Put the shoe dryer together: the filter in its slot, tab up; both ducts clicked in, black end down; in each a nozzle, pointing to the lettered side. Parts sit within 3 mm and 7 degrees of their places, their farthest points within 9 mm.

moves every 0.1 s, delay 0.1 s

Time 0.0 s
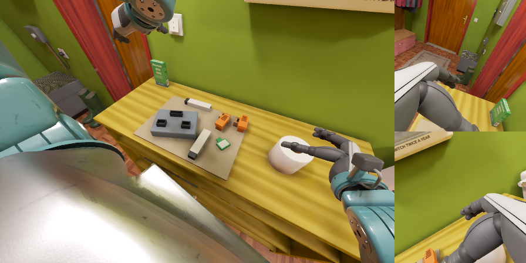C551 R572573302468543584594501535096t515488623i521606624m504606625e587602205 L463530366508553584599488497096t515512623i521394624m504394625e420483309 E539551

hold
B500500503
B499501509
B499503519
B498504529
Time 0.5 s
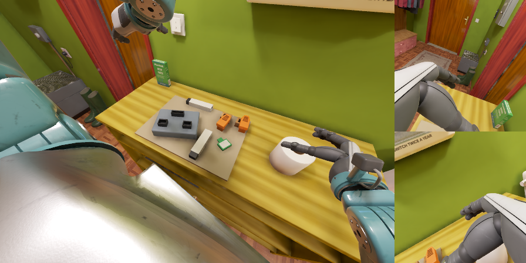C551 R572573302468543584594501535096t515488623i521606624m504606625e587602205 L463530366508553584599488497096t515512623i521394624m504394625e420483309 E539551

B498505538
B497505546
B497506553
B496507560
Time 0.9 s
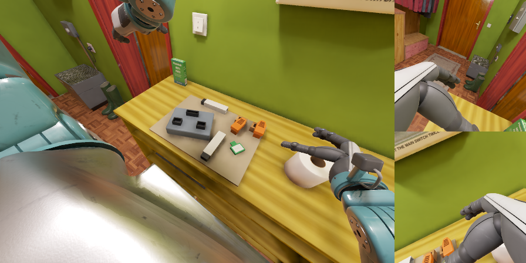C551 R572573302468543584594501535096t515488623i521606624m504606625e587602203 L463530366509553584599488497096t515512623i521394624m504394625e422483310 E539551

B496508566
B496509571
B495509575
B495509578
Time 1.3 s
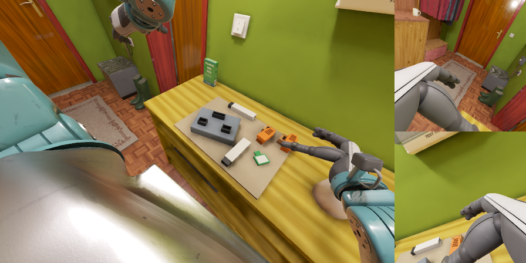C551 R572573302468544584594501535096t515488623i521606624m504606625e587602205 L463530366509553584599488497096t515512623i521394624m504394625e420483309 E539551

B495510580
B495510580
B495509579
B495509577
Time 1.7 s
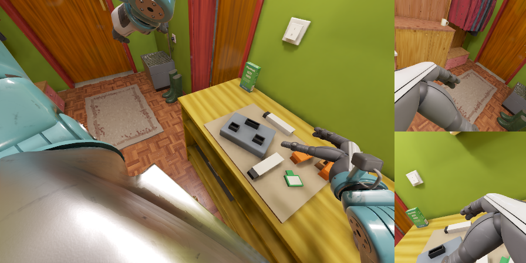C551 R572573302468544584594501535096t515488623i521606624m504606625e587602202 L463530366509553584599488497096t515512623i521394624m504394625e423483311 E539551

B495509574
B495509570
B496508566
B496507560
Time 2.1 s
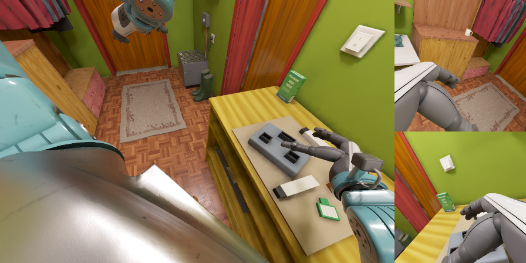C551 R572573302468544584594501535096t515488623i521606624m504606625e587602202 L463530366509553584599488497096t515512623i521394624m504394625e423483311 E539551

B497506552
B497505544
B498504536
B499504527
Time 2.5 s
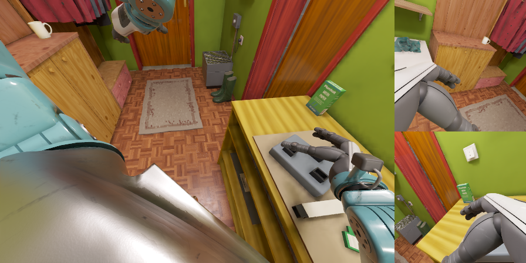C551 R572573302468544584594501535096t515488623i521606624m504606625e587602204 L463530366509553584599488497096t515512623i521394624m504394625e422483310 E539551

B499503518
B499501509
hold
hold
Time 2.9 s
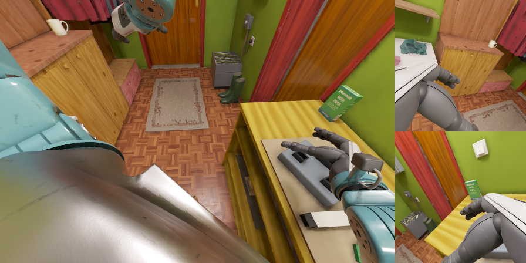C551 R572573302468543584594501535096t515488623i521606624m504606625e587602205 L463530366509553584599488497096t515512623i521394624m504394625e420483309 E539551

hold
hold
hold
hold
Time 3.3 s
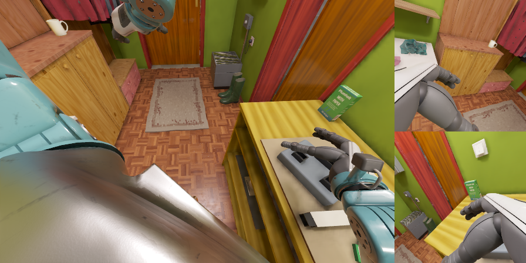C551 R572573302468543584594501535096t515488623i521606624m504606625e587602205 L463530366508553584599488497096t515512623i521394624m504394625e420483309 E539551

hold
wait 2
E490499
E468496
E438492
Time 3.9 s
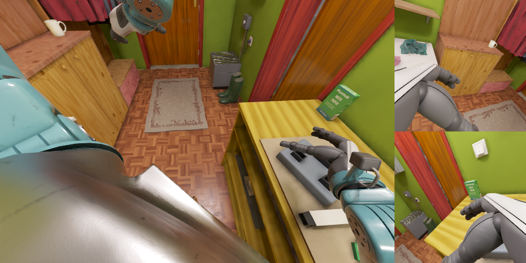C551 R569573305464543583592501539096t515488623i521606624m504606625e588603209 L458530364505553585599488502096t515512623i521394624m504394625e417483305 E536551

E406488
E379485
E359483
E351482
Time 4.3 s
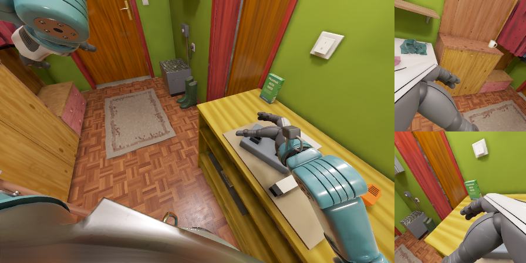C547 R528574328431543557564501577096t515488623i521606624m504606625e589604251 L402531330466553577588488547096t515512623i521394624m504394625e393484259 E509547

E353482
E366484
E388486
E419490
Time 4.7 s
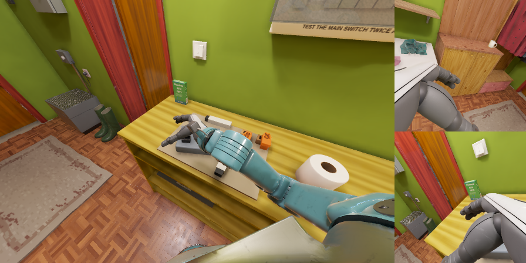C544 R474575328411543513515501599096t515488623i521606624m504606625e566605293 L365532264431553548551488585096t515512623i521394624m504394625e394485198 E478544

E453494
hold
hold
hold
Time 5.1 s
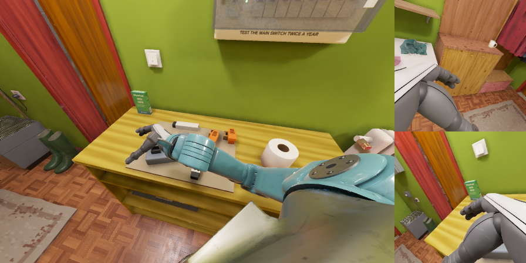C542 R453576320410543494493501600096t515488623i521606624m504606625e551605306 L361533234422553532531488594096t515512623i521394624m504394625e403486176 E465542

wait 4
Ri499500500m500491500
Ri497500500m500470494
Ri495500500m501447474
Ri495500500m502449453
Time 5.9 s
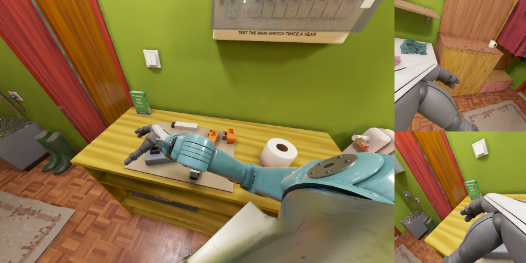C542 R453576320410543493493501600092t515488623i519606624m504585622e550605306 L361533233422553532531488594096t515512623i521394624m504394625e403486176 E465542

Rm502470457
Rm501491475
hold
Rm500500498
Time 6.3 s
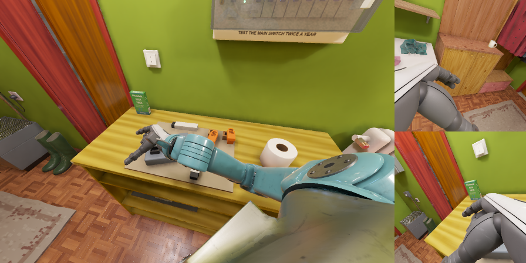C542 R453576320410543493493501600072t515488623i515605624m506544576e550605306 L361533233422553532531488594096t515512623i521394624m504394625e403486176 E465542

hold
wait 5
R501502501502498499500t500501500i500496501
R503504502504495498500t500506502i500490502
R506507505507492497500t500509501i500490501
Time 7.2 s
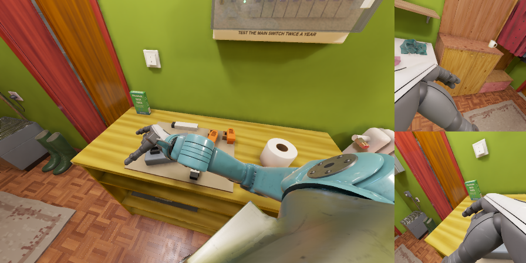C542 R453576320410544493492500600071t515488623i515604624m506544575e551605306 L361533233422553532531488594096t515512623i521394624m504394625e403486176 E465542

R508510507510489495500t500508501i500493501
R509512507512487494500i500497500
R509513507513487494500t500502500i500499500
R509514507513487494500t500504501i500495501m500500499
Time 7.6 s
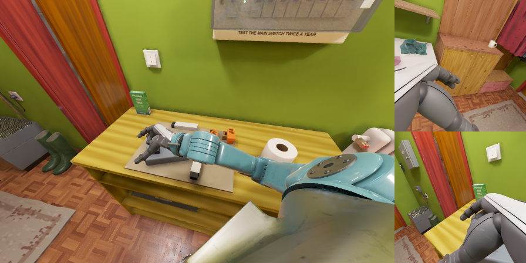C542 R456581322416553485474486596056t515497625i515594626m506544575e566599312 L361533233422553532531488594096t515512623i521394624m504394625e403486175 E465542

R509513508513486493500t500502500i499500500
R509513508514486493500t500503500i500497500
R509513507514487493500t500507500i500493500m500500498
R510514507513487493500t500512501i501487501m500500497
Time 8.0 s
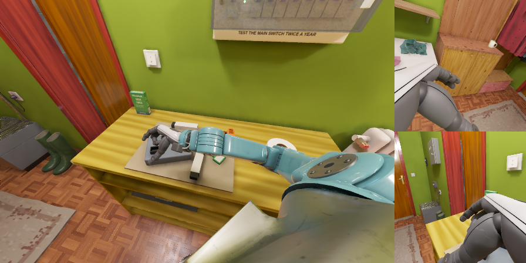C542 R460586324424562482457473586053t515500625i515592626m506544574e575591316 L361533233422553532531488594096t515512623i521394624m504394625e403486175 E465542

R510514507513487493500t500498500i500505500m500500501
R510514508513486493500i500509499
R509515508513486493500
R509515508512486492500
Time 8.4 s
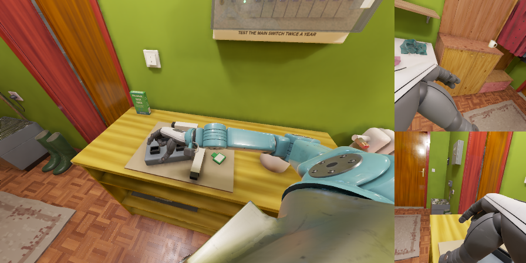C542 R465593328436575481436462567051t515502625i515592626m506544574e584578321 L361533233422553532531488594096t515512623i521394624m504394625e403486176 E465542

R510515507512486492500
R511515508512486492500
R512515508511486492500
R513515509511485491500
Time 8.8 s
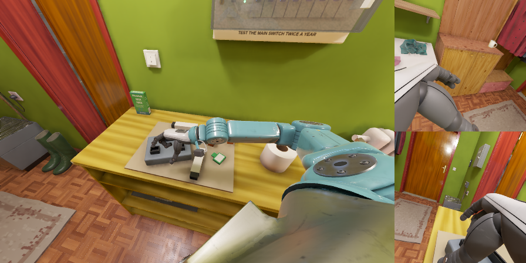C542 R469599331447583483422461549054t515500625i515594625m506544574e586571324 L361533233422553532531488594096t515512623i521394624m504394625e403486176 E465542

R513514509510485491500
R514514509510485491500
R515514509509484491500
R516515509508484491500
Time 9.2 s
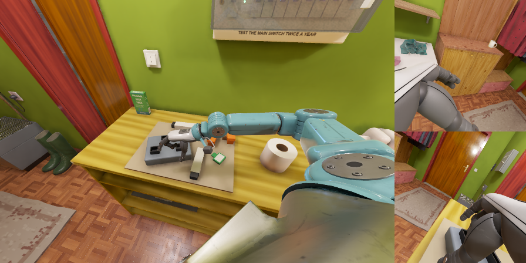C542 R475606334462591486409466525054t515500625i515594625m506544574e587563327 L361533233422553532531488594096t515512623i521394624m504394625e403486176 E465542

R517514510507483490500
R519513510506483490500
R520511511505482490500
R522511512504482490500
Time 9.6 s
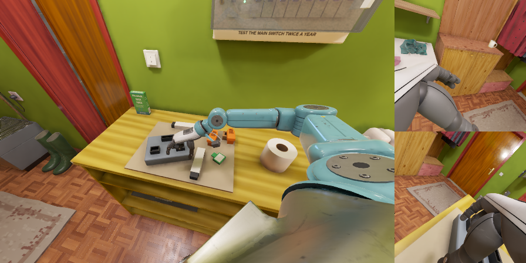C542 R483612339478597489403477500054t515500625i515594625m506544574e586561328 L361533233422553532531488594096t515512623i521394624m504394625e403486176 E465542

R523509513502482491500
R525508513500482491500
R526506513499482490500
R528505514498483490500
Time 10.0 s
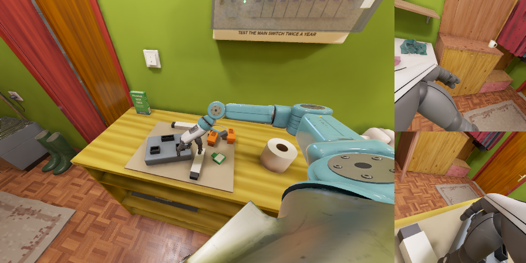C542 R495616344496599487405492471054t515500625i515594625m506544574e582561330 L361533233422553532531488594096t515512623i521394624m504394625e403486176 E465542

R529503514497483491500e488496507
R531502515495483491500
R532503515493483491500
R533506515492483491500
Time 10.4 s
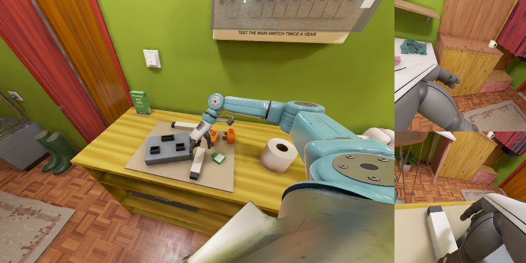C542 R508617350512598483414501448054t515500625i515594625m506544574e577561333 L361533233422553532531488594096t515512623i521394624m504394625e403486176 E465542

R533509515491484492500
R529514512491486492500
R523518508491488493500
R514517504494492495500
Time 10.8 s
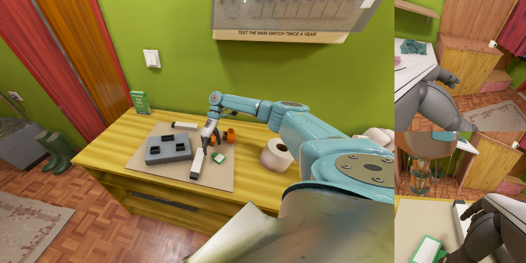C542 R520620355524594475426501433054t515500625i515594625m506544574e570562335 L361533233422553532531488594096t515512623i521394624m504394625e403486175 E465542

R507513501497495497500
R502508500
R501503500
hold
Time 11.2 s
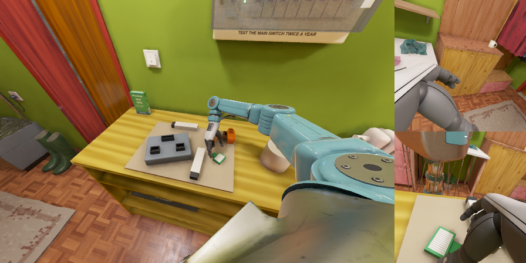C542 R525626356531591472432500426054t515500625i515594625m506544574e564565336 L361533233422553532531488594096t515512623i521394624m504394625e403486175 E465542

R500500500
hold
R500503500499500500500t500503499i500494500
R501509500
R501516499t500503500i500494500
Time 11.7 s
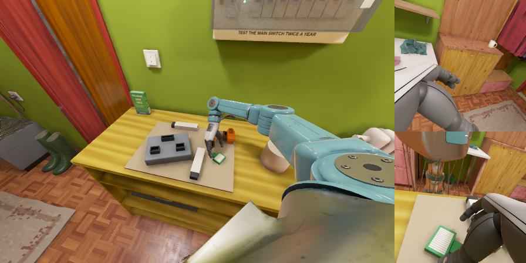C542 R525627356531591471432500426049t516503624i515589625m506544574e562566336 L361533233422553532531488594096t515512623i521394624m504394625e403486176 E465542

R502520499t500506500i500494500
R502519499i500494500
R501513500i500495500
R501508500t500504500i500495500
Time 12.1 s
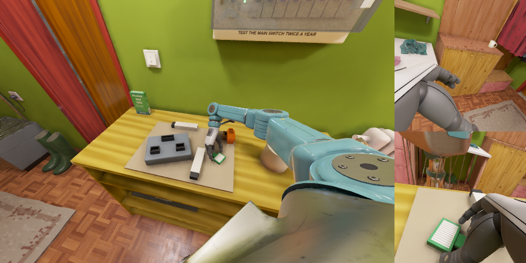C542 R525635355531590471432499426040t516508624i515582625m506544574e560569335 L361533233422553532531488594096t515512623i521394624m504394625e403486176 E465542

Rt500504500i500495500
Rt500504500i500495500
Rt499505500i500495500
Rt499507500i500494500m500500499
Rt500514499i501487498m500500497
Rt501521497i502481496
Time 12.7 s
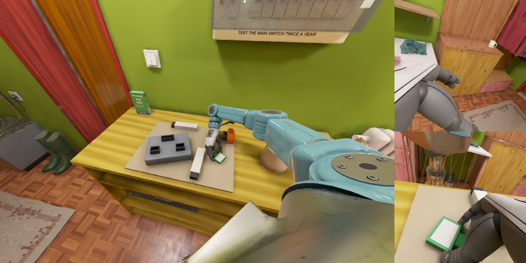C542 R526635355531591471432500426036t516510624i515578625m506544573e560569335 L361533233422553532531488594096t515512623i521394624m504394625e403486176 E465542

Rm500500497
Rt501522497i502480496m500500497
R500500499500501500500m500500497
R500496499m500500497
R500489500502501501500
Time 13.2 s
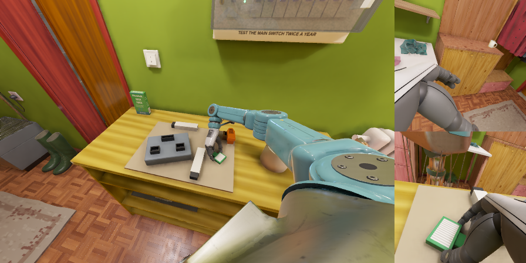C542 R526635355531591471432500427034t516511624i515577625m506544569e560569335 L361533233422553532531488594096t515512623i521394624m504394625e403486176 E465542

R498479501505502503500m500500497e522485501
R496471501509504504500
R490467501512505506500m500500497
R483467503515506508500
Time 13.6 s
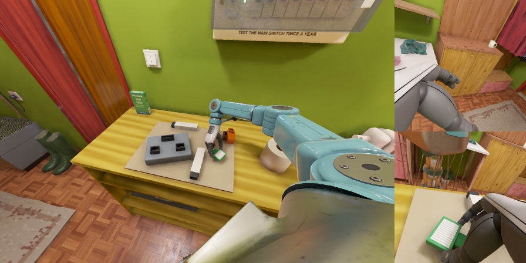C542 R525628356528593477430503429034t516511624i515577625m506544566e569564335 L361533233422553532531488594096t515512623i521394624m504394625e403486175 E465542

R475472505516507508500m500501498
R470477507516508508500
R466482508516507508500
R464485509516507509500
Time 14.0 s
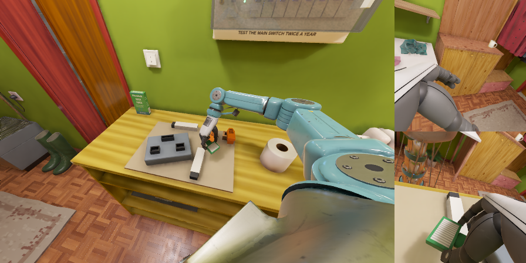C542 R515616358516599497422511438035t516511624i515577625m506545563e577559333 L361533233422553532531488594096t515512623i521394624m504394625e403486176 E465542

R463487509516507509500
R464488509517507508500
R464488509517507508500
R463488509517507508500
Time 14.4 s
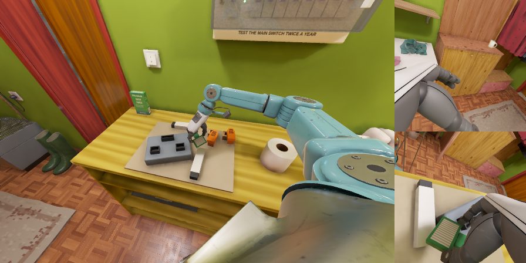C542 R497610364505597523414516451035t516511624i515577625m506545563e576557334 L361533233422553532531488595096t515512623i521394624m504394625e403486175 E465542

R463488509517507508500e490497504
R463489509517507508500
R463489509517507509500
R463490509517507509500
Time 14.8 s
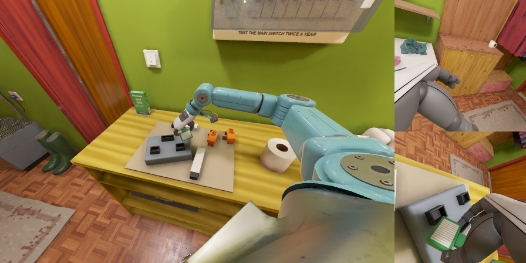C542 R483605368499590543409516462035t516511624i515577625m506545563e572557336 L361533233422553532531488595096t515512623i521394624m504394625e403486176 E465542

R463492509517507508500
R464497508516506508500
R469505507515506507500
R477512505514505506500
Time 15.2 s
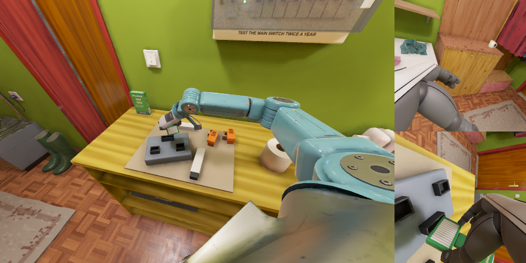C542 R466602373493576565404512476035t516511624i515577625m506545563e561562337 L361533233422553532531488595096t515512623i521394624m504394625e403486176 E465542

R488514503510504505500
R496512501506502503500
R499507501503501501500
hold
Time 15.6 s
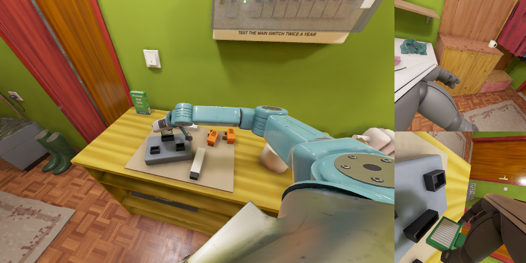C542 R461606375493567574402509482035t516511624i515577625m506545563e559567336 L361533233422553532531488594096t515512623i521394624m504394625e403486176 E465542

R500501500
hold
hold
R501504501
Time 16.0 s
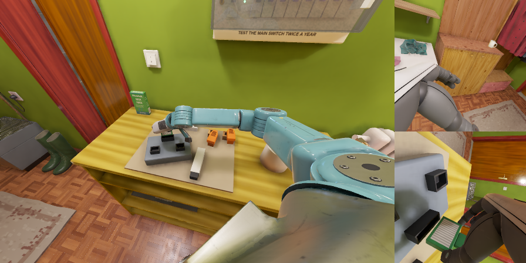C542 R461606375493566575402509483035t516511624i515577625m506545563e559568336 L361533233422553532531488594096t515512623i521394624m504394625e403486176 E465542

R501507501
R501508501
R500507501
R499504501
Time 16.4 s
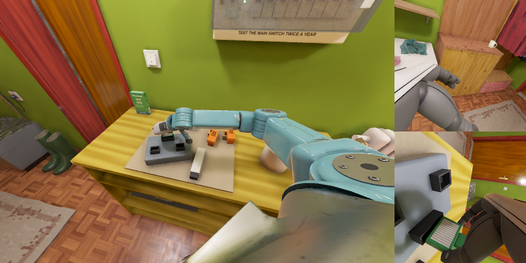C542 R461609375493566575402509483035t516511624i515577625m506545563e559569335 L361533233422553532531488594096t515512623i521394624m504394625e403486176 E465542

R497502501501500501500
R498502499506500503500
R501504496511500505500
R503504494514500506500
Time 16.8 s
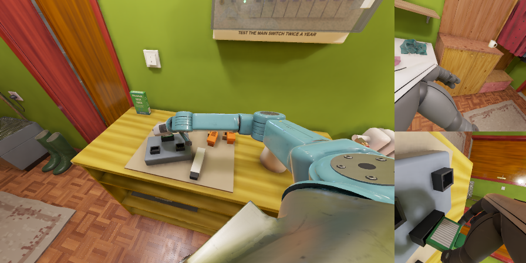C542 R461610375492562578402508483035t515511624i515577625m506545563e559570334 L361533233422553532531488594096t515512623i521394624m504394625e403486175 E465542

R503504493515500507500
R503505494512500505500
R502506496509500504500
R501509498
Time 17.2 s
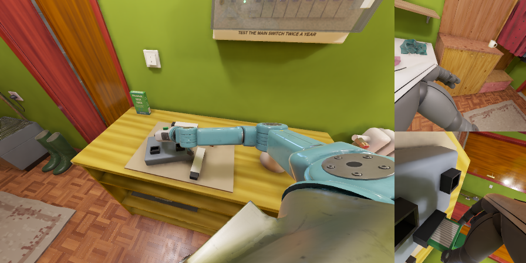C542 R462612373487545589401503484035t515511624i515577625m506545563e563580329 L361533233422553532531488594096t515512623i521394624m504394625e403486176 E465542

R501512499
R501511500
R500510500
R500506500
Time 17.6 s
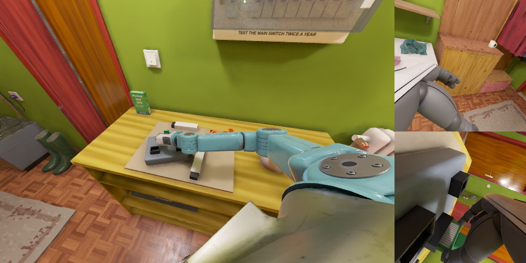C542 R462616373487543589401502484035t515511624i515577625m506545563e563583327 L361533233422553532531488594096t515512623i521394624m504394625e403486176 E465542

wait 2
Rt501511499i501490499
Rt501500500i501500500
Rt500499500i500501500
Rt500498500i500501500
Rt500498500i500501500
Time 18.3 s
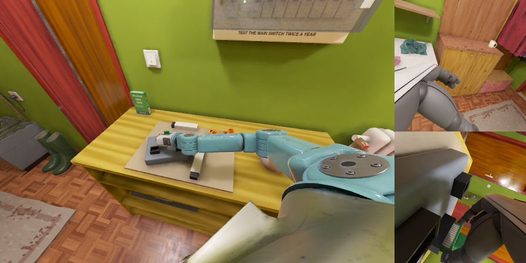C542 R462617373487543589401502484039t515508624i515579625m506545563e563583327 L361533233422553532531488594096t515512623i521394624m504394625e403486176 E465542

Rt500498500i500502500
Rt500493500i500511500m500499504
Rt500495500i500510500m500498507
Rt500497500m500498508
Rm500500506
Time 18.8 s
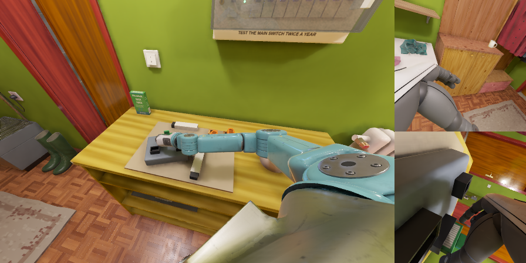C542 R462617373487544589401502484048t515503624i515589625m506543568e563583327 L361533233422553532531488594096t515512623i521394624m504394625e403486176 E465542

Rm500500504
hold
hold
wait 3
R500498499
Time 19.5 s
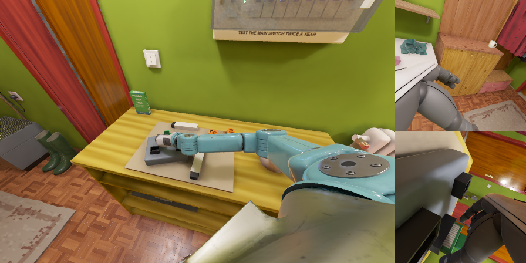C542 R462617373487543589401502484048t515503624i515590625m506543574e563583327 L361533233422553532531488594096t515512623i521394624m504394625e403486176 E465542

R500494498
R501487496e502491505
R502479494
R502474493
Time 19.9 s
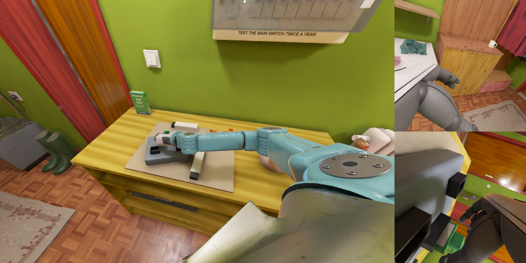C542 R462612371487543589401502484048t515503624i515590625m506543574e564580329 L361533233422553532531488594096t515512623i521394624m504394625e403486176 E465542

R501473493
R500475495
R500481498
R500489500
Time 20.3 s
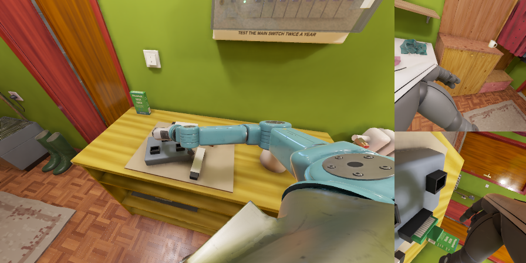C542 R463602369487543589401502484048t515503624i515590625m506543574e565576331 L361533233422553532531488594096t515512623i521394624m504394625e403486176 E465542

hold
R500499500
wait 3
Rt500499501i501503501m500500505
Rt500494500i503508500m499505522
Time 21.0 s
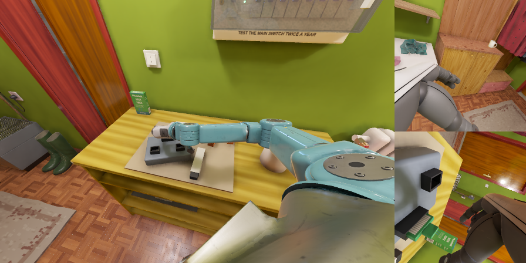C542 R463601369487543589401502484048t515503624i515590625m506543574e565575331 L361533233422553532531488594096t515512623i521394624m504394625e403486176 E465542

Rt501489500i505511500m498527544
Rt501487498i505510499m498552544
Ri504508498m499552527
Rt500495499m500538508
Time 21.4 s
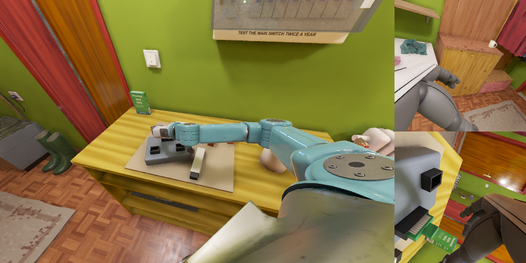C542 R463601369487543589401502484084t515491624i520602625m504578623e565575331 L361533233422553532531488594096t515512623i521394624m504394625e403486176 E465542

Rm500518500
Ri500501500m500508499
hold
R501500500t500502501i500492502m500497500
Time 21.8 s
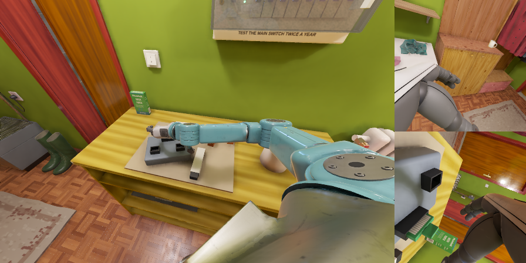C542 R463601369487543589401502484096t515488623i521606624m504605625e565575331 L361533233422553532531488594096t515512623i521394624m504394625e403486176 E465542

R503500499497501500500t500508501i500490501m500491500
R506501499494501500500t500509501i500492501m500488500
R511502497489502500500t500511501i500495500m500495500
R515503496485503501500t500503500i500496500m500495500
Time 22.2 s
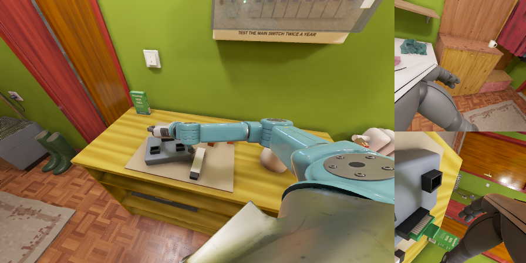C542 R465601368488549587401501485086t515495624i521596625m504596625e567574331 L361533233422553532531488594096t515512623i521394624m504394625e403486176 E465542

R518504496482503501500
R519505496481503501500t500499499
R519504496481504501500i500499500
R519505496480504501500t500506501i500497500m500498500
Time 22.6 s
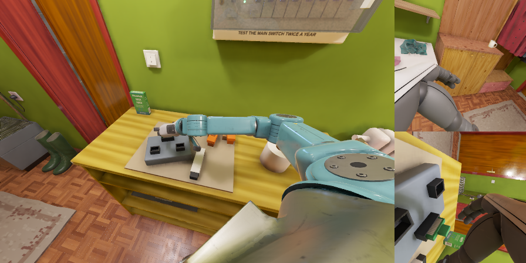C542 R471603366490566574401497489080t515497624i521592625m504593625e572570331 L361533233422553532531488594096t515512623i521394624m504394625e403486176 E465542

R519505496480503501500t500502500i500501500m500500501
R519505496480503501500t500501500i500499500m500499500
R520505496481504501500t500500499i500502500m500501500
R520505496481504501500i500501500
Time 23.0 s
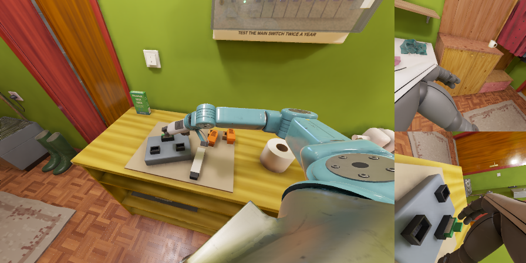C542 R480606363492586550400493497076t515501625i521592625m504592625e580564330 L361533233422553532531488594096t515512623i521394624m504394625e403486176 E465542

R519506496480504500500
R519506497480503500500
R519506497480503501500
R520507496480504501500
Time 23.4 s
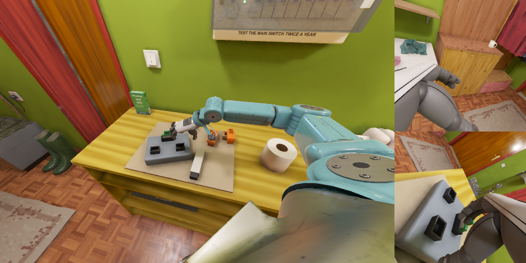C542 R487609361493596528400492503077t515501624i521593625m504593625e584562329 L361533233422553532531488594096t515512623i521394624m504394625e403486176 E465542

R520507496480504501500
R520507496480504501500
R519507496480503501500
R519509496481503501500
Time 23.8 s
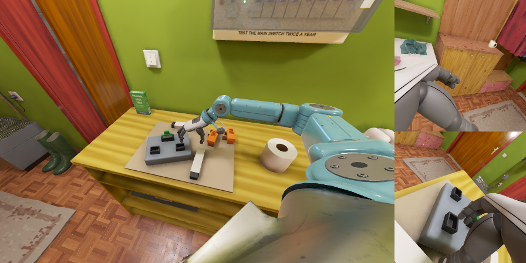C542 R496612358492600500401492511077t515501624i521593625m504593625e588560327 L361533233422553532531488594096t515512623i521394624m504394625e403486176 E465542

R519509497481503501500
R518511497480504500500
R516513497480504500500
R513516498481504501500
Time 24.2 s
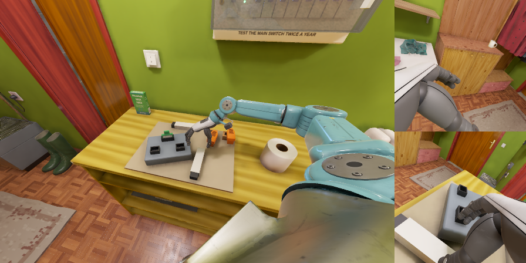C542 R504616355490595470402495519077t515501624i521593625m504593625e589562326 L361533233422553532531488594096t515512623i521394624m504394625e403486176 E465542

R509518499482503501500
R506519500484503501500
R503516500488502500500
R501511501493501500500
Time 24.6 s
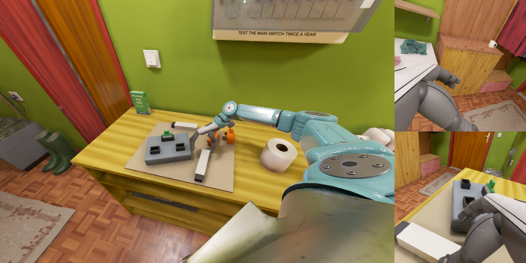C542 R507622354486585450403498524077t515501624i521593625m504593625e587566326 L361533233422553532531488594096t515512623i521394624m504394625e403486176 E465542

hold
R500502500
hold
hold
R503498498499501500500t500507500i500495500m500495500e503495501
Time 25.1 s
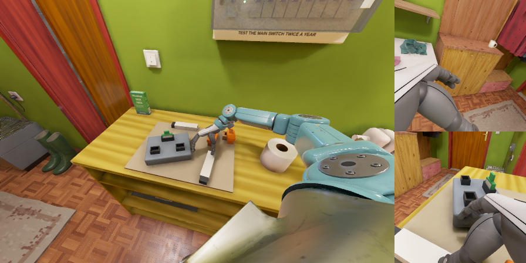C542 R508625354486582444403500524077t515501624i521593625m504593625e584568326 L361533233422553532531488594096t515512623i521394624m504394625e403486176 E465542

R506495495497501500500
R511492490495502501500i500495500m500495500
R515491485492504502500t500503500i500499500m500499500
R516498482491504503500t500508500i500496500m500497500
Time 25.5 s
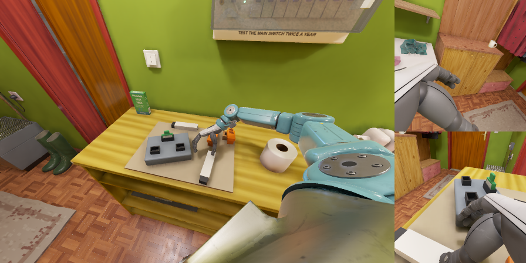C542 R511623351484579441404500527065t516507624i521587625m504588625e590565324 L361533233422553532531488594096t515512623i521394624m504394625e403486176 E465542

R513505483491504503500t499500500i500498500m500498500
R507510488494503502500
R502510494496502501500
R500507497
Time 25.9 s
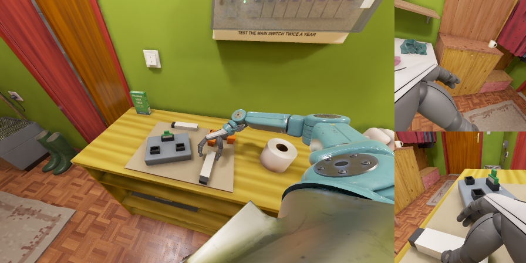C542 R515624345478572434405500532061t515509624i521585625m504586625e593565322 L361533233422553532531488594096t515512623i521394624m504394625e403486176 E465542

hold
hold
hold
R500506499t500506500i500495500m500495500
R499512497
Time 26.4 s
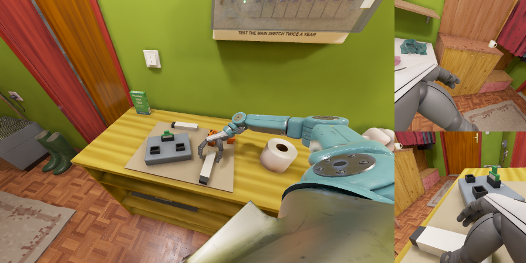C542 R515626344477571433405500532062t515508624i521585625m504586625e593566322 L361533233422553532531488594096t515512623i521394624m504394625e403486176 E465542

R499517496i500495500m500495500
R499519496t500504500i500495500m500495500
R499516497t500504500i500495500m500495500
R499510497t500504500i500495500m500495500
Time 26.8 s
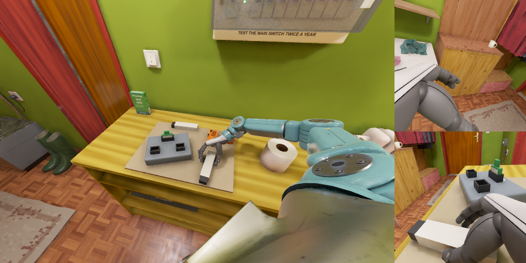C542 R515633343477571433405500532049t515514624i521578625m504579625e591570321 L361533233422553532531488594096t515512623i521394624m504394625e403486176 E465542

R500505498t500504500i500495500m500495500
Rt500504500i500495500m500495500
Ri500495500
Rt500504500i500495500m499495500
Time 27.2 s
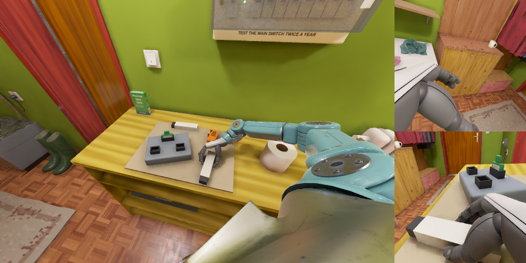C542 R514634342477571433405500532040t515518624i521573626m505575625e591570321 L361533233422553532531488594096t515512623i521394624m504394625e403486176 E465542

Rt500499500i500500499m499495500
Ri500501500
Rm500495500
Rt500504500i500498500m500499500
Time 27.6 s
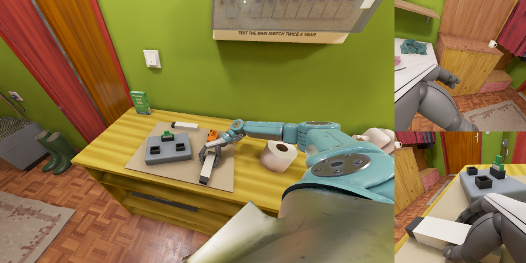C542 R514634342477571433405499532040t515517624i521573626m504571626e591570321 L361533233422553532531488594096t515512623i521394624m504394625e403486176 E465542

Rt501512499i500493499m500497499
R501499499501500499500t502520496i499488497m500495498
R501493500502499499500t501520496i499488497m499493498
R499482500505499499500t501517496
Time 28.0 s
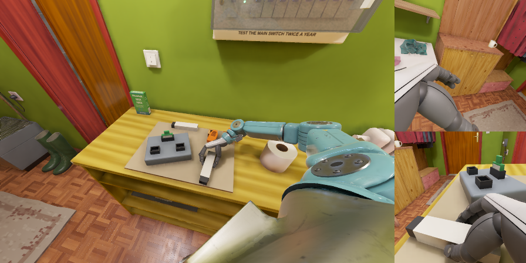C542 R515633342478572434405500532035t515521624i521571625m504571625e592569321 L361533233422553532531488594096t515512623i521394624m504394625e403486176 E465542

R496470500509498500500t501513498i500490498
R491464500514497500500
R484464501517496500500t501514497
R477467503519496500500t501516497
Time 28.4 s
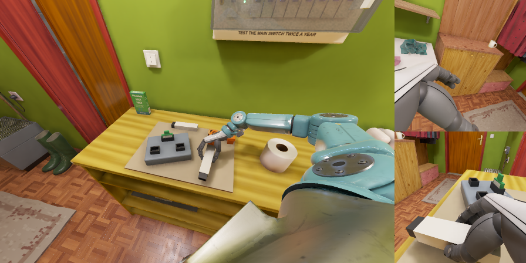C542 R511620343480583448404495527036t515520625i521570625m504570625e596561321 L361533233422553532531488594096t515512623i521394624m504394625e403486176 E465542

R471471504519496500500t501518496i500489497
R468474505519495500500t501520495i500488497m501493498e490494510
R465477505519495500500t501521495i500487497
R464479505520496500500t500514497i500491498m500495499
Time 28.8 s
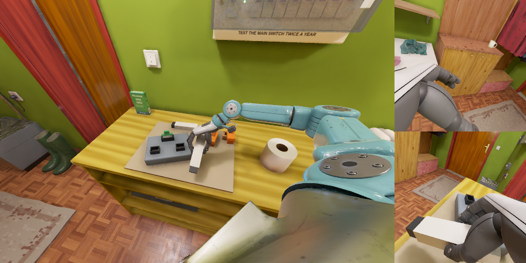C542 R498610346484594471402489519035t515520624i521570625m504571625e593558325 L361533233422553532531488595096t515512623i521394624m504394625e403486176 E465542

R464481505520496500500
R464481506520496501500
R464481506520496500500t501515497
R464481505520496500500
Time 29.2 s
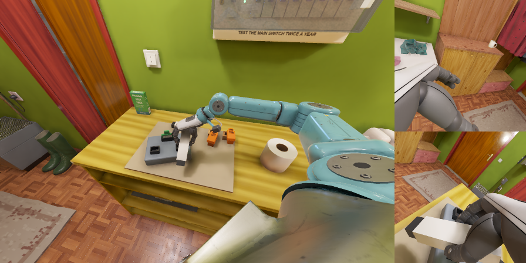C542 R483602349485599499402485509036t514520624i521570625m504571625e583560330 L361533233422553532531488595096t515512623i521394624m504394625e403486176 E465542

R464481505519496500500
R464482505519496500500
R464482505520496500500
R464484505520495500500
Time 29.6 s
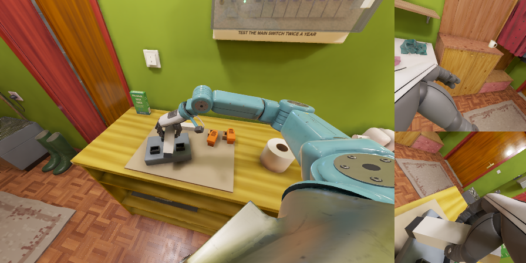C542 R470595352485596522401485500036t514520624i521570625m504571625e573561334 L361533233422553532531488595096t515512623i521394624m504394625e403486176 E465542

R464486505520495500500
R466492505520496500500t502516497i499491498m500494498
R471502505518497500500
R480509503515497500500
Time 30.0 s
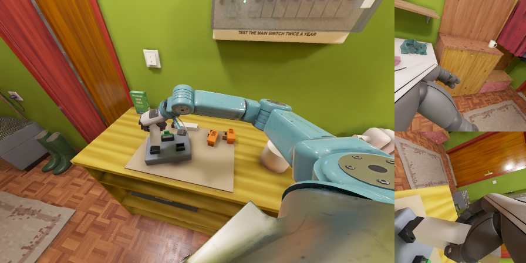C542 R455590355483587547401487490036t515520624i521570625m504571625e559562337 L361533233422553532531488595096t515512623i521394624m504394625e403486176 E465542

R490512501510497500500t501518496i500489497m501494498
R496510500506498500500t501515497i500491498m501495499
hold
hold
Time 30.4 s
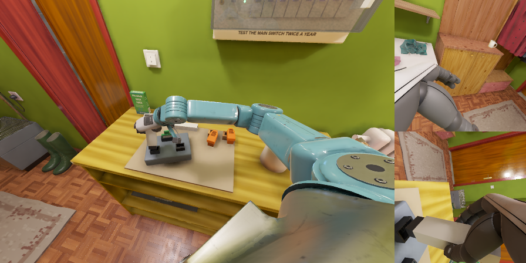C542 R451594356482580558402489485036t515520624i521570625m505571625e554565337 L361533233422553532531488594096t515512623i521394624m504394625e403486175 E465542

hold
R501503501
R502507501501501500500
R502508501
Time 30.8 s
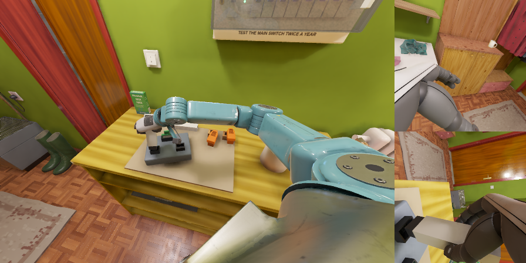C542 R451595357482579558402489485036t515520624i521570625m505571625e555566336 L361533233422553532531488594096t515512623i521394624m504394625e403486175 E465542

R501506501
R501504503
R502502503
R502501501501500499500
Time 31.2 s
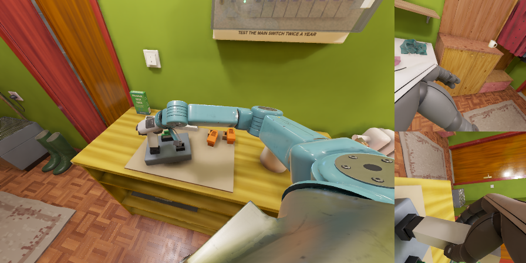C542 R452597357482579558402489486036t515520624i521570625m505571625e555567336 L361533233422553532531488594096t515512623i521394624m504394625e403486176 E465542

R500500499503500498500
R498501496506500497500
R497502494507500497500
R497502493507500496500t500517496i500490498m500494498
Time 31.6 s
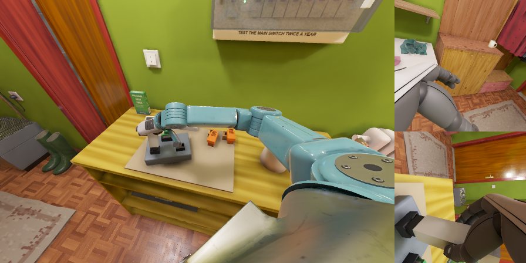C542 R451597356485576564401493485036t515520624i521570625m505571625e554568336 L361533233422553532531488594096t515512623i521394624m504394625e403486176 E465542

R496502493507500496500t501519496i500489498m500493498e491498501
R496502494506500497500t500517497i500490498m500494498e492498501
R497503495505500497500t500519496i499489497m500493498e493502500
R498505496t500514497i499491498m500495498e495504499
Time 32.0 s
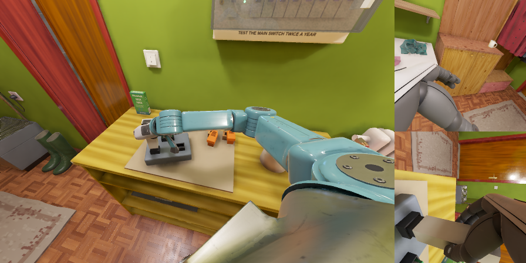C542 R450598354489570570401499485035t515520624i521570625m505571625e550568336 L361533233422553532531488594096t515512623i521394624m504394625e403486176 E465542

R499506497
R499504499
Rt501515497
hold
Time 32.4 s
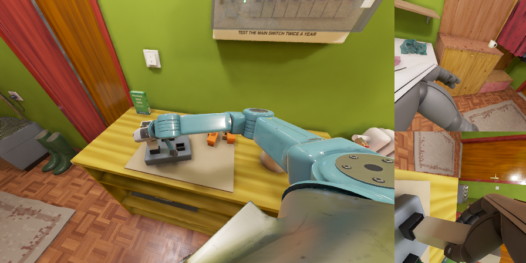C542 R450600354489570571401500485036t515520624i521570625m505571625e549569336 L361533233422553532531488594096t515512623i521394624m504394625e403486175 E465542

hold
R500504500t501520495i500488497m500493498
R500508500t501521495
R500512500m500492498
R500512500i499487497
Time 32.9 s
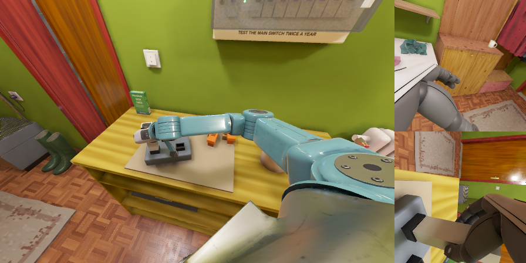C542 R449602354489570571401500485035t514520624i521570625m504571625e549570335 L361533233422553532531488594096t515512623i521394624m504394625e403486176 E465542

R501514499t503522495
R501516500t504525493i500485496m500491497
R501516500t505529492i500484495m500490497
Ri500482495
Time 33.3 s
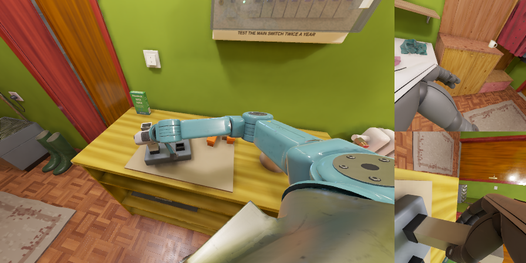C542 R449603354488569572401499485035t512520624i520569625m503570625e549571335 L361533233421553532531488594096t515512623i521394624m504394625e403486176 E465542

Rt506530492
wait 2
R500510500t506527493i501484496m501491498
R500505500t506526494i501486496m501492498
R500501500t505524494
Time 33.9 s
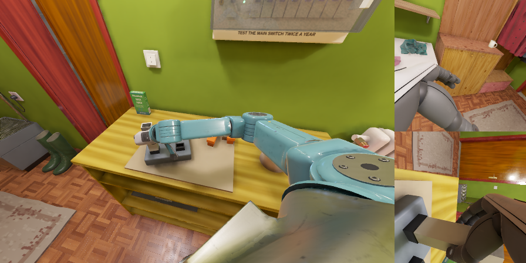C542 R449603354488569572401499485035t511520624i520569625m503570625e549571335 L361533233422553532531488594096t515512623i521394624m504394625e403486176 E465542

R500498499t504524495i500487497m501493498
R500498499t503523495
Ri500488497
Rt502519496i500489497m500494498
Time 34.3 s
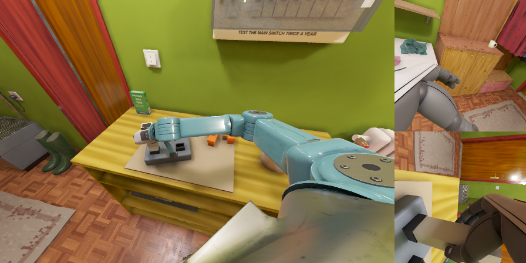C542 R449602353489570571401500485035t514520624i521569625m504570625e549570335 L361533233422553532531488594096t515512623i521394624m504394625e403486175 E465542

Rt501515497i500492498m500495499
hold
R500501500t500508499i500496499m500498499
R500502500t500501500i500499500m500499500
R500503500t500499500i500501500m500501500
Rt500499500i500502500m500502500
Rt500499500i500502500m500503500
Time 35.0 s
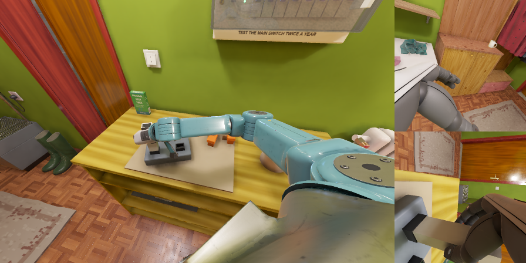C542 R449602353489570571401500485039t514517625i521571625m504571625e549570335 L361533233422553532531488594096t515512623i521394624m504394625e403486176 E465542

R500502500t501498500i500503500m500503500
Rt501493500i500509500m500508500
Rt501490500i500513500m500512500
Rt501493500
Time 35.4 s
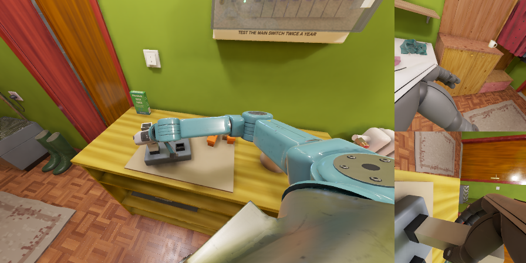C542 R449603353489570571401500485049t514513625i521577625m504577626e549571335 L361533233422553532531488594096t515512623i521394624m504394625e403486175 E465542

hold
hold
R501495497
R502489492
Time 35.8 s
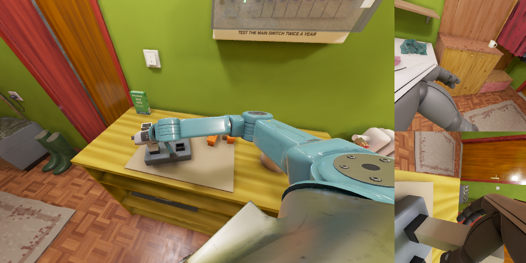C542 R449603353489570571401500485062t515508625i521585625m504585625e549570335 L361533233422553532531488594096t515512623i521394624m504394625e403486175 E465542

R503481486499501502500
R505474481497503503500
R508470482494507506500
R511470487492510508500
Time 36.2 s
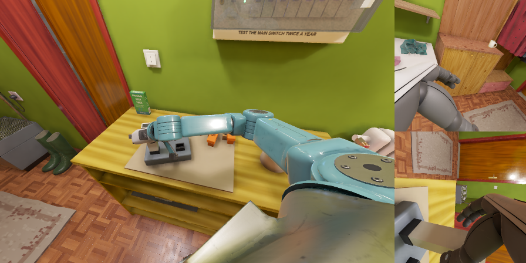C542 R451596348489571569401498486062t515508625i521585625m504585625e549569336 L361533233422553532531488594096t515512623i521394624m504394625e403486175 E465542

R516474495490511509500e511493502
R520477503490512510500
R523480510490512511500
R525484514489512511500
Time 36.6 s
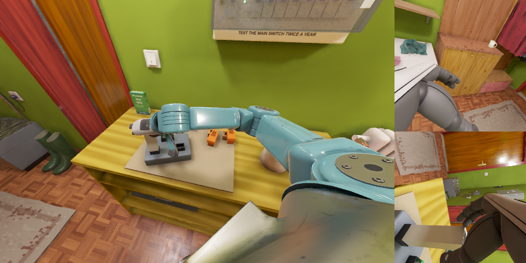C542 R457585345489578562401484503062t515508625i521585625m504585625e553567336 L361533233422553532531488594096t515512623i521394624m504394625e403486176 E465542

R525486518489512511500
R525490521489513511500
R524494523490513511500
R522497524490512510500
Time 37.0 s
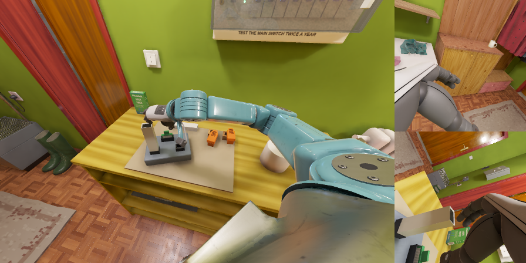C542 R469579352485586549409469527062t515508625i521585625m504585625e568566334 L361533233422553532531488594096t515512623i521394624m504394625e403486176 E465542

R521501526489512510500
R519505528489512511500
R517509529490513511500
R515511528490513511500
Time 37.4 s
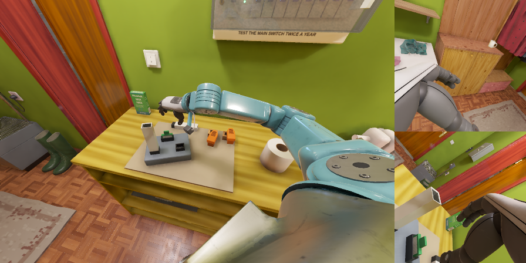C542 R477580363479590539421461547062t515508625i521585625m504585625e578566331 L361533233422553532531488594096t515512623i521394624m504394625e403486176 E465542

R513514528490512511500
R511516528489512510500e509502495
R510517528489512510500
R509518527490512511500
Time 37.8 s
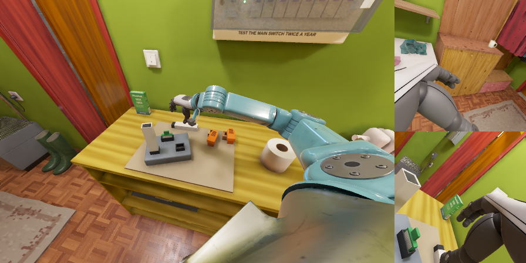C542 R482586374471591529437459566062t515508625i521585625m504585625e582567328 L361533233422553532531488594096t515512623i521394624m504394625e403486176 E465542

R508520527490513511500
R506521526490513511500
R505521526490512511500
R506521526490512511500
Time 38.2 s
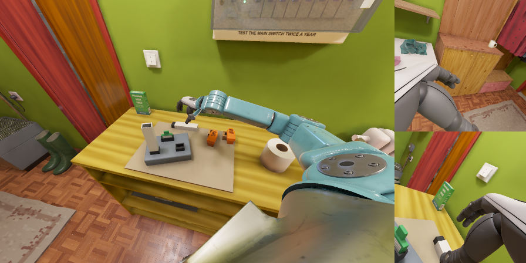C542 R485594385461590521457462582062t515508625i521585625m504585625e581572327 L361533233422553532531488594096t515512623i521394624m504394625e403486176 E465542

R506522525489513510500
R505522525489513510500
R504523524490512511500
R505523525490512511500
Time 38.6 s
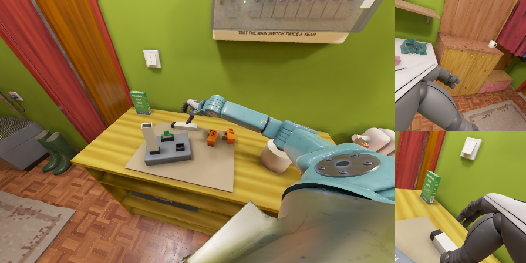C542 R487603396451586515478471593062t515508625i521585625m504585625e577578326 L361533233422553532531488594096t515512623i521394624m504394625e403486176 E465542

R505523524490513511500
R504523524490513511500
R503525522490512510500
R502525521490512510500
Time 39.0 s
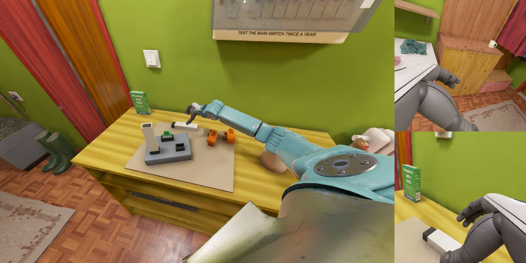C542 R488612404441580513497482598062t515508625i521585625m504585625e572581325 L361533233422553532531488594096t515512623i521394624m504394625e403486176 E465542

R500526517490512510500
R498525512492511509500
R498519507494507506500
R498514503497504503500
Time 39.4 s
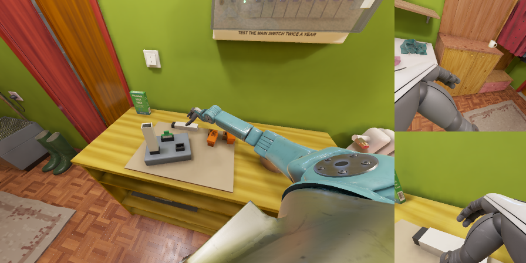C542 R488622411432572513515496599062t515508625i521585625m504585625e564586325 L361533233422553532531488594096t515512623i521394624m504394625e403486176 E465542

R498506501499502501500
hold
hold
R499506500t500503500i500497500m500497500
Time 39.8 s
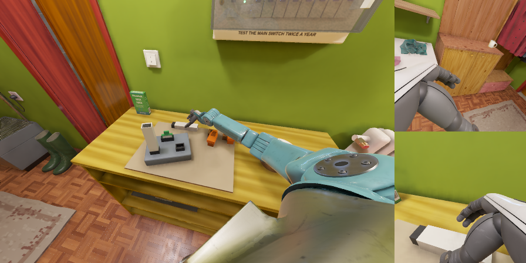C542 R487626412431571513518500598062t515508625i521585625m504585625e561587324 L361533233422553532531488594096t515512623i521394624m504394625e403486176 E465542

R497512501t500505500i500495500m500495500
R496517501500501500500t500505500m500495500
R495518501t500505500i500495500m500495500
R496516501t500504500i500495500m500495500
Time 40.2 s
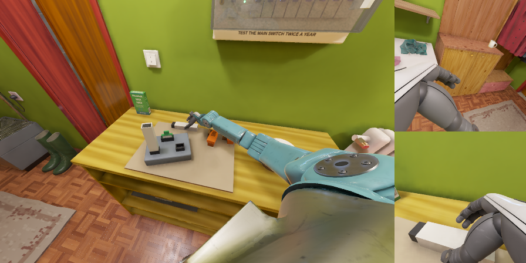C542 R486631413431571514519500598053t515512625i521581625m504580625e557589324 L361533233422553532531488594096t515512623i521394624m504394625e403486176 E465542

R497510501t500504500i500495500m500495500
Rt500504500i500495500m500495500
R500501500t500504500i500495500m500495500
Rt500504500i500495500m500495500
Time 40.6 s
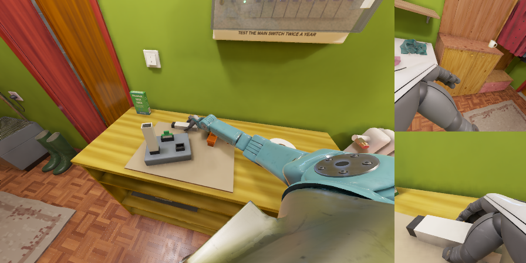C542 R485634413431571514519500598044t515516625i521575625m504575626e555589324 L361533233422553532531488594096t515512623i521394624m504394625e403486176 E465542

R500501500t500504500i500495500m500499500
Rt500500499i500499500m500498499
Rt500507499i499495499m500496499
Rt501515497i499491498m500493498
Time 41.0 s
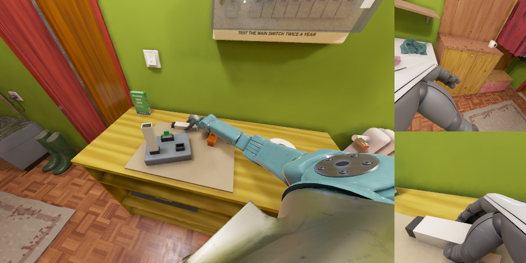C542 R485634413431571514519500598040t515518624i521572626m504574626e555589324 L361533233422553532531488594096t515512623i521394624m504394625e403486176 E465542

Rt501520496i499487497m500491498
hold
R500498499t502518496i500486496m500491497
R500494498500499500500e506497503
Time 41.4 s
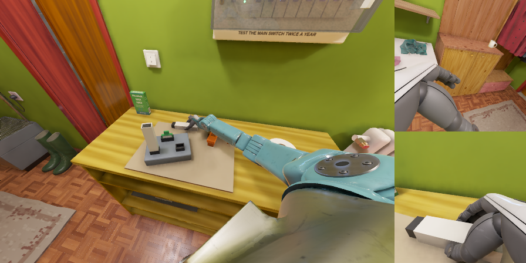C542 R485634413431571514519500598036t515522624i521572626m504573626e555589324 L361533233422553532531488594096t515512623i521394624m504394625e403486175 E465542

R500487498502497498500e509494504
R499479498505494496500e511492505
R501474499508491494500t502513497i499490498m501495499
R501474498509489492500
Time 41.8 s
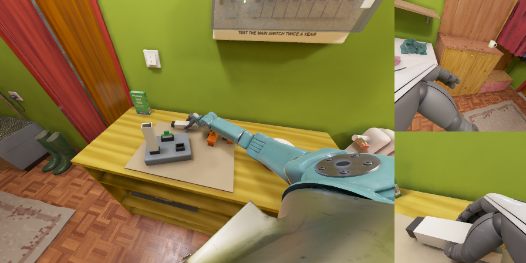C542 R485628413433573513513494599035t515521624i521571625m504572625e560586326 L361533233422553532531488594096t515512623i521394624m504394625e403486176 E465542

R503474496510487491500
R505475493511486490500t501516497i500489498m500495499
R507477490511486490500t501518496i500488497
R508479488511486490500t502520496i500487497m500494499
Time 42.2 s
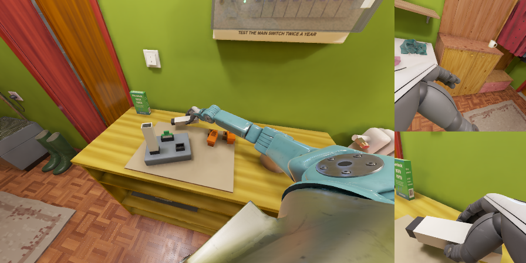C542 R487618410441580513493479598036t515520624i521571625m504572625e568580327 L361533233422553532531488594096t515512623i521394624m504394625e403486176 E465542

R510480486511486491500i499487497m500493498
R511482484511486491500
R510483483510487490500
R509484482510487490500t501513498i500490498m500496499
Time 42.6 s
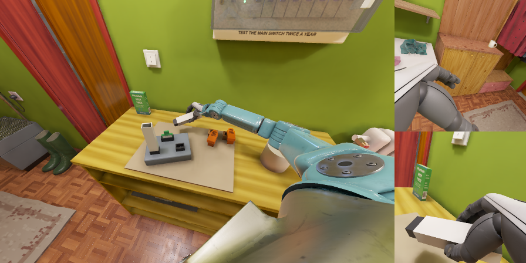C542 R491610404450585516471466589035t515521624i521571625m504571625e578574327 L361533233422553532531488594096t515512623i521394624m504394625e403486176 E465542

R507484481511486491500t501513497
R505484480511486491500
R502484479511486490500t501515497
R499485478511487490500t501514497i499491498
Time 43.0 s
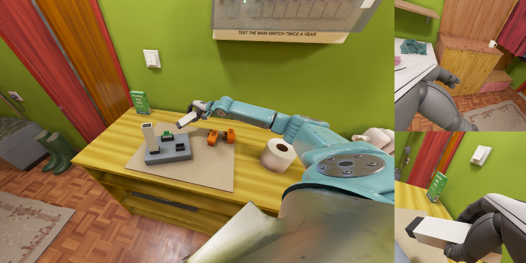C542 R494605397458588520452459578036t515520624i522570625m504571625e585569326 L361533233422553532531488594096t515512623i521394624m504394625e403486176 E465542

R497487477511487490500
R495487477510486490500
R494487478510486490500
R492488477511486490500
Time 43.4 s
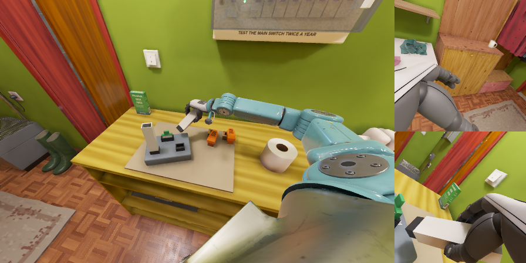C542 R493599388467590527432457559036t515520624i521571625m504572625e589563325 L361533233422553532531488594096t515512623i521394624m504394625e403486176 E465542

R491489477511486491500
R490490477510487491500
R490490478510487490500
R489490478511486490500
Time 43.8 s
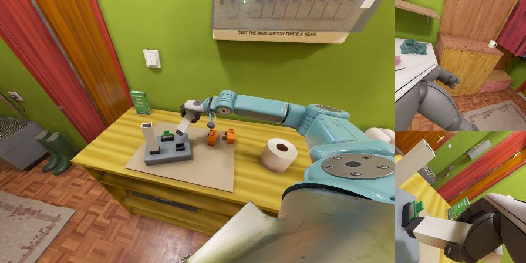C542 R490594378474589537415461535036t515520624i521571625m504571625e590559326 L361533233422553532531488595096t515512623i521394624m504394625e403486176 E465542

R488491477511486490500
R488492477511487490500
R489494477511487490500
R489497478511486491500e493495505
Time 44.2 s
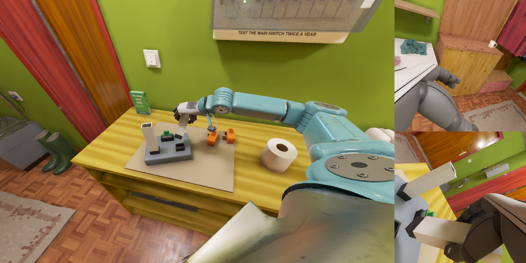C542 R485590369479586547405471512036t515520624i521571625m504572625e588559328 L361533233422553532531488595096t515512623i521394624m504394625e403486176 E465542

R490502481510487491500
R493509485509488491500
R496512490508490493500
R498511495505493495500
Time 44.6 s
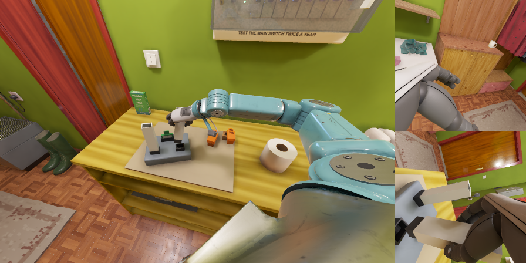C542 R481592362481581555402484491036t515520624i521571625m504572625e585558329 L361533233422553532531488594096t515512623i521394624m504394625e403486176 E465542

R499508498
R500504500501499499500
R500501500
hold
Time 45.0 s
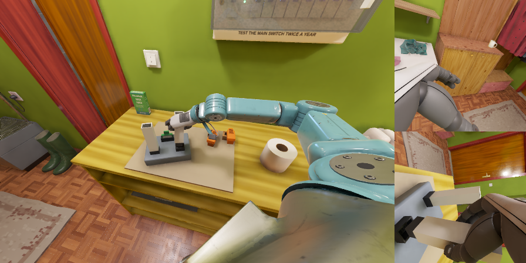C542 R481594361481580557402487486036t515520624i521571625m504572625e585559330 L361533233422553532531488594096t515512623i521394624m504394625e403486176 E465542

hold
R500503501
R501506502499500501500
R501507502
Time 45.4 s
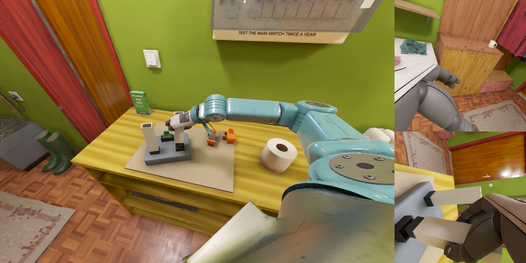C542 R481595361481580557402487485036t515520624i521571625m504572625e585559330 L361533233422553532531488594096t515512623i521394624m504394625e403486176 E465542

R502505502
R502503502
R502502503
R501501501502500499500
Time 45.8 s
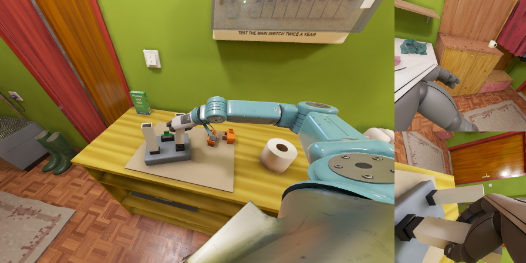C542 R482597362481580557402486485036t515520624i521571625m504572625e585560329 L361533233422553532531488594096t515512623i521394624m504394625e403486176 E465542

R500501499504500498500
R498501496506500497500
R497502494507500496500
R496502493507500496500
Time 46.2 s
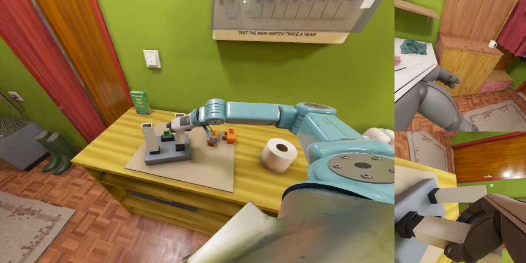C542 R481598362484576563402492485036t516520624i521571625m504572625e584561329 L361533233422553532531488594096t515512623i521394624m504394625e403486176 E465542

R496502493507500496500t501515497i500490498
R497503493506500497500t501514498
R497504494504500497500
R498505496
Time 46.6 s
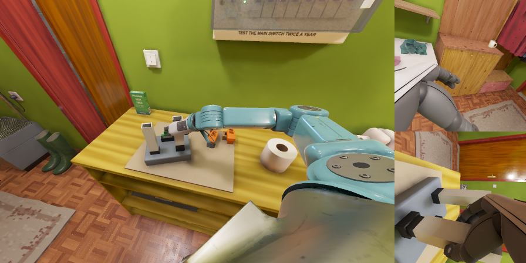C542 R480599359487572569401498484036t516520624i522571625m504572625e581563330 L361533233422553532531488594096t515512623i521394624m504394625e403486176 E465542

R499505498
R500504499
hold
hold
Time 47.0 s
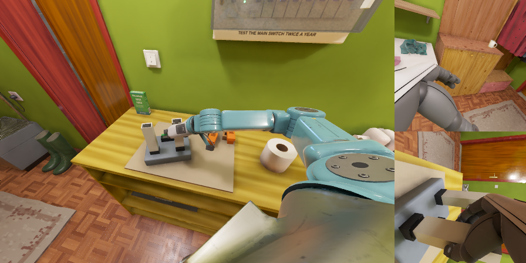C542 R480600358488571569401498484036t516520625i522571625m504572625e581564330 L361533233422553532531488594096t515512623i521394624m504394625e403486176 E465542

hold
R500504500501500500500t501519496i499487497m500495499
R500508500t501520495m500494498
R500511500t501522494i499485496m500493498
R500512500
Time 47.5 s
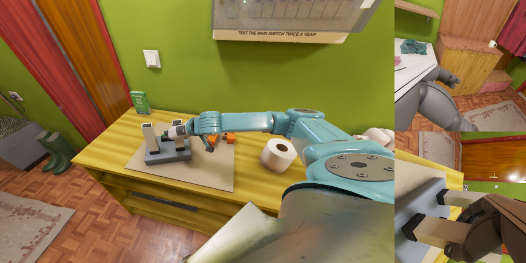C542 R480603359487571570401498484035t515521624i521571625m504572625e581565329 L361533233422553532531488594096t515512623i521394624m504394625e403486176 E465542

R500513499t502523494i500484496m501492498
R501515500t504526493i500482495m501491498
R501515500t505529492i500481495
Rt505530491m501489496
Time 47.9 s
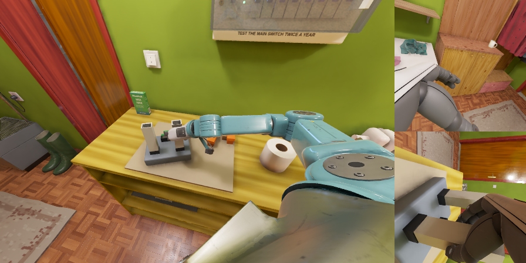C542 R479604359487569571401497484035t512521624i521570625m504571625e581566330 L361533233422553532531488594096t515512623i521394624m504394625e403486176 E465542

hold
R501514500498500498500m501489497
hold
hold
R500509500t505528493i500483495m501491497
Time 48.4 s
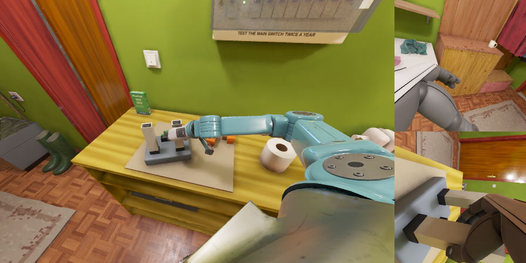C542 R479604359487569571401497485034t512520624i521569625m504570625e581567329 L361533233422553532531488594096t515512623i521394624m504394625e403486176 E465542

R499505500t505526494i500484496
R499501500t505525494i500485496
R500497500t504524494m500492498
R500497500i499486496m500493498
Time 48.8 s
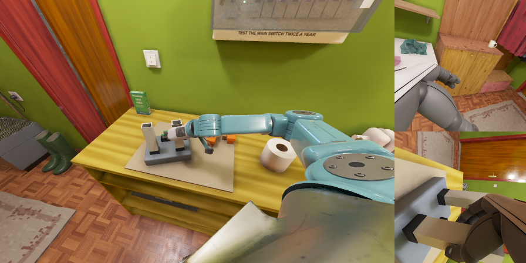C542 R479603358488570570401498485035t514520624i521569625m504570625e581566329 L361533233422553532531488594096t515512623i521394624m504394625e403486176 E465542

Rt501520495i499488497m500494498
Rt500518497i499490498
Rt500520496i500489497
Rt501522495i500487497
R499500500t500511498i500493499m500497499
R499501499t500500499i499500500m500499500
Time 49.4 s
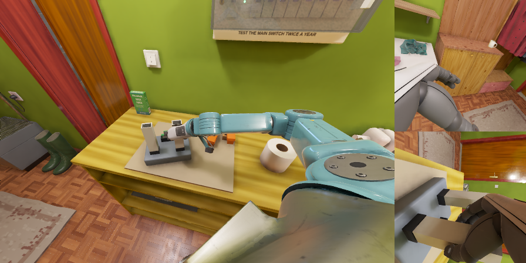C542 R479603358488571570401499484035t515520624i521570625m504570625e581566329 L361533233422553532531488594096t515512623i521394624m504394625e403486175 E465542

R500502499t500499500i499501500m500501500
Rt500499500i500502500m500502500
Rt500499500i500502500m500503500
Rt500498500i500503500m500503500
Rt501493500i500509500m500508500
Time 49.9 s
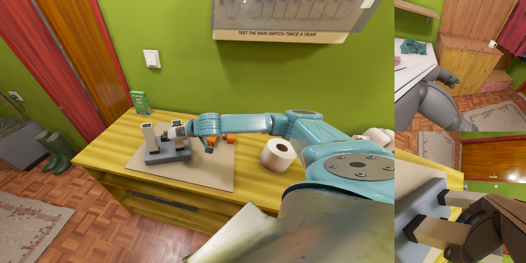C542 R479603358488571570401498484042t514517624i521573626m504574626e581566329 L361533233422553532531488594096t515512623i521394624m504394625e403486176 E465542

R500501500t501490500i500513500m500512500
Rt501493500
hold
hold
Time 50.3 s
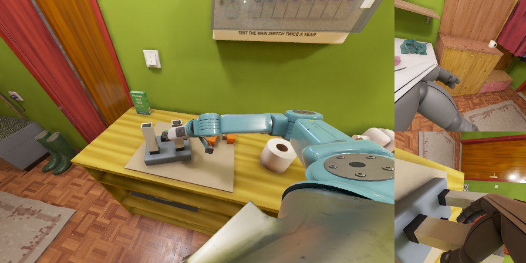C542 R479603358488571570401498484062t515508624i521585626m504585626e581566329 L361533233422553532531488594096t515512623i521394624m504394625e403486176 E465542

R501495496t500499500i500502500m500502500
R502487491t500498500
R504475484
R506465481501501501500
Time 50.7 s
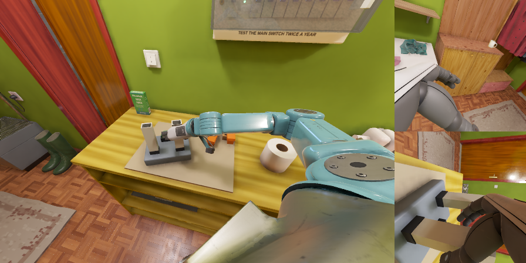C542 R480600356488571570401498484065t515507624i521587626m504587626e581565329 L361533233422553532531488594096t515512623i521394624m504394625e403486176 E465542

R508457487502501503500
R511454498502502504500
R514455513502503504500
R516459526502504503500
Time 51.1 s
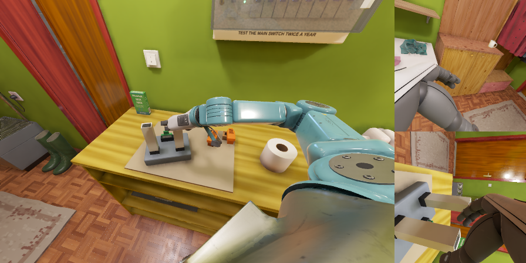C542 R484582352486568572401495486066t515506624i521587626m504587626e584559330 L361533233422553532531488594096t515512623i521394624m504394625e403486176 E465542

R520469535501505503500
R524482537501507503500
R529503533501508503500
R531521525500509502500
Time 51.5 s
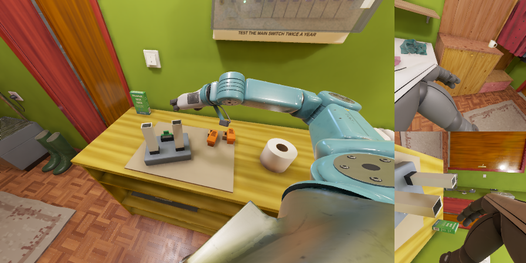C542 R494572368490566574401490496066t515506624i521587626m504587626e594551325 L361533233422553532531488594096t515512623i521394624m504394625e403486176 E465542

R531537514500510501500
R528545506500511500500
R526549501499512499500
R524551499498513498500
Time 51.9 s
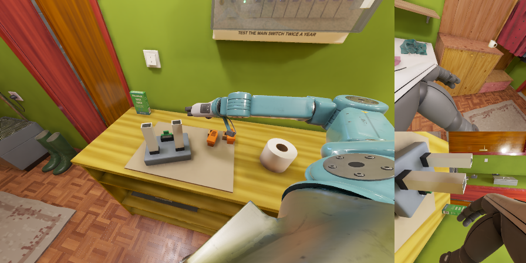C542 R507589372502567574401490512066t515506624i521587626m504587626e601551320 L361533233422553532531488594096t515512623i521394624m504394625e403486176 E465542

R522552499498514496500
R520551501498515495500e492515504
R517546503498514495500e490517505
R512540504498512496500
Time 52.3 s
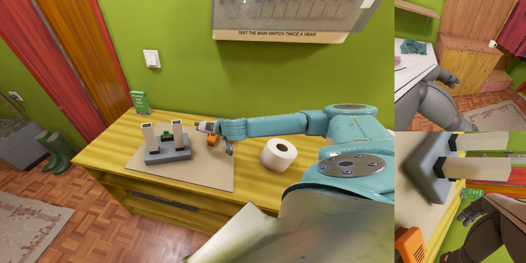C542 R515608371518568571405495529066t515506624i521587626m504587626e600555319 L361533233422553532531488594096t515512623i521394624m504394625e403486176 E465542

R508530503498508497500
R504518503499505498500
R502508502
hold
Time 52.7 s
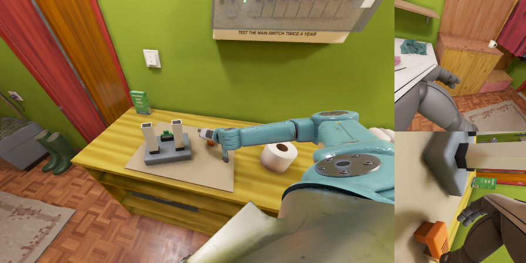C542 R519618373528569567408499540066t515506624i521587626m504587626e596561321 L361533233422553532531488594096t515512623i521394624m504394625e403486175 E465542

hold
R500500500
hold
R500503501t500505500i500496500m500495500
R501508503
R502514505t500505500i500496500m500495500
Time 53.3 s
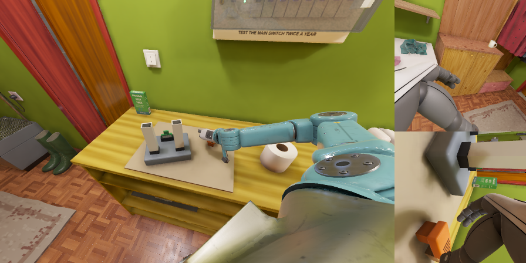C542 R519620373528569567408499540059t515509624i521584626m504583626e596562321 L361533233422553532531488594096t515512623i521394624m504394625e403486175 E465542

R503518506t500505500i500496500m500495500
R503517506t500504500i500496500m500495500
R502513504t500504500i500496500m500495500
R501508502t500504500i500495500m500494500
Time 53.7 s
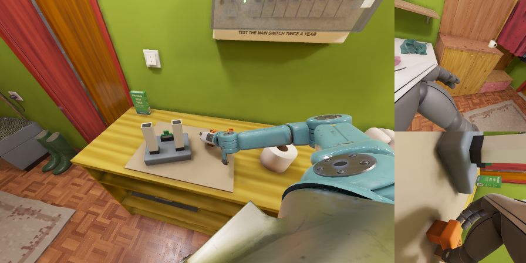C542 R520626375528569567408499540050t515514624i521580626m504578626e595564321 L361533233422553532531488594096t515512623i521394624m504394625e403486175 E465542

Rt500504500i500495500m500494500
Rt500504500i500494500m500494500
Rt500499500i500494500m500499500
Ri500494500
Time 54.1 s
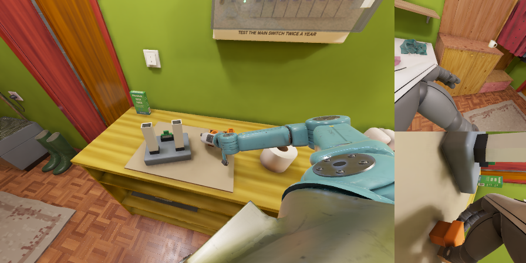C542 R520628376528569567408499540042t515516625i521573626m504573626e595565320 L361533233422553532531488594096t515512623i521394624m504394625e403486175 E465542

Rt500504499i500497499m500497499
Rt501514498i500495498m500495498
Rt501521496i500491497m500493498
Rt501522496i500488497m501493498
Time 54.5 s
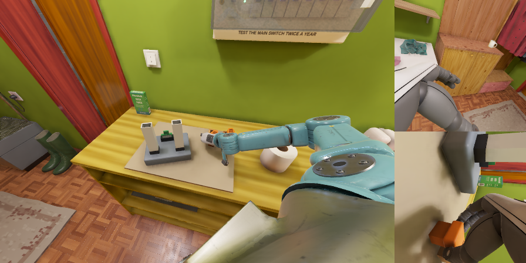C542 R520628376528569567408499540040t515517624i521572625m504572625e595565320 L361533233422553532531488594096t515512623i521394624m504394625e403486175 E465542

R500499500m501492498
R500495500
R500488500
R499476500499498500500m500492498
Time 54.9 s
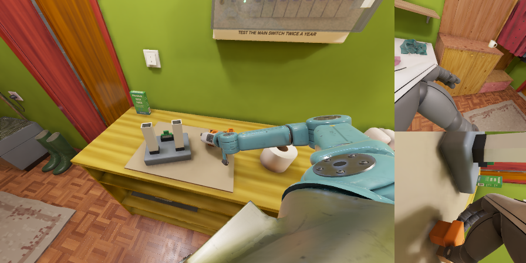C542 R520626375528569567408499539039t515518624i521572625m504572625e595564320 L361533233422553532531488594096t515512623i521394624m504394625e403486175 E465542

R498464499499496501500
R495455498498494501500
R491451496497491502500
R485450494497490503500
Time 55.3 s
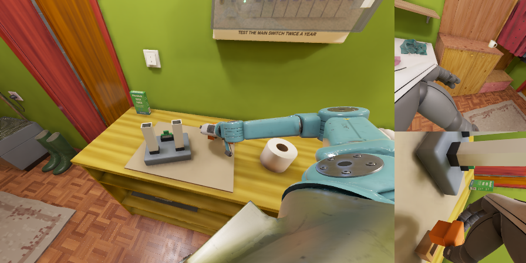C542 R518608375521571567405499531039t515518624i521572625m504572625e599555320 L361533233422553532531488594096t515512623i521394624m504394625e403486175 E465542

R482451492497489503500
R478453491497489502500
R475454490497489502500
R472457488497489503500
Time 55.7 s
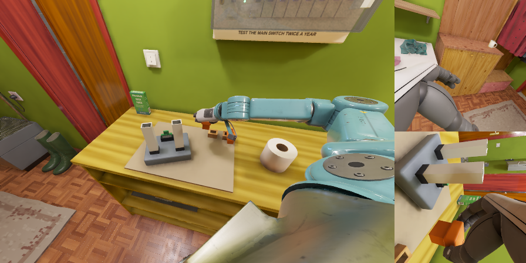C542 R510591372510574567402497518039t515518624i521572625m504572625e600551320 L361533233422553532531488594096t515512623i521394624m504394625e403486176 E465542

R470458488497489503500
R467461487497489503500e480498516
R465465486497489503500
R463472485497489503500
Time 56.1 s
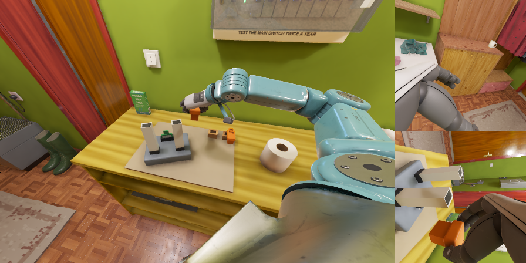C542 R495572365494577564400492500039t515518624i521572625m504572625e591550327 L361533233422553532531488595096t515512623i521394624m504394625e403486176 E465542

R462480484497490503500
R468492487497491503500t502520496
R476503490498492502500
R486510494499494501500
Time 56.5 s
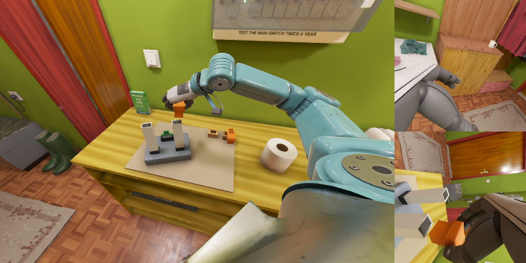C542 R481568360483579559401489487039t516518624i521572625m504572625e581552333 L361533233422553532531488595096t515512623i521394624m504394625e404486175 E465542

R495511498500497501500
R499507500
hold
hold
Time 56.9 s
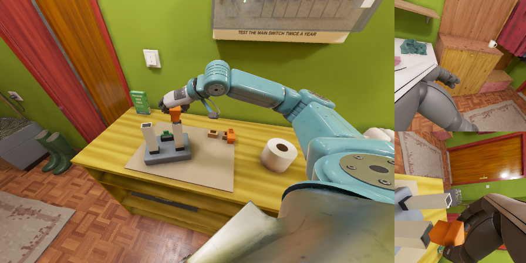C542 R479571359481579558402488484039t516518624i521572625m504572625e581553333 L361533233422553532531488594096t515512623i521394624m504394625e403486175 E465542

R501503501
R502506502501500500500
R501508502
R501507502501500500500
R501504503
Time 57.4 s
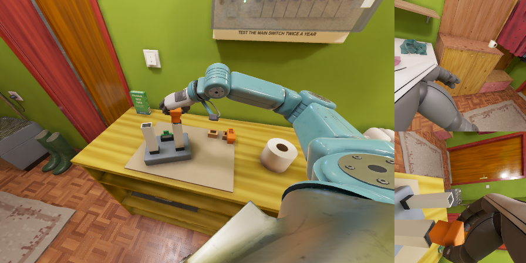C542 R480573360481578559402488484039t516517624i521572625m504572625e581554332 L361533233422553532531488594096t515512623i521394624m504394625e403486175 E465542

R502502503501500499500
R501502501504500498500
R500503498508500496500
R498504495511500494500
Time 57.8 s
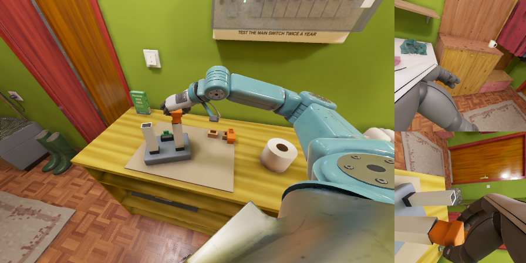C542 R480574361482576562402491484039t516518624i521572625m504572625e581555332 L361533233422553532531488594096t515512623i521394624m504394625e403486175 E465542

R497505494511500494500
R497506496507500496500
R499506497503500498500
R499505498
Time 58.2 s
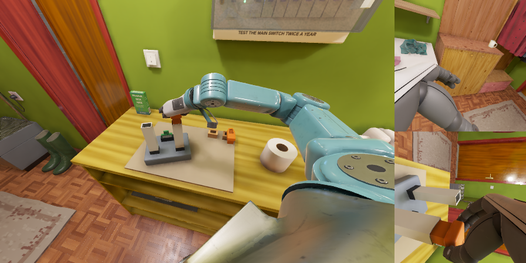C542 R479575359487569572401499483039t515518624i521572625m504572625e579556333 L361533233422553532531488594096t515512623i521394624m504394625e403486176 E465542

hold
hold
hold
R500506501t505527493i499484496m500489496
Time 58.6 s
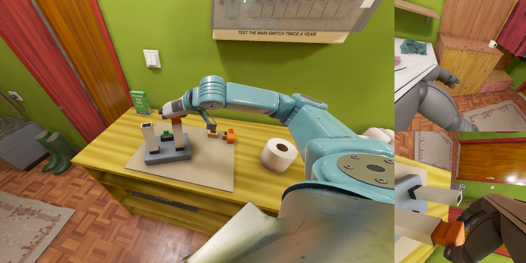C542 R479575359488568572401500483039t514518624i521572625m504572625e578556333 L361533233422553532531488594096t515512623i521394624m504394625e403486176 E465542

R500510500t505529493i499483496
R500513500
R500515500499501500500
R500517501
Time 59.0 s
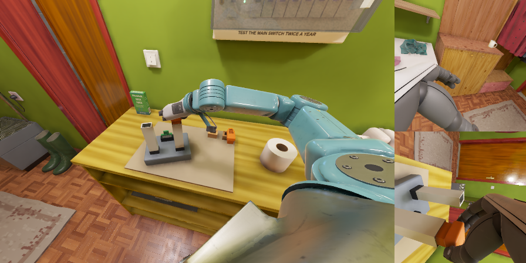C542 R479578359488568572401500484039t514517624i520571625m504571625e579557333 L361533233422553532531488594096t515512623i521394624m504394625e403486176 E465542

R500517500
R500517500499500500500
R500517500
R500517500
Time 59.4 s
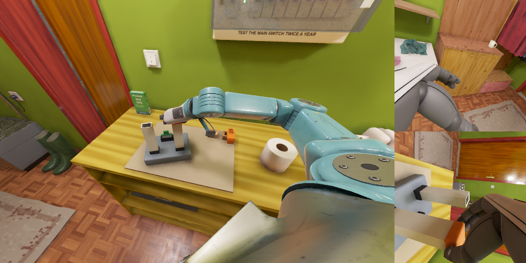C542 R479582359487567573401499484039t513517624i520571625m503571625e579559333 L361533233422553532531488594096t515512623i521394624m504394625e403486176 E465542

R500519501t504529492i500483495m501490497
R500519501497500499500
hold
hold
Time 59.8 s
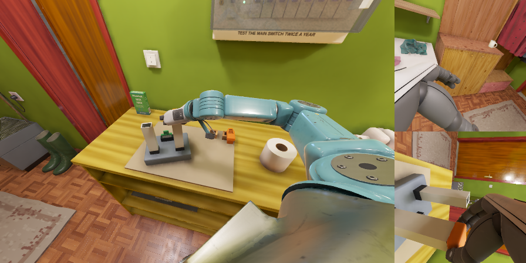C542 R479583359487566573401497485039t510517623i519570624m503571625e579560332 L361533233422553532531488594096t515512623i521394624m504394625e403486176 E465542

hold
R500515501t504515498i501492498m501495499
R499513500t500500501i500499500m500499500
R499511500t500499500i500501500m500501500
R500505501t502499500i500502500m500502500
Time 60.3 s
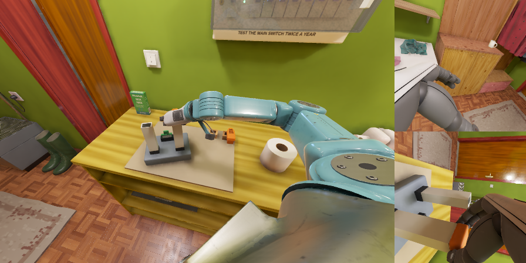C542 R479584358488568572401498485041t507515624i519570624m503571625e579560332 L361533233422553532531488594096t515512623i521394624m504394625e403486176 E465542

R500496501t502499500i500503500m500503500
R500493500t502498500i500503500m500503500
R499494500t503493500i500510501m500510500
R499496500t504491500i501514501m501513500
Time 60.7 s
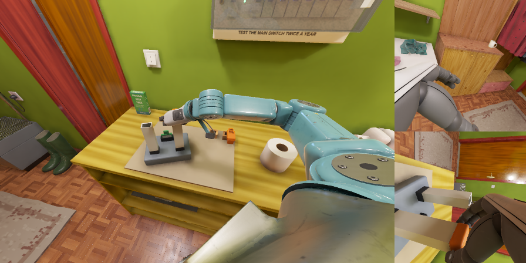C542 R479583358488569572401499484049t510512624i519575625m503577625e579560332 L361533233422553532531488594096t515512623i521394624m504394625e404486175 E465542

Rt504494501i502512501
R500499500
Rt502500501
hold
hold
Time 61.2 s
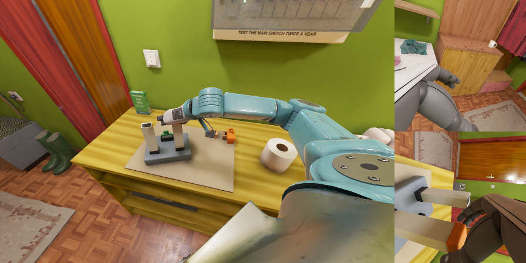C542 R479583358488569572401499484066t515506625i521587626m504587625e579559332 L361533233422553532531488594096t515512623i521394624m504394625e403486175 E465542

R501493498
R502485496
R506474493
R511468491499500501500
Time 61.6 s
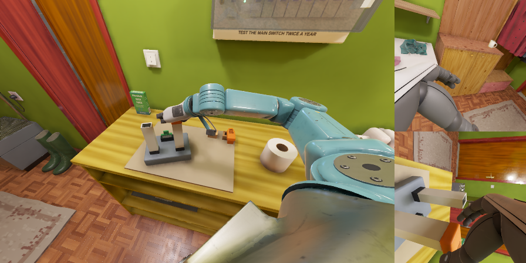C542 R479578357488569572401499484066t515506625i521587626m504587625e579558333 L361533233422553532531488594096t515512623i521394624m504394625e403486175 E465542

R523472494499501501500
R535484500498501501500
R543501508498502502500
R547516514498503502500
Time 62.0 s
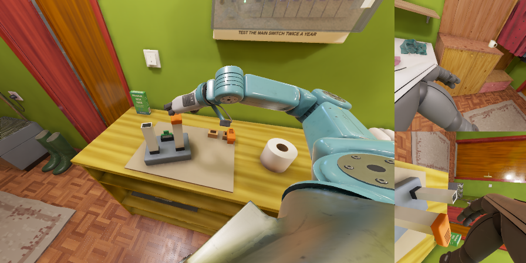C542 R490569356487570571401497485066t515506625i521587626m504587625e587552330 L361533233422553532531488594096t515512623i521394624m504394625e404486175 E465542

R547525516498503502500
R546528518498504502500
R546529519499505501500
R545529519499506500500
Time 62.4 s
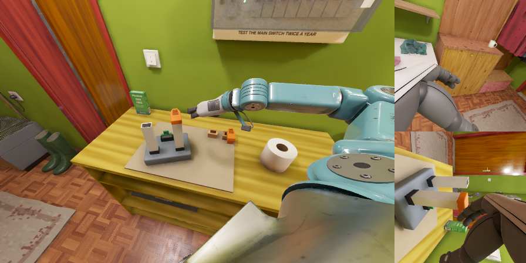C542 R510579362489571569401493491066t515506625i521587626m504587625e606543314 L361533233422553532531488594096t515512623i521394624m504394625e403486175 E465542

R544530520499506500500
R543531520500506500500
R542531520500507499500
R541532520500508498500
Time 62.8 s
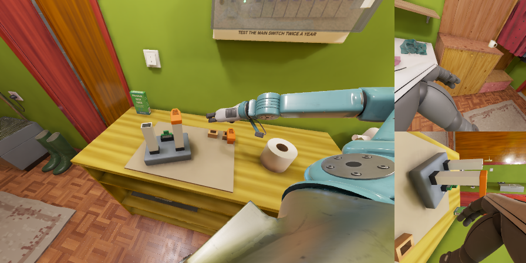C542 R531593371496571570400494501066t515506625i521587626m504587625e614534303 L361533233422553532531488594096t515512623i521394624m504394625e403486175 E465542

R538536519500508497500
R533539517500507497500
R523540513501507497500
R514537508501506497500
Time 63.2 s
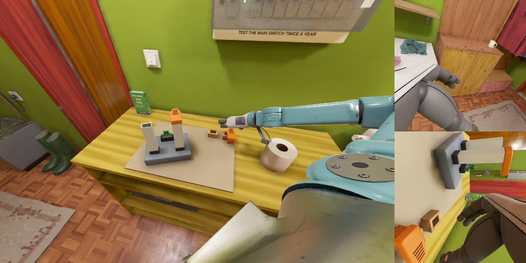C542 R545609378506571570401497511066t515506625i521587626m504587625e614538303 L361533233422553532531488594096t515512623i521394624m504394625e403486175 E465542

R506528504501504497500
R503519501500502498500
R501509500
hold
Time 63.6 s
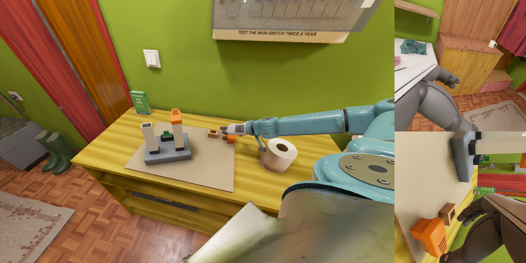C542 R547618379510571570401500515066t515506625i521587626m504587625e613542306 L361533233422553532531488594096t515512623i521394624m504394625e403486175 E465542

R500501499
hold
hold
Rt500503500i500497500m500495501
hold
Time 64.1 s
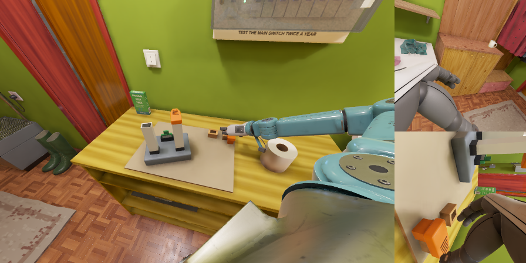C542 R547618379510571570401500515066t515506625i521587626m504587625e613542306 L361533233422553532531488594096t515512623i521394624m504394625e403486175 E465542

Rt500503500i500496500m500496500
Rt500503500i500497500
Rt500503500
Rt500502500m500499500
Rt500507500i500495500m500497500
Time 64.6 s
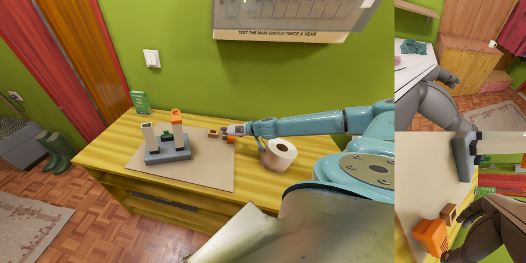C542 R547618379510571570401500515057t515510625i521582626m504582625e613542306 L361533233422553532531488594096t515512623i521394624m504394625e403486175 E465542

Rt500499500i501500500m500499500
R500504500t500500499i500501500m500501500
R501511500
R502516501
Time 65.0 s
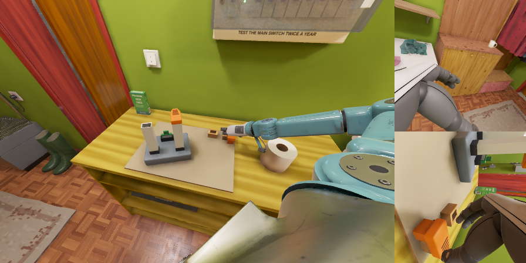C542 R547620379510571570401500515055t515512624i521582626m504582625e612543307 L361533233422553532531488594096t515512623i521394624m504394625e403486175 E465542

R501517501
R500515500
R500512500
R500509499
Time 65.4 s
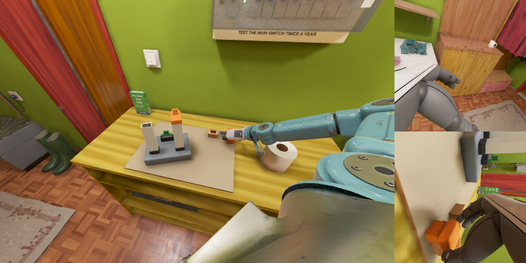C542 R547626379510571570401500515055t515512624i521582626m504582625e610545309 L361533233422553532531488594096t515512623i521394624m504394625e403486175 E465542

hold
hold
hold
R501500500t500506501i500495500m500495500
hold
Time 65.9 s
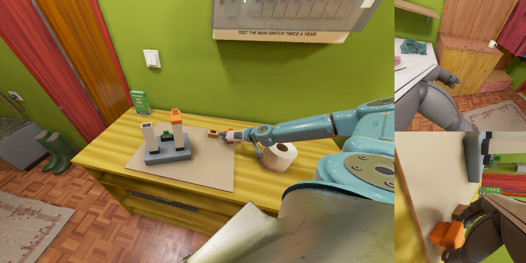C542 R547627379510571570401500515055t515512624i521582626m504582625e610545310 L361533233422553532531488594096t515512623i521394624m504394625e403486175 E465542

R502500500m500495500
Rt500504500i500494500m500495500
Rt500504500i500494500m500495500
Rt500499500i500494500m500495500
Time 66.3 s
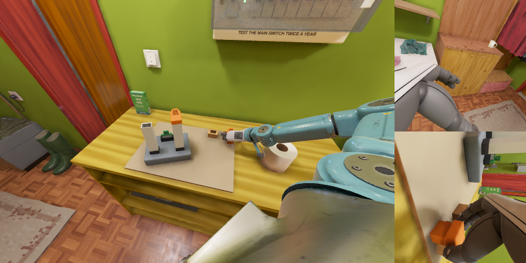C542 R548627379510571570401500515042t515518625i521575626m504575625e610545309 L361533233422553532531488594096t515512623i521394624m504394625e403486175 E465542

Rt500505499i500497499m500499500
Rt501514497i500493498m500498499
Rt502522495i500490497m500497498
Rt502521495i500488497m500495498
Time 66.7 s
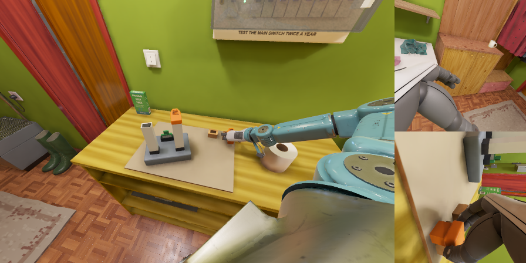C542 R548627379510571570401500515040t515519624i521574625m504574625e610545309 L361533233422553532531488594096t515512623i521394624m504394625e403486175 E465542

Ri500486497m500493498
R500496500
R500489500501500500500
R498478499503500500500
R494466499506498501500
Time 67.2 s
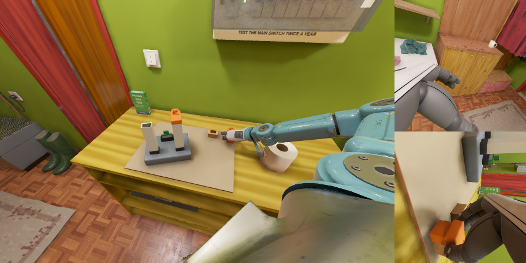C542 R548625379510570570401500515039t515520624i521574625m504574625e611545308 L361533233422553532531488594096t515512623i521394624m504394625e403486175 E465542

R486458499510497502500e509494487
R477455499513496502500e506499490 Le500500500
R469456498514496503500
R464459498514497504500
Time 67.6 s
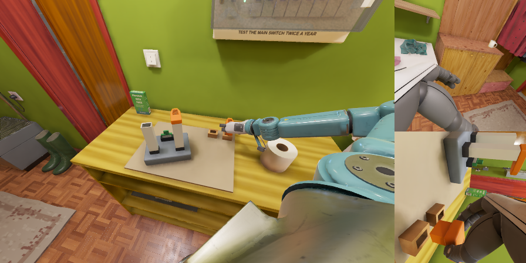C542 R542609379506561579401496511039t515520624i521574625m504574625e614542304 L361533233422553532531488594096t515512623i521394624m504394625e404486175 E465542

R459462498512498504500
R457464499510499504500
R455465499508500504500
R455465499506500504500
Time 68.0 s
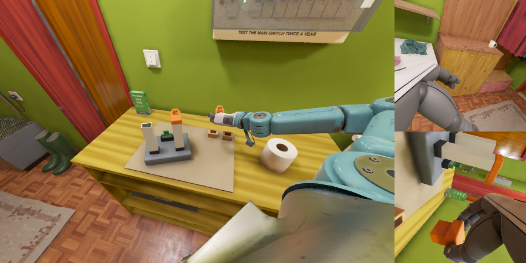C542 R524590379501545589401489507039t515520624i521574625m504574625e609544311 L361533233422553532531488595096t515512623i521394624m504394625e403486175 E465542

R454466498503501503500
R454467498501501503500
R453467497498501502500e466495531
R452467497496500502500e462490530
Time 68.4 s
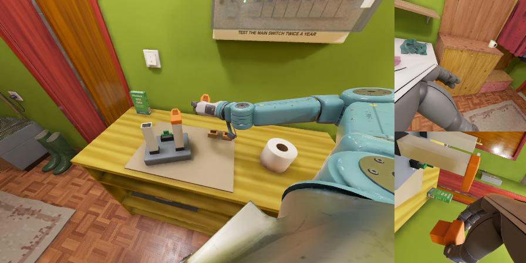C542 R507578379500542591402484507039t515520624i521574625m504574625e600545320 L361533233422553532531488595096t515512623i521394624m504394625e403486175 E465542

R451468495495499501500e459486528
R451471494493499500500e457483525
R451473491491497500500e454482521
R451477487489496499500e455480517
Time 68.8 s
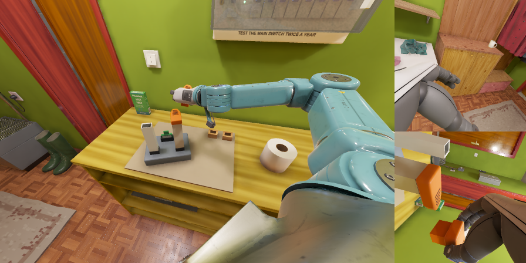C542 R484564376499550587402484508039t515520624i521574625m504574625e578538335 L361534233421553532531488595096t515512623i521394624m504394625e403486176 E465542

R452483481488494499500e456482513
R453489476488493498500e459483508
R457501471487491498500e464490506
R461510468486489498500e470496504
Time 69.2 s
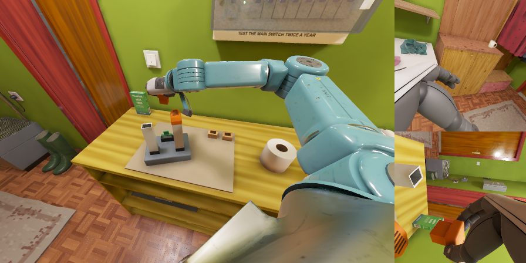C542 R464559368493564576401487502039t515520624i521574625m504574625e561531339 L361534233421553532530488595096t515512623i521394624m504394625e403486176 E465542

R468517470487488499500e478501502
R476523477489488499500
R485524485491490499500
R493519492494493500500
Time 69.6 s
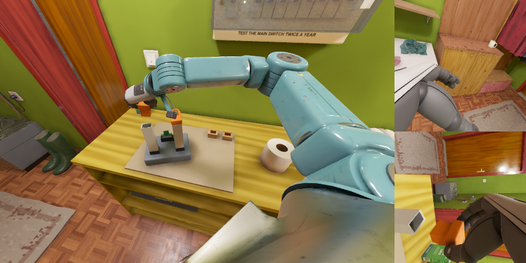C542 R452565357484576563401489489039t515520624i521574625m504574625e554532340 L361533233422553532531488595096t515512623i521394624m504394625e403486176 E465542

R498512497
R500506499499499500500
hold
hold
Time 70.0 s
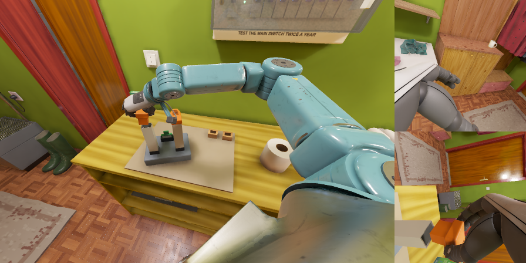C542 R450571354481579558402488484039t515520624i521574625m504574625e554534340 L361533233422553532531488594096t515512623i521394624m504394625e403486176 E465542

hold
R501503501
R503506502500500501500
R503507502
R501506502
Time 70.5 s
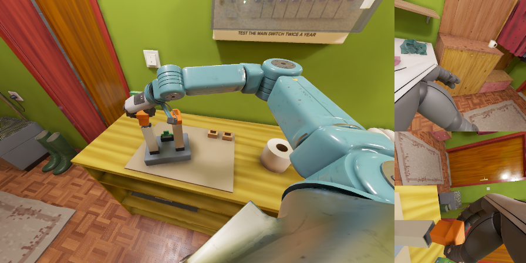C542 R450572355481579558402488484039t515520624i521574625m504574625e555535340 L361533233422553532531488594096t515512623i521394624m504394625e403486176 E465542

R501505502
R502503503501500499500
R501501501504500498500
R499502498508500496500
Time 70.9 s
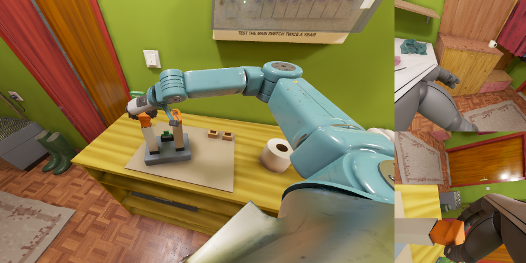C542 R451574356481579559402488484039t516520624i521574625m504574625e555536340 L361533233422553532531488594096t515512623i521394624m504394625e403486176 E465542

R498503495511500494500
R497504495511500494500
R498506496507500496500
R499506497503500498500
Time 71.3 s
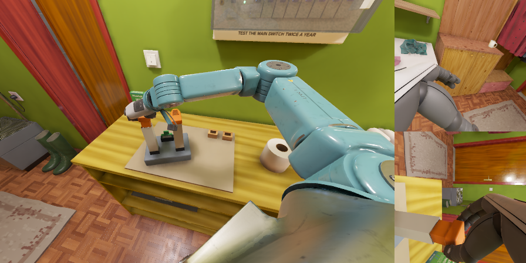C542 R450575354486571569402498483039t516520624i521574625m504574625e551536341 L361533233422553532531488594096t515512623i521394624m504394625e403486176 E465542

R500505499
hold
R500502500
hold
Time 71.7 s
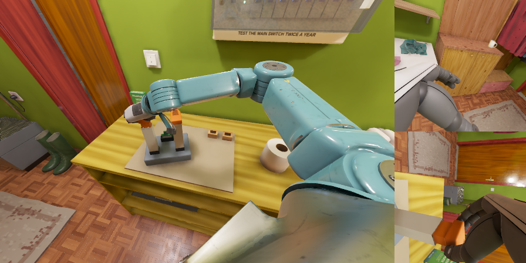C542 R450576354487570570402499483039t515520624i521574625m504574625e550536341 L361533233422553532531488594096t515512623i521394624m504394625e403486176 E465542

hold
R500505500t503526493i499481495m501490497
R500509500t503528493i499480495
R500512500
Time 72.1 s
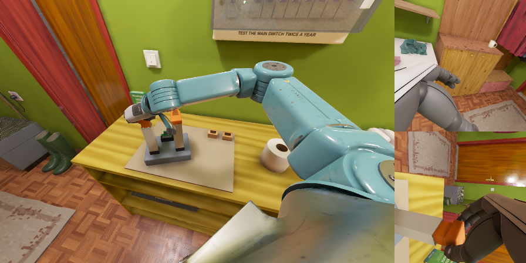C542 R450576354487570570402499483039t515520624i521574625m504574625e550537341 L361533233422553532531488594096t515512623i521394624m504394625e403486176 E465542

R501514501t504528492m500490497
R501515501
R501516501
R501516501
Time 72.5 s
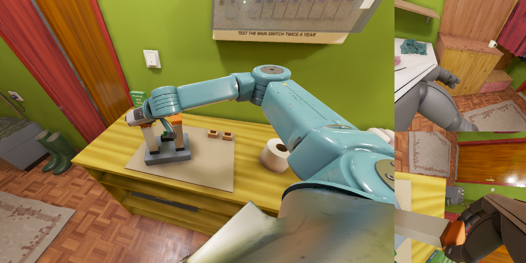C542 R450581354487570570402499482039t514520624i521573625m504574625e550540341 L361533233422553532531488594096t515512623i521394624m504394625e403486176 E465542

R501515501e499505500
R501517501e498505500
R500519501e498507500
R501519501e499508500
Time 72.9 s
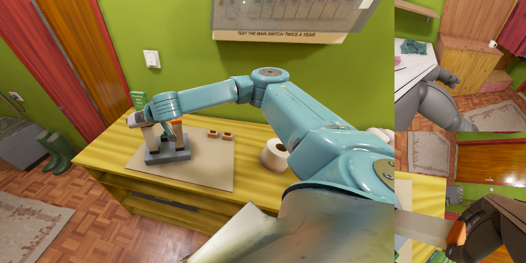C542 R449583354486568572402498483039t512519624i520572625m503574624e549541341 L361533233422553532531488594096t515512623i521394624m504394625e403486176 E465542

R501519502498500498500e499506500
hold
R501518502
hold
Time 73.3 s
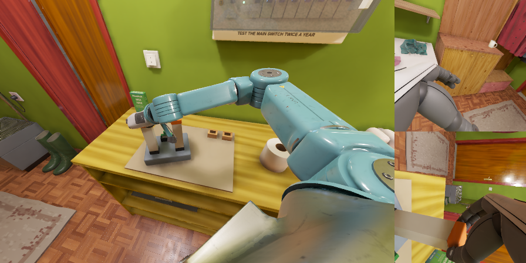C542 R449583354485568572402497483039t511519624i520572625m503573624e549541342 L361533233422553532531488594096t515512623i521394624m504394625e403486176 E465542

R501517502t503515497i501491498m501495499
R500515501t501500500i500499500m500499500
R500512501t500499500i500501500m500501500
R500506502t503499500i500502500m500502500
R500497501t502499500i500503500m500502500
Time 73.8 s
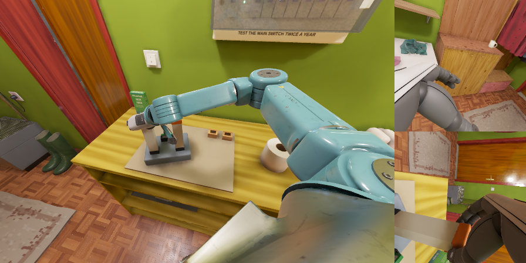C542 R450585353487570571401499483042t509517623i520573625m503574624e549541341 L361533233422553532531488594096t515512623i521394624m504394625e404486175 E465542

R500493500t501498500i500503500m500503500
R499493500t502492500i500509500m500509500
R499495500t503489501i501512501m500511501
R500497500t503492501m501508501
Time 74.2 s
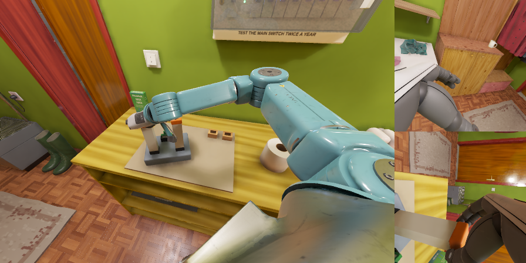C542 R449583354487570570402499483053t511512623i520580625m503581624e549540341 L361533233422553532531488594096t515512623i521394624m504394625e403486176 E465542

Rt503496501m501504501
R501496499
R500490496m500501500
R501480494
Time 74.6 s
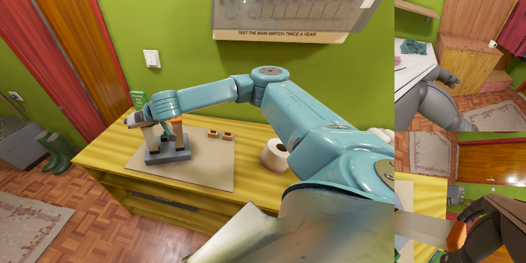C542 R449582353487570570402499483066t515506625i521587626m504587626e549539341 L361533233422553532531488594096t515512623i521394624m504394625e403486176 E465542

R501471492
R501465493
R501461494
R500464497e501478497
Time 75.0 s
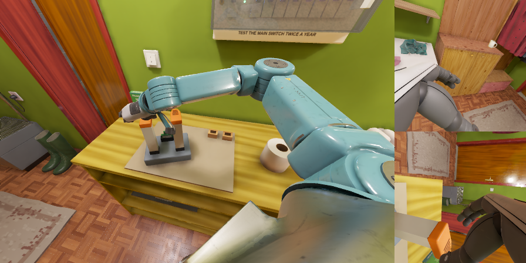C542 R450571351487570570402499483066t515506625i521587626m504587625e550534340 L361533233422553532531488594096t515512623i521394624m504394625e403486176 E465542

R500472499e500482497
R500483500
R500493500
hold
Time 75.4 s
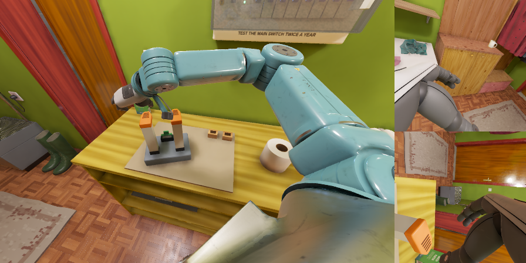C542 R450559350487570570402499483066t515506625i521587626m504587625e550527339 L361533233422553532531488594096t515512623i521394624m504394625e403486176 E465542

hold
hold
hold
hold
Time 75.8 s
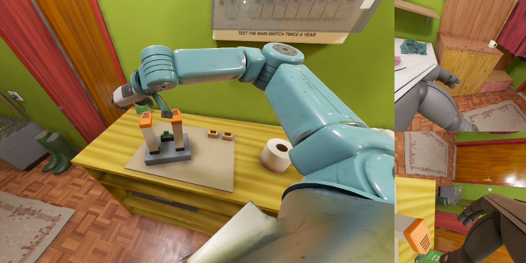C542 R450559350487570570402499483066t515506625i521587626m504587625e550527339 L361533233422553532531488594096t515512623i521394624m504394625e403486176 E465542

hold
hold
hold
hold
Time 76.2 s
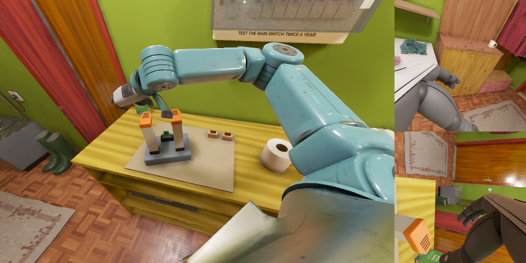C542 R450559350487570570402499483066t515506625i521587626m504587625e550527339 L361533233422553532531488594096t515512623i521394624m504394625e403486176 E465542

done
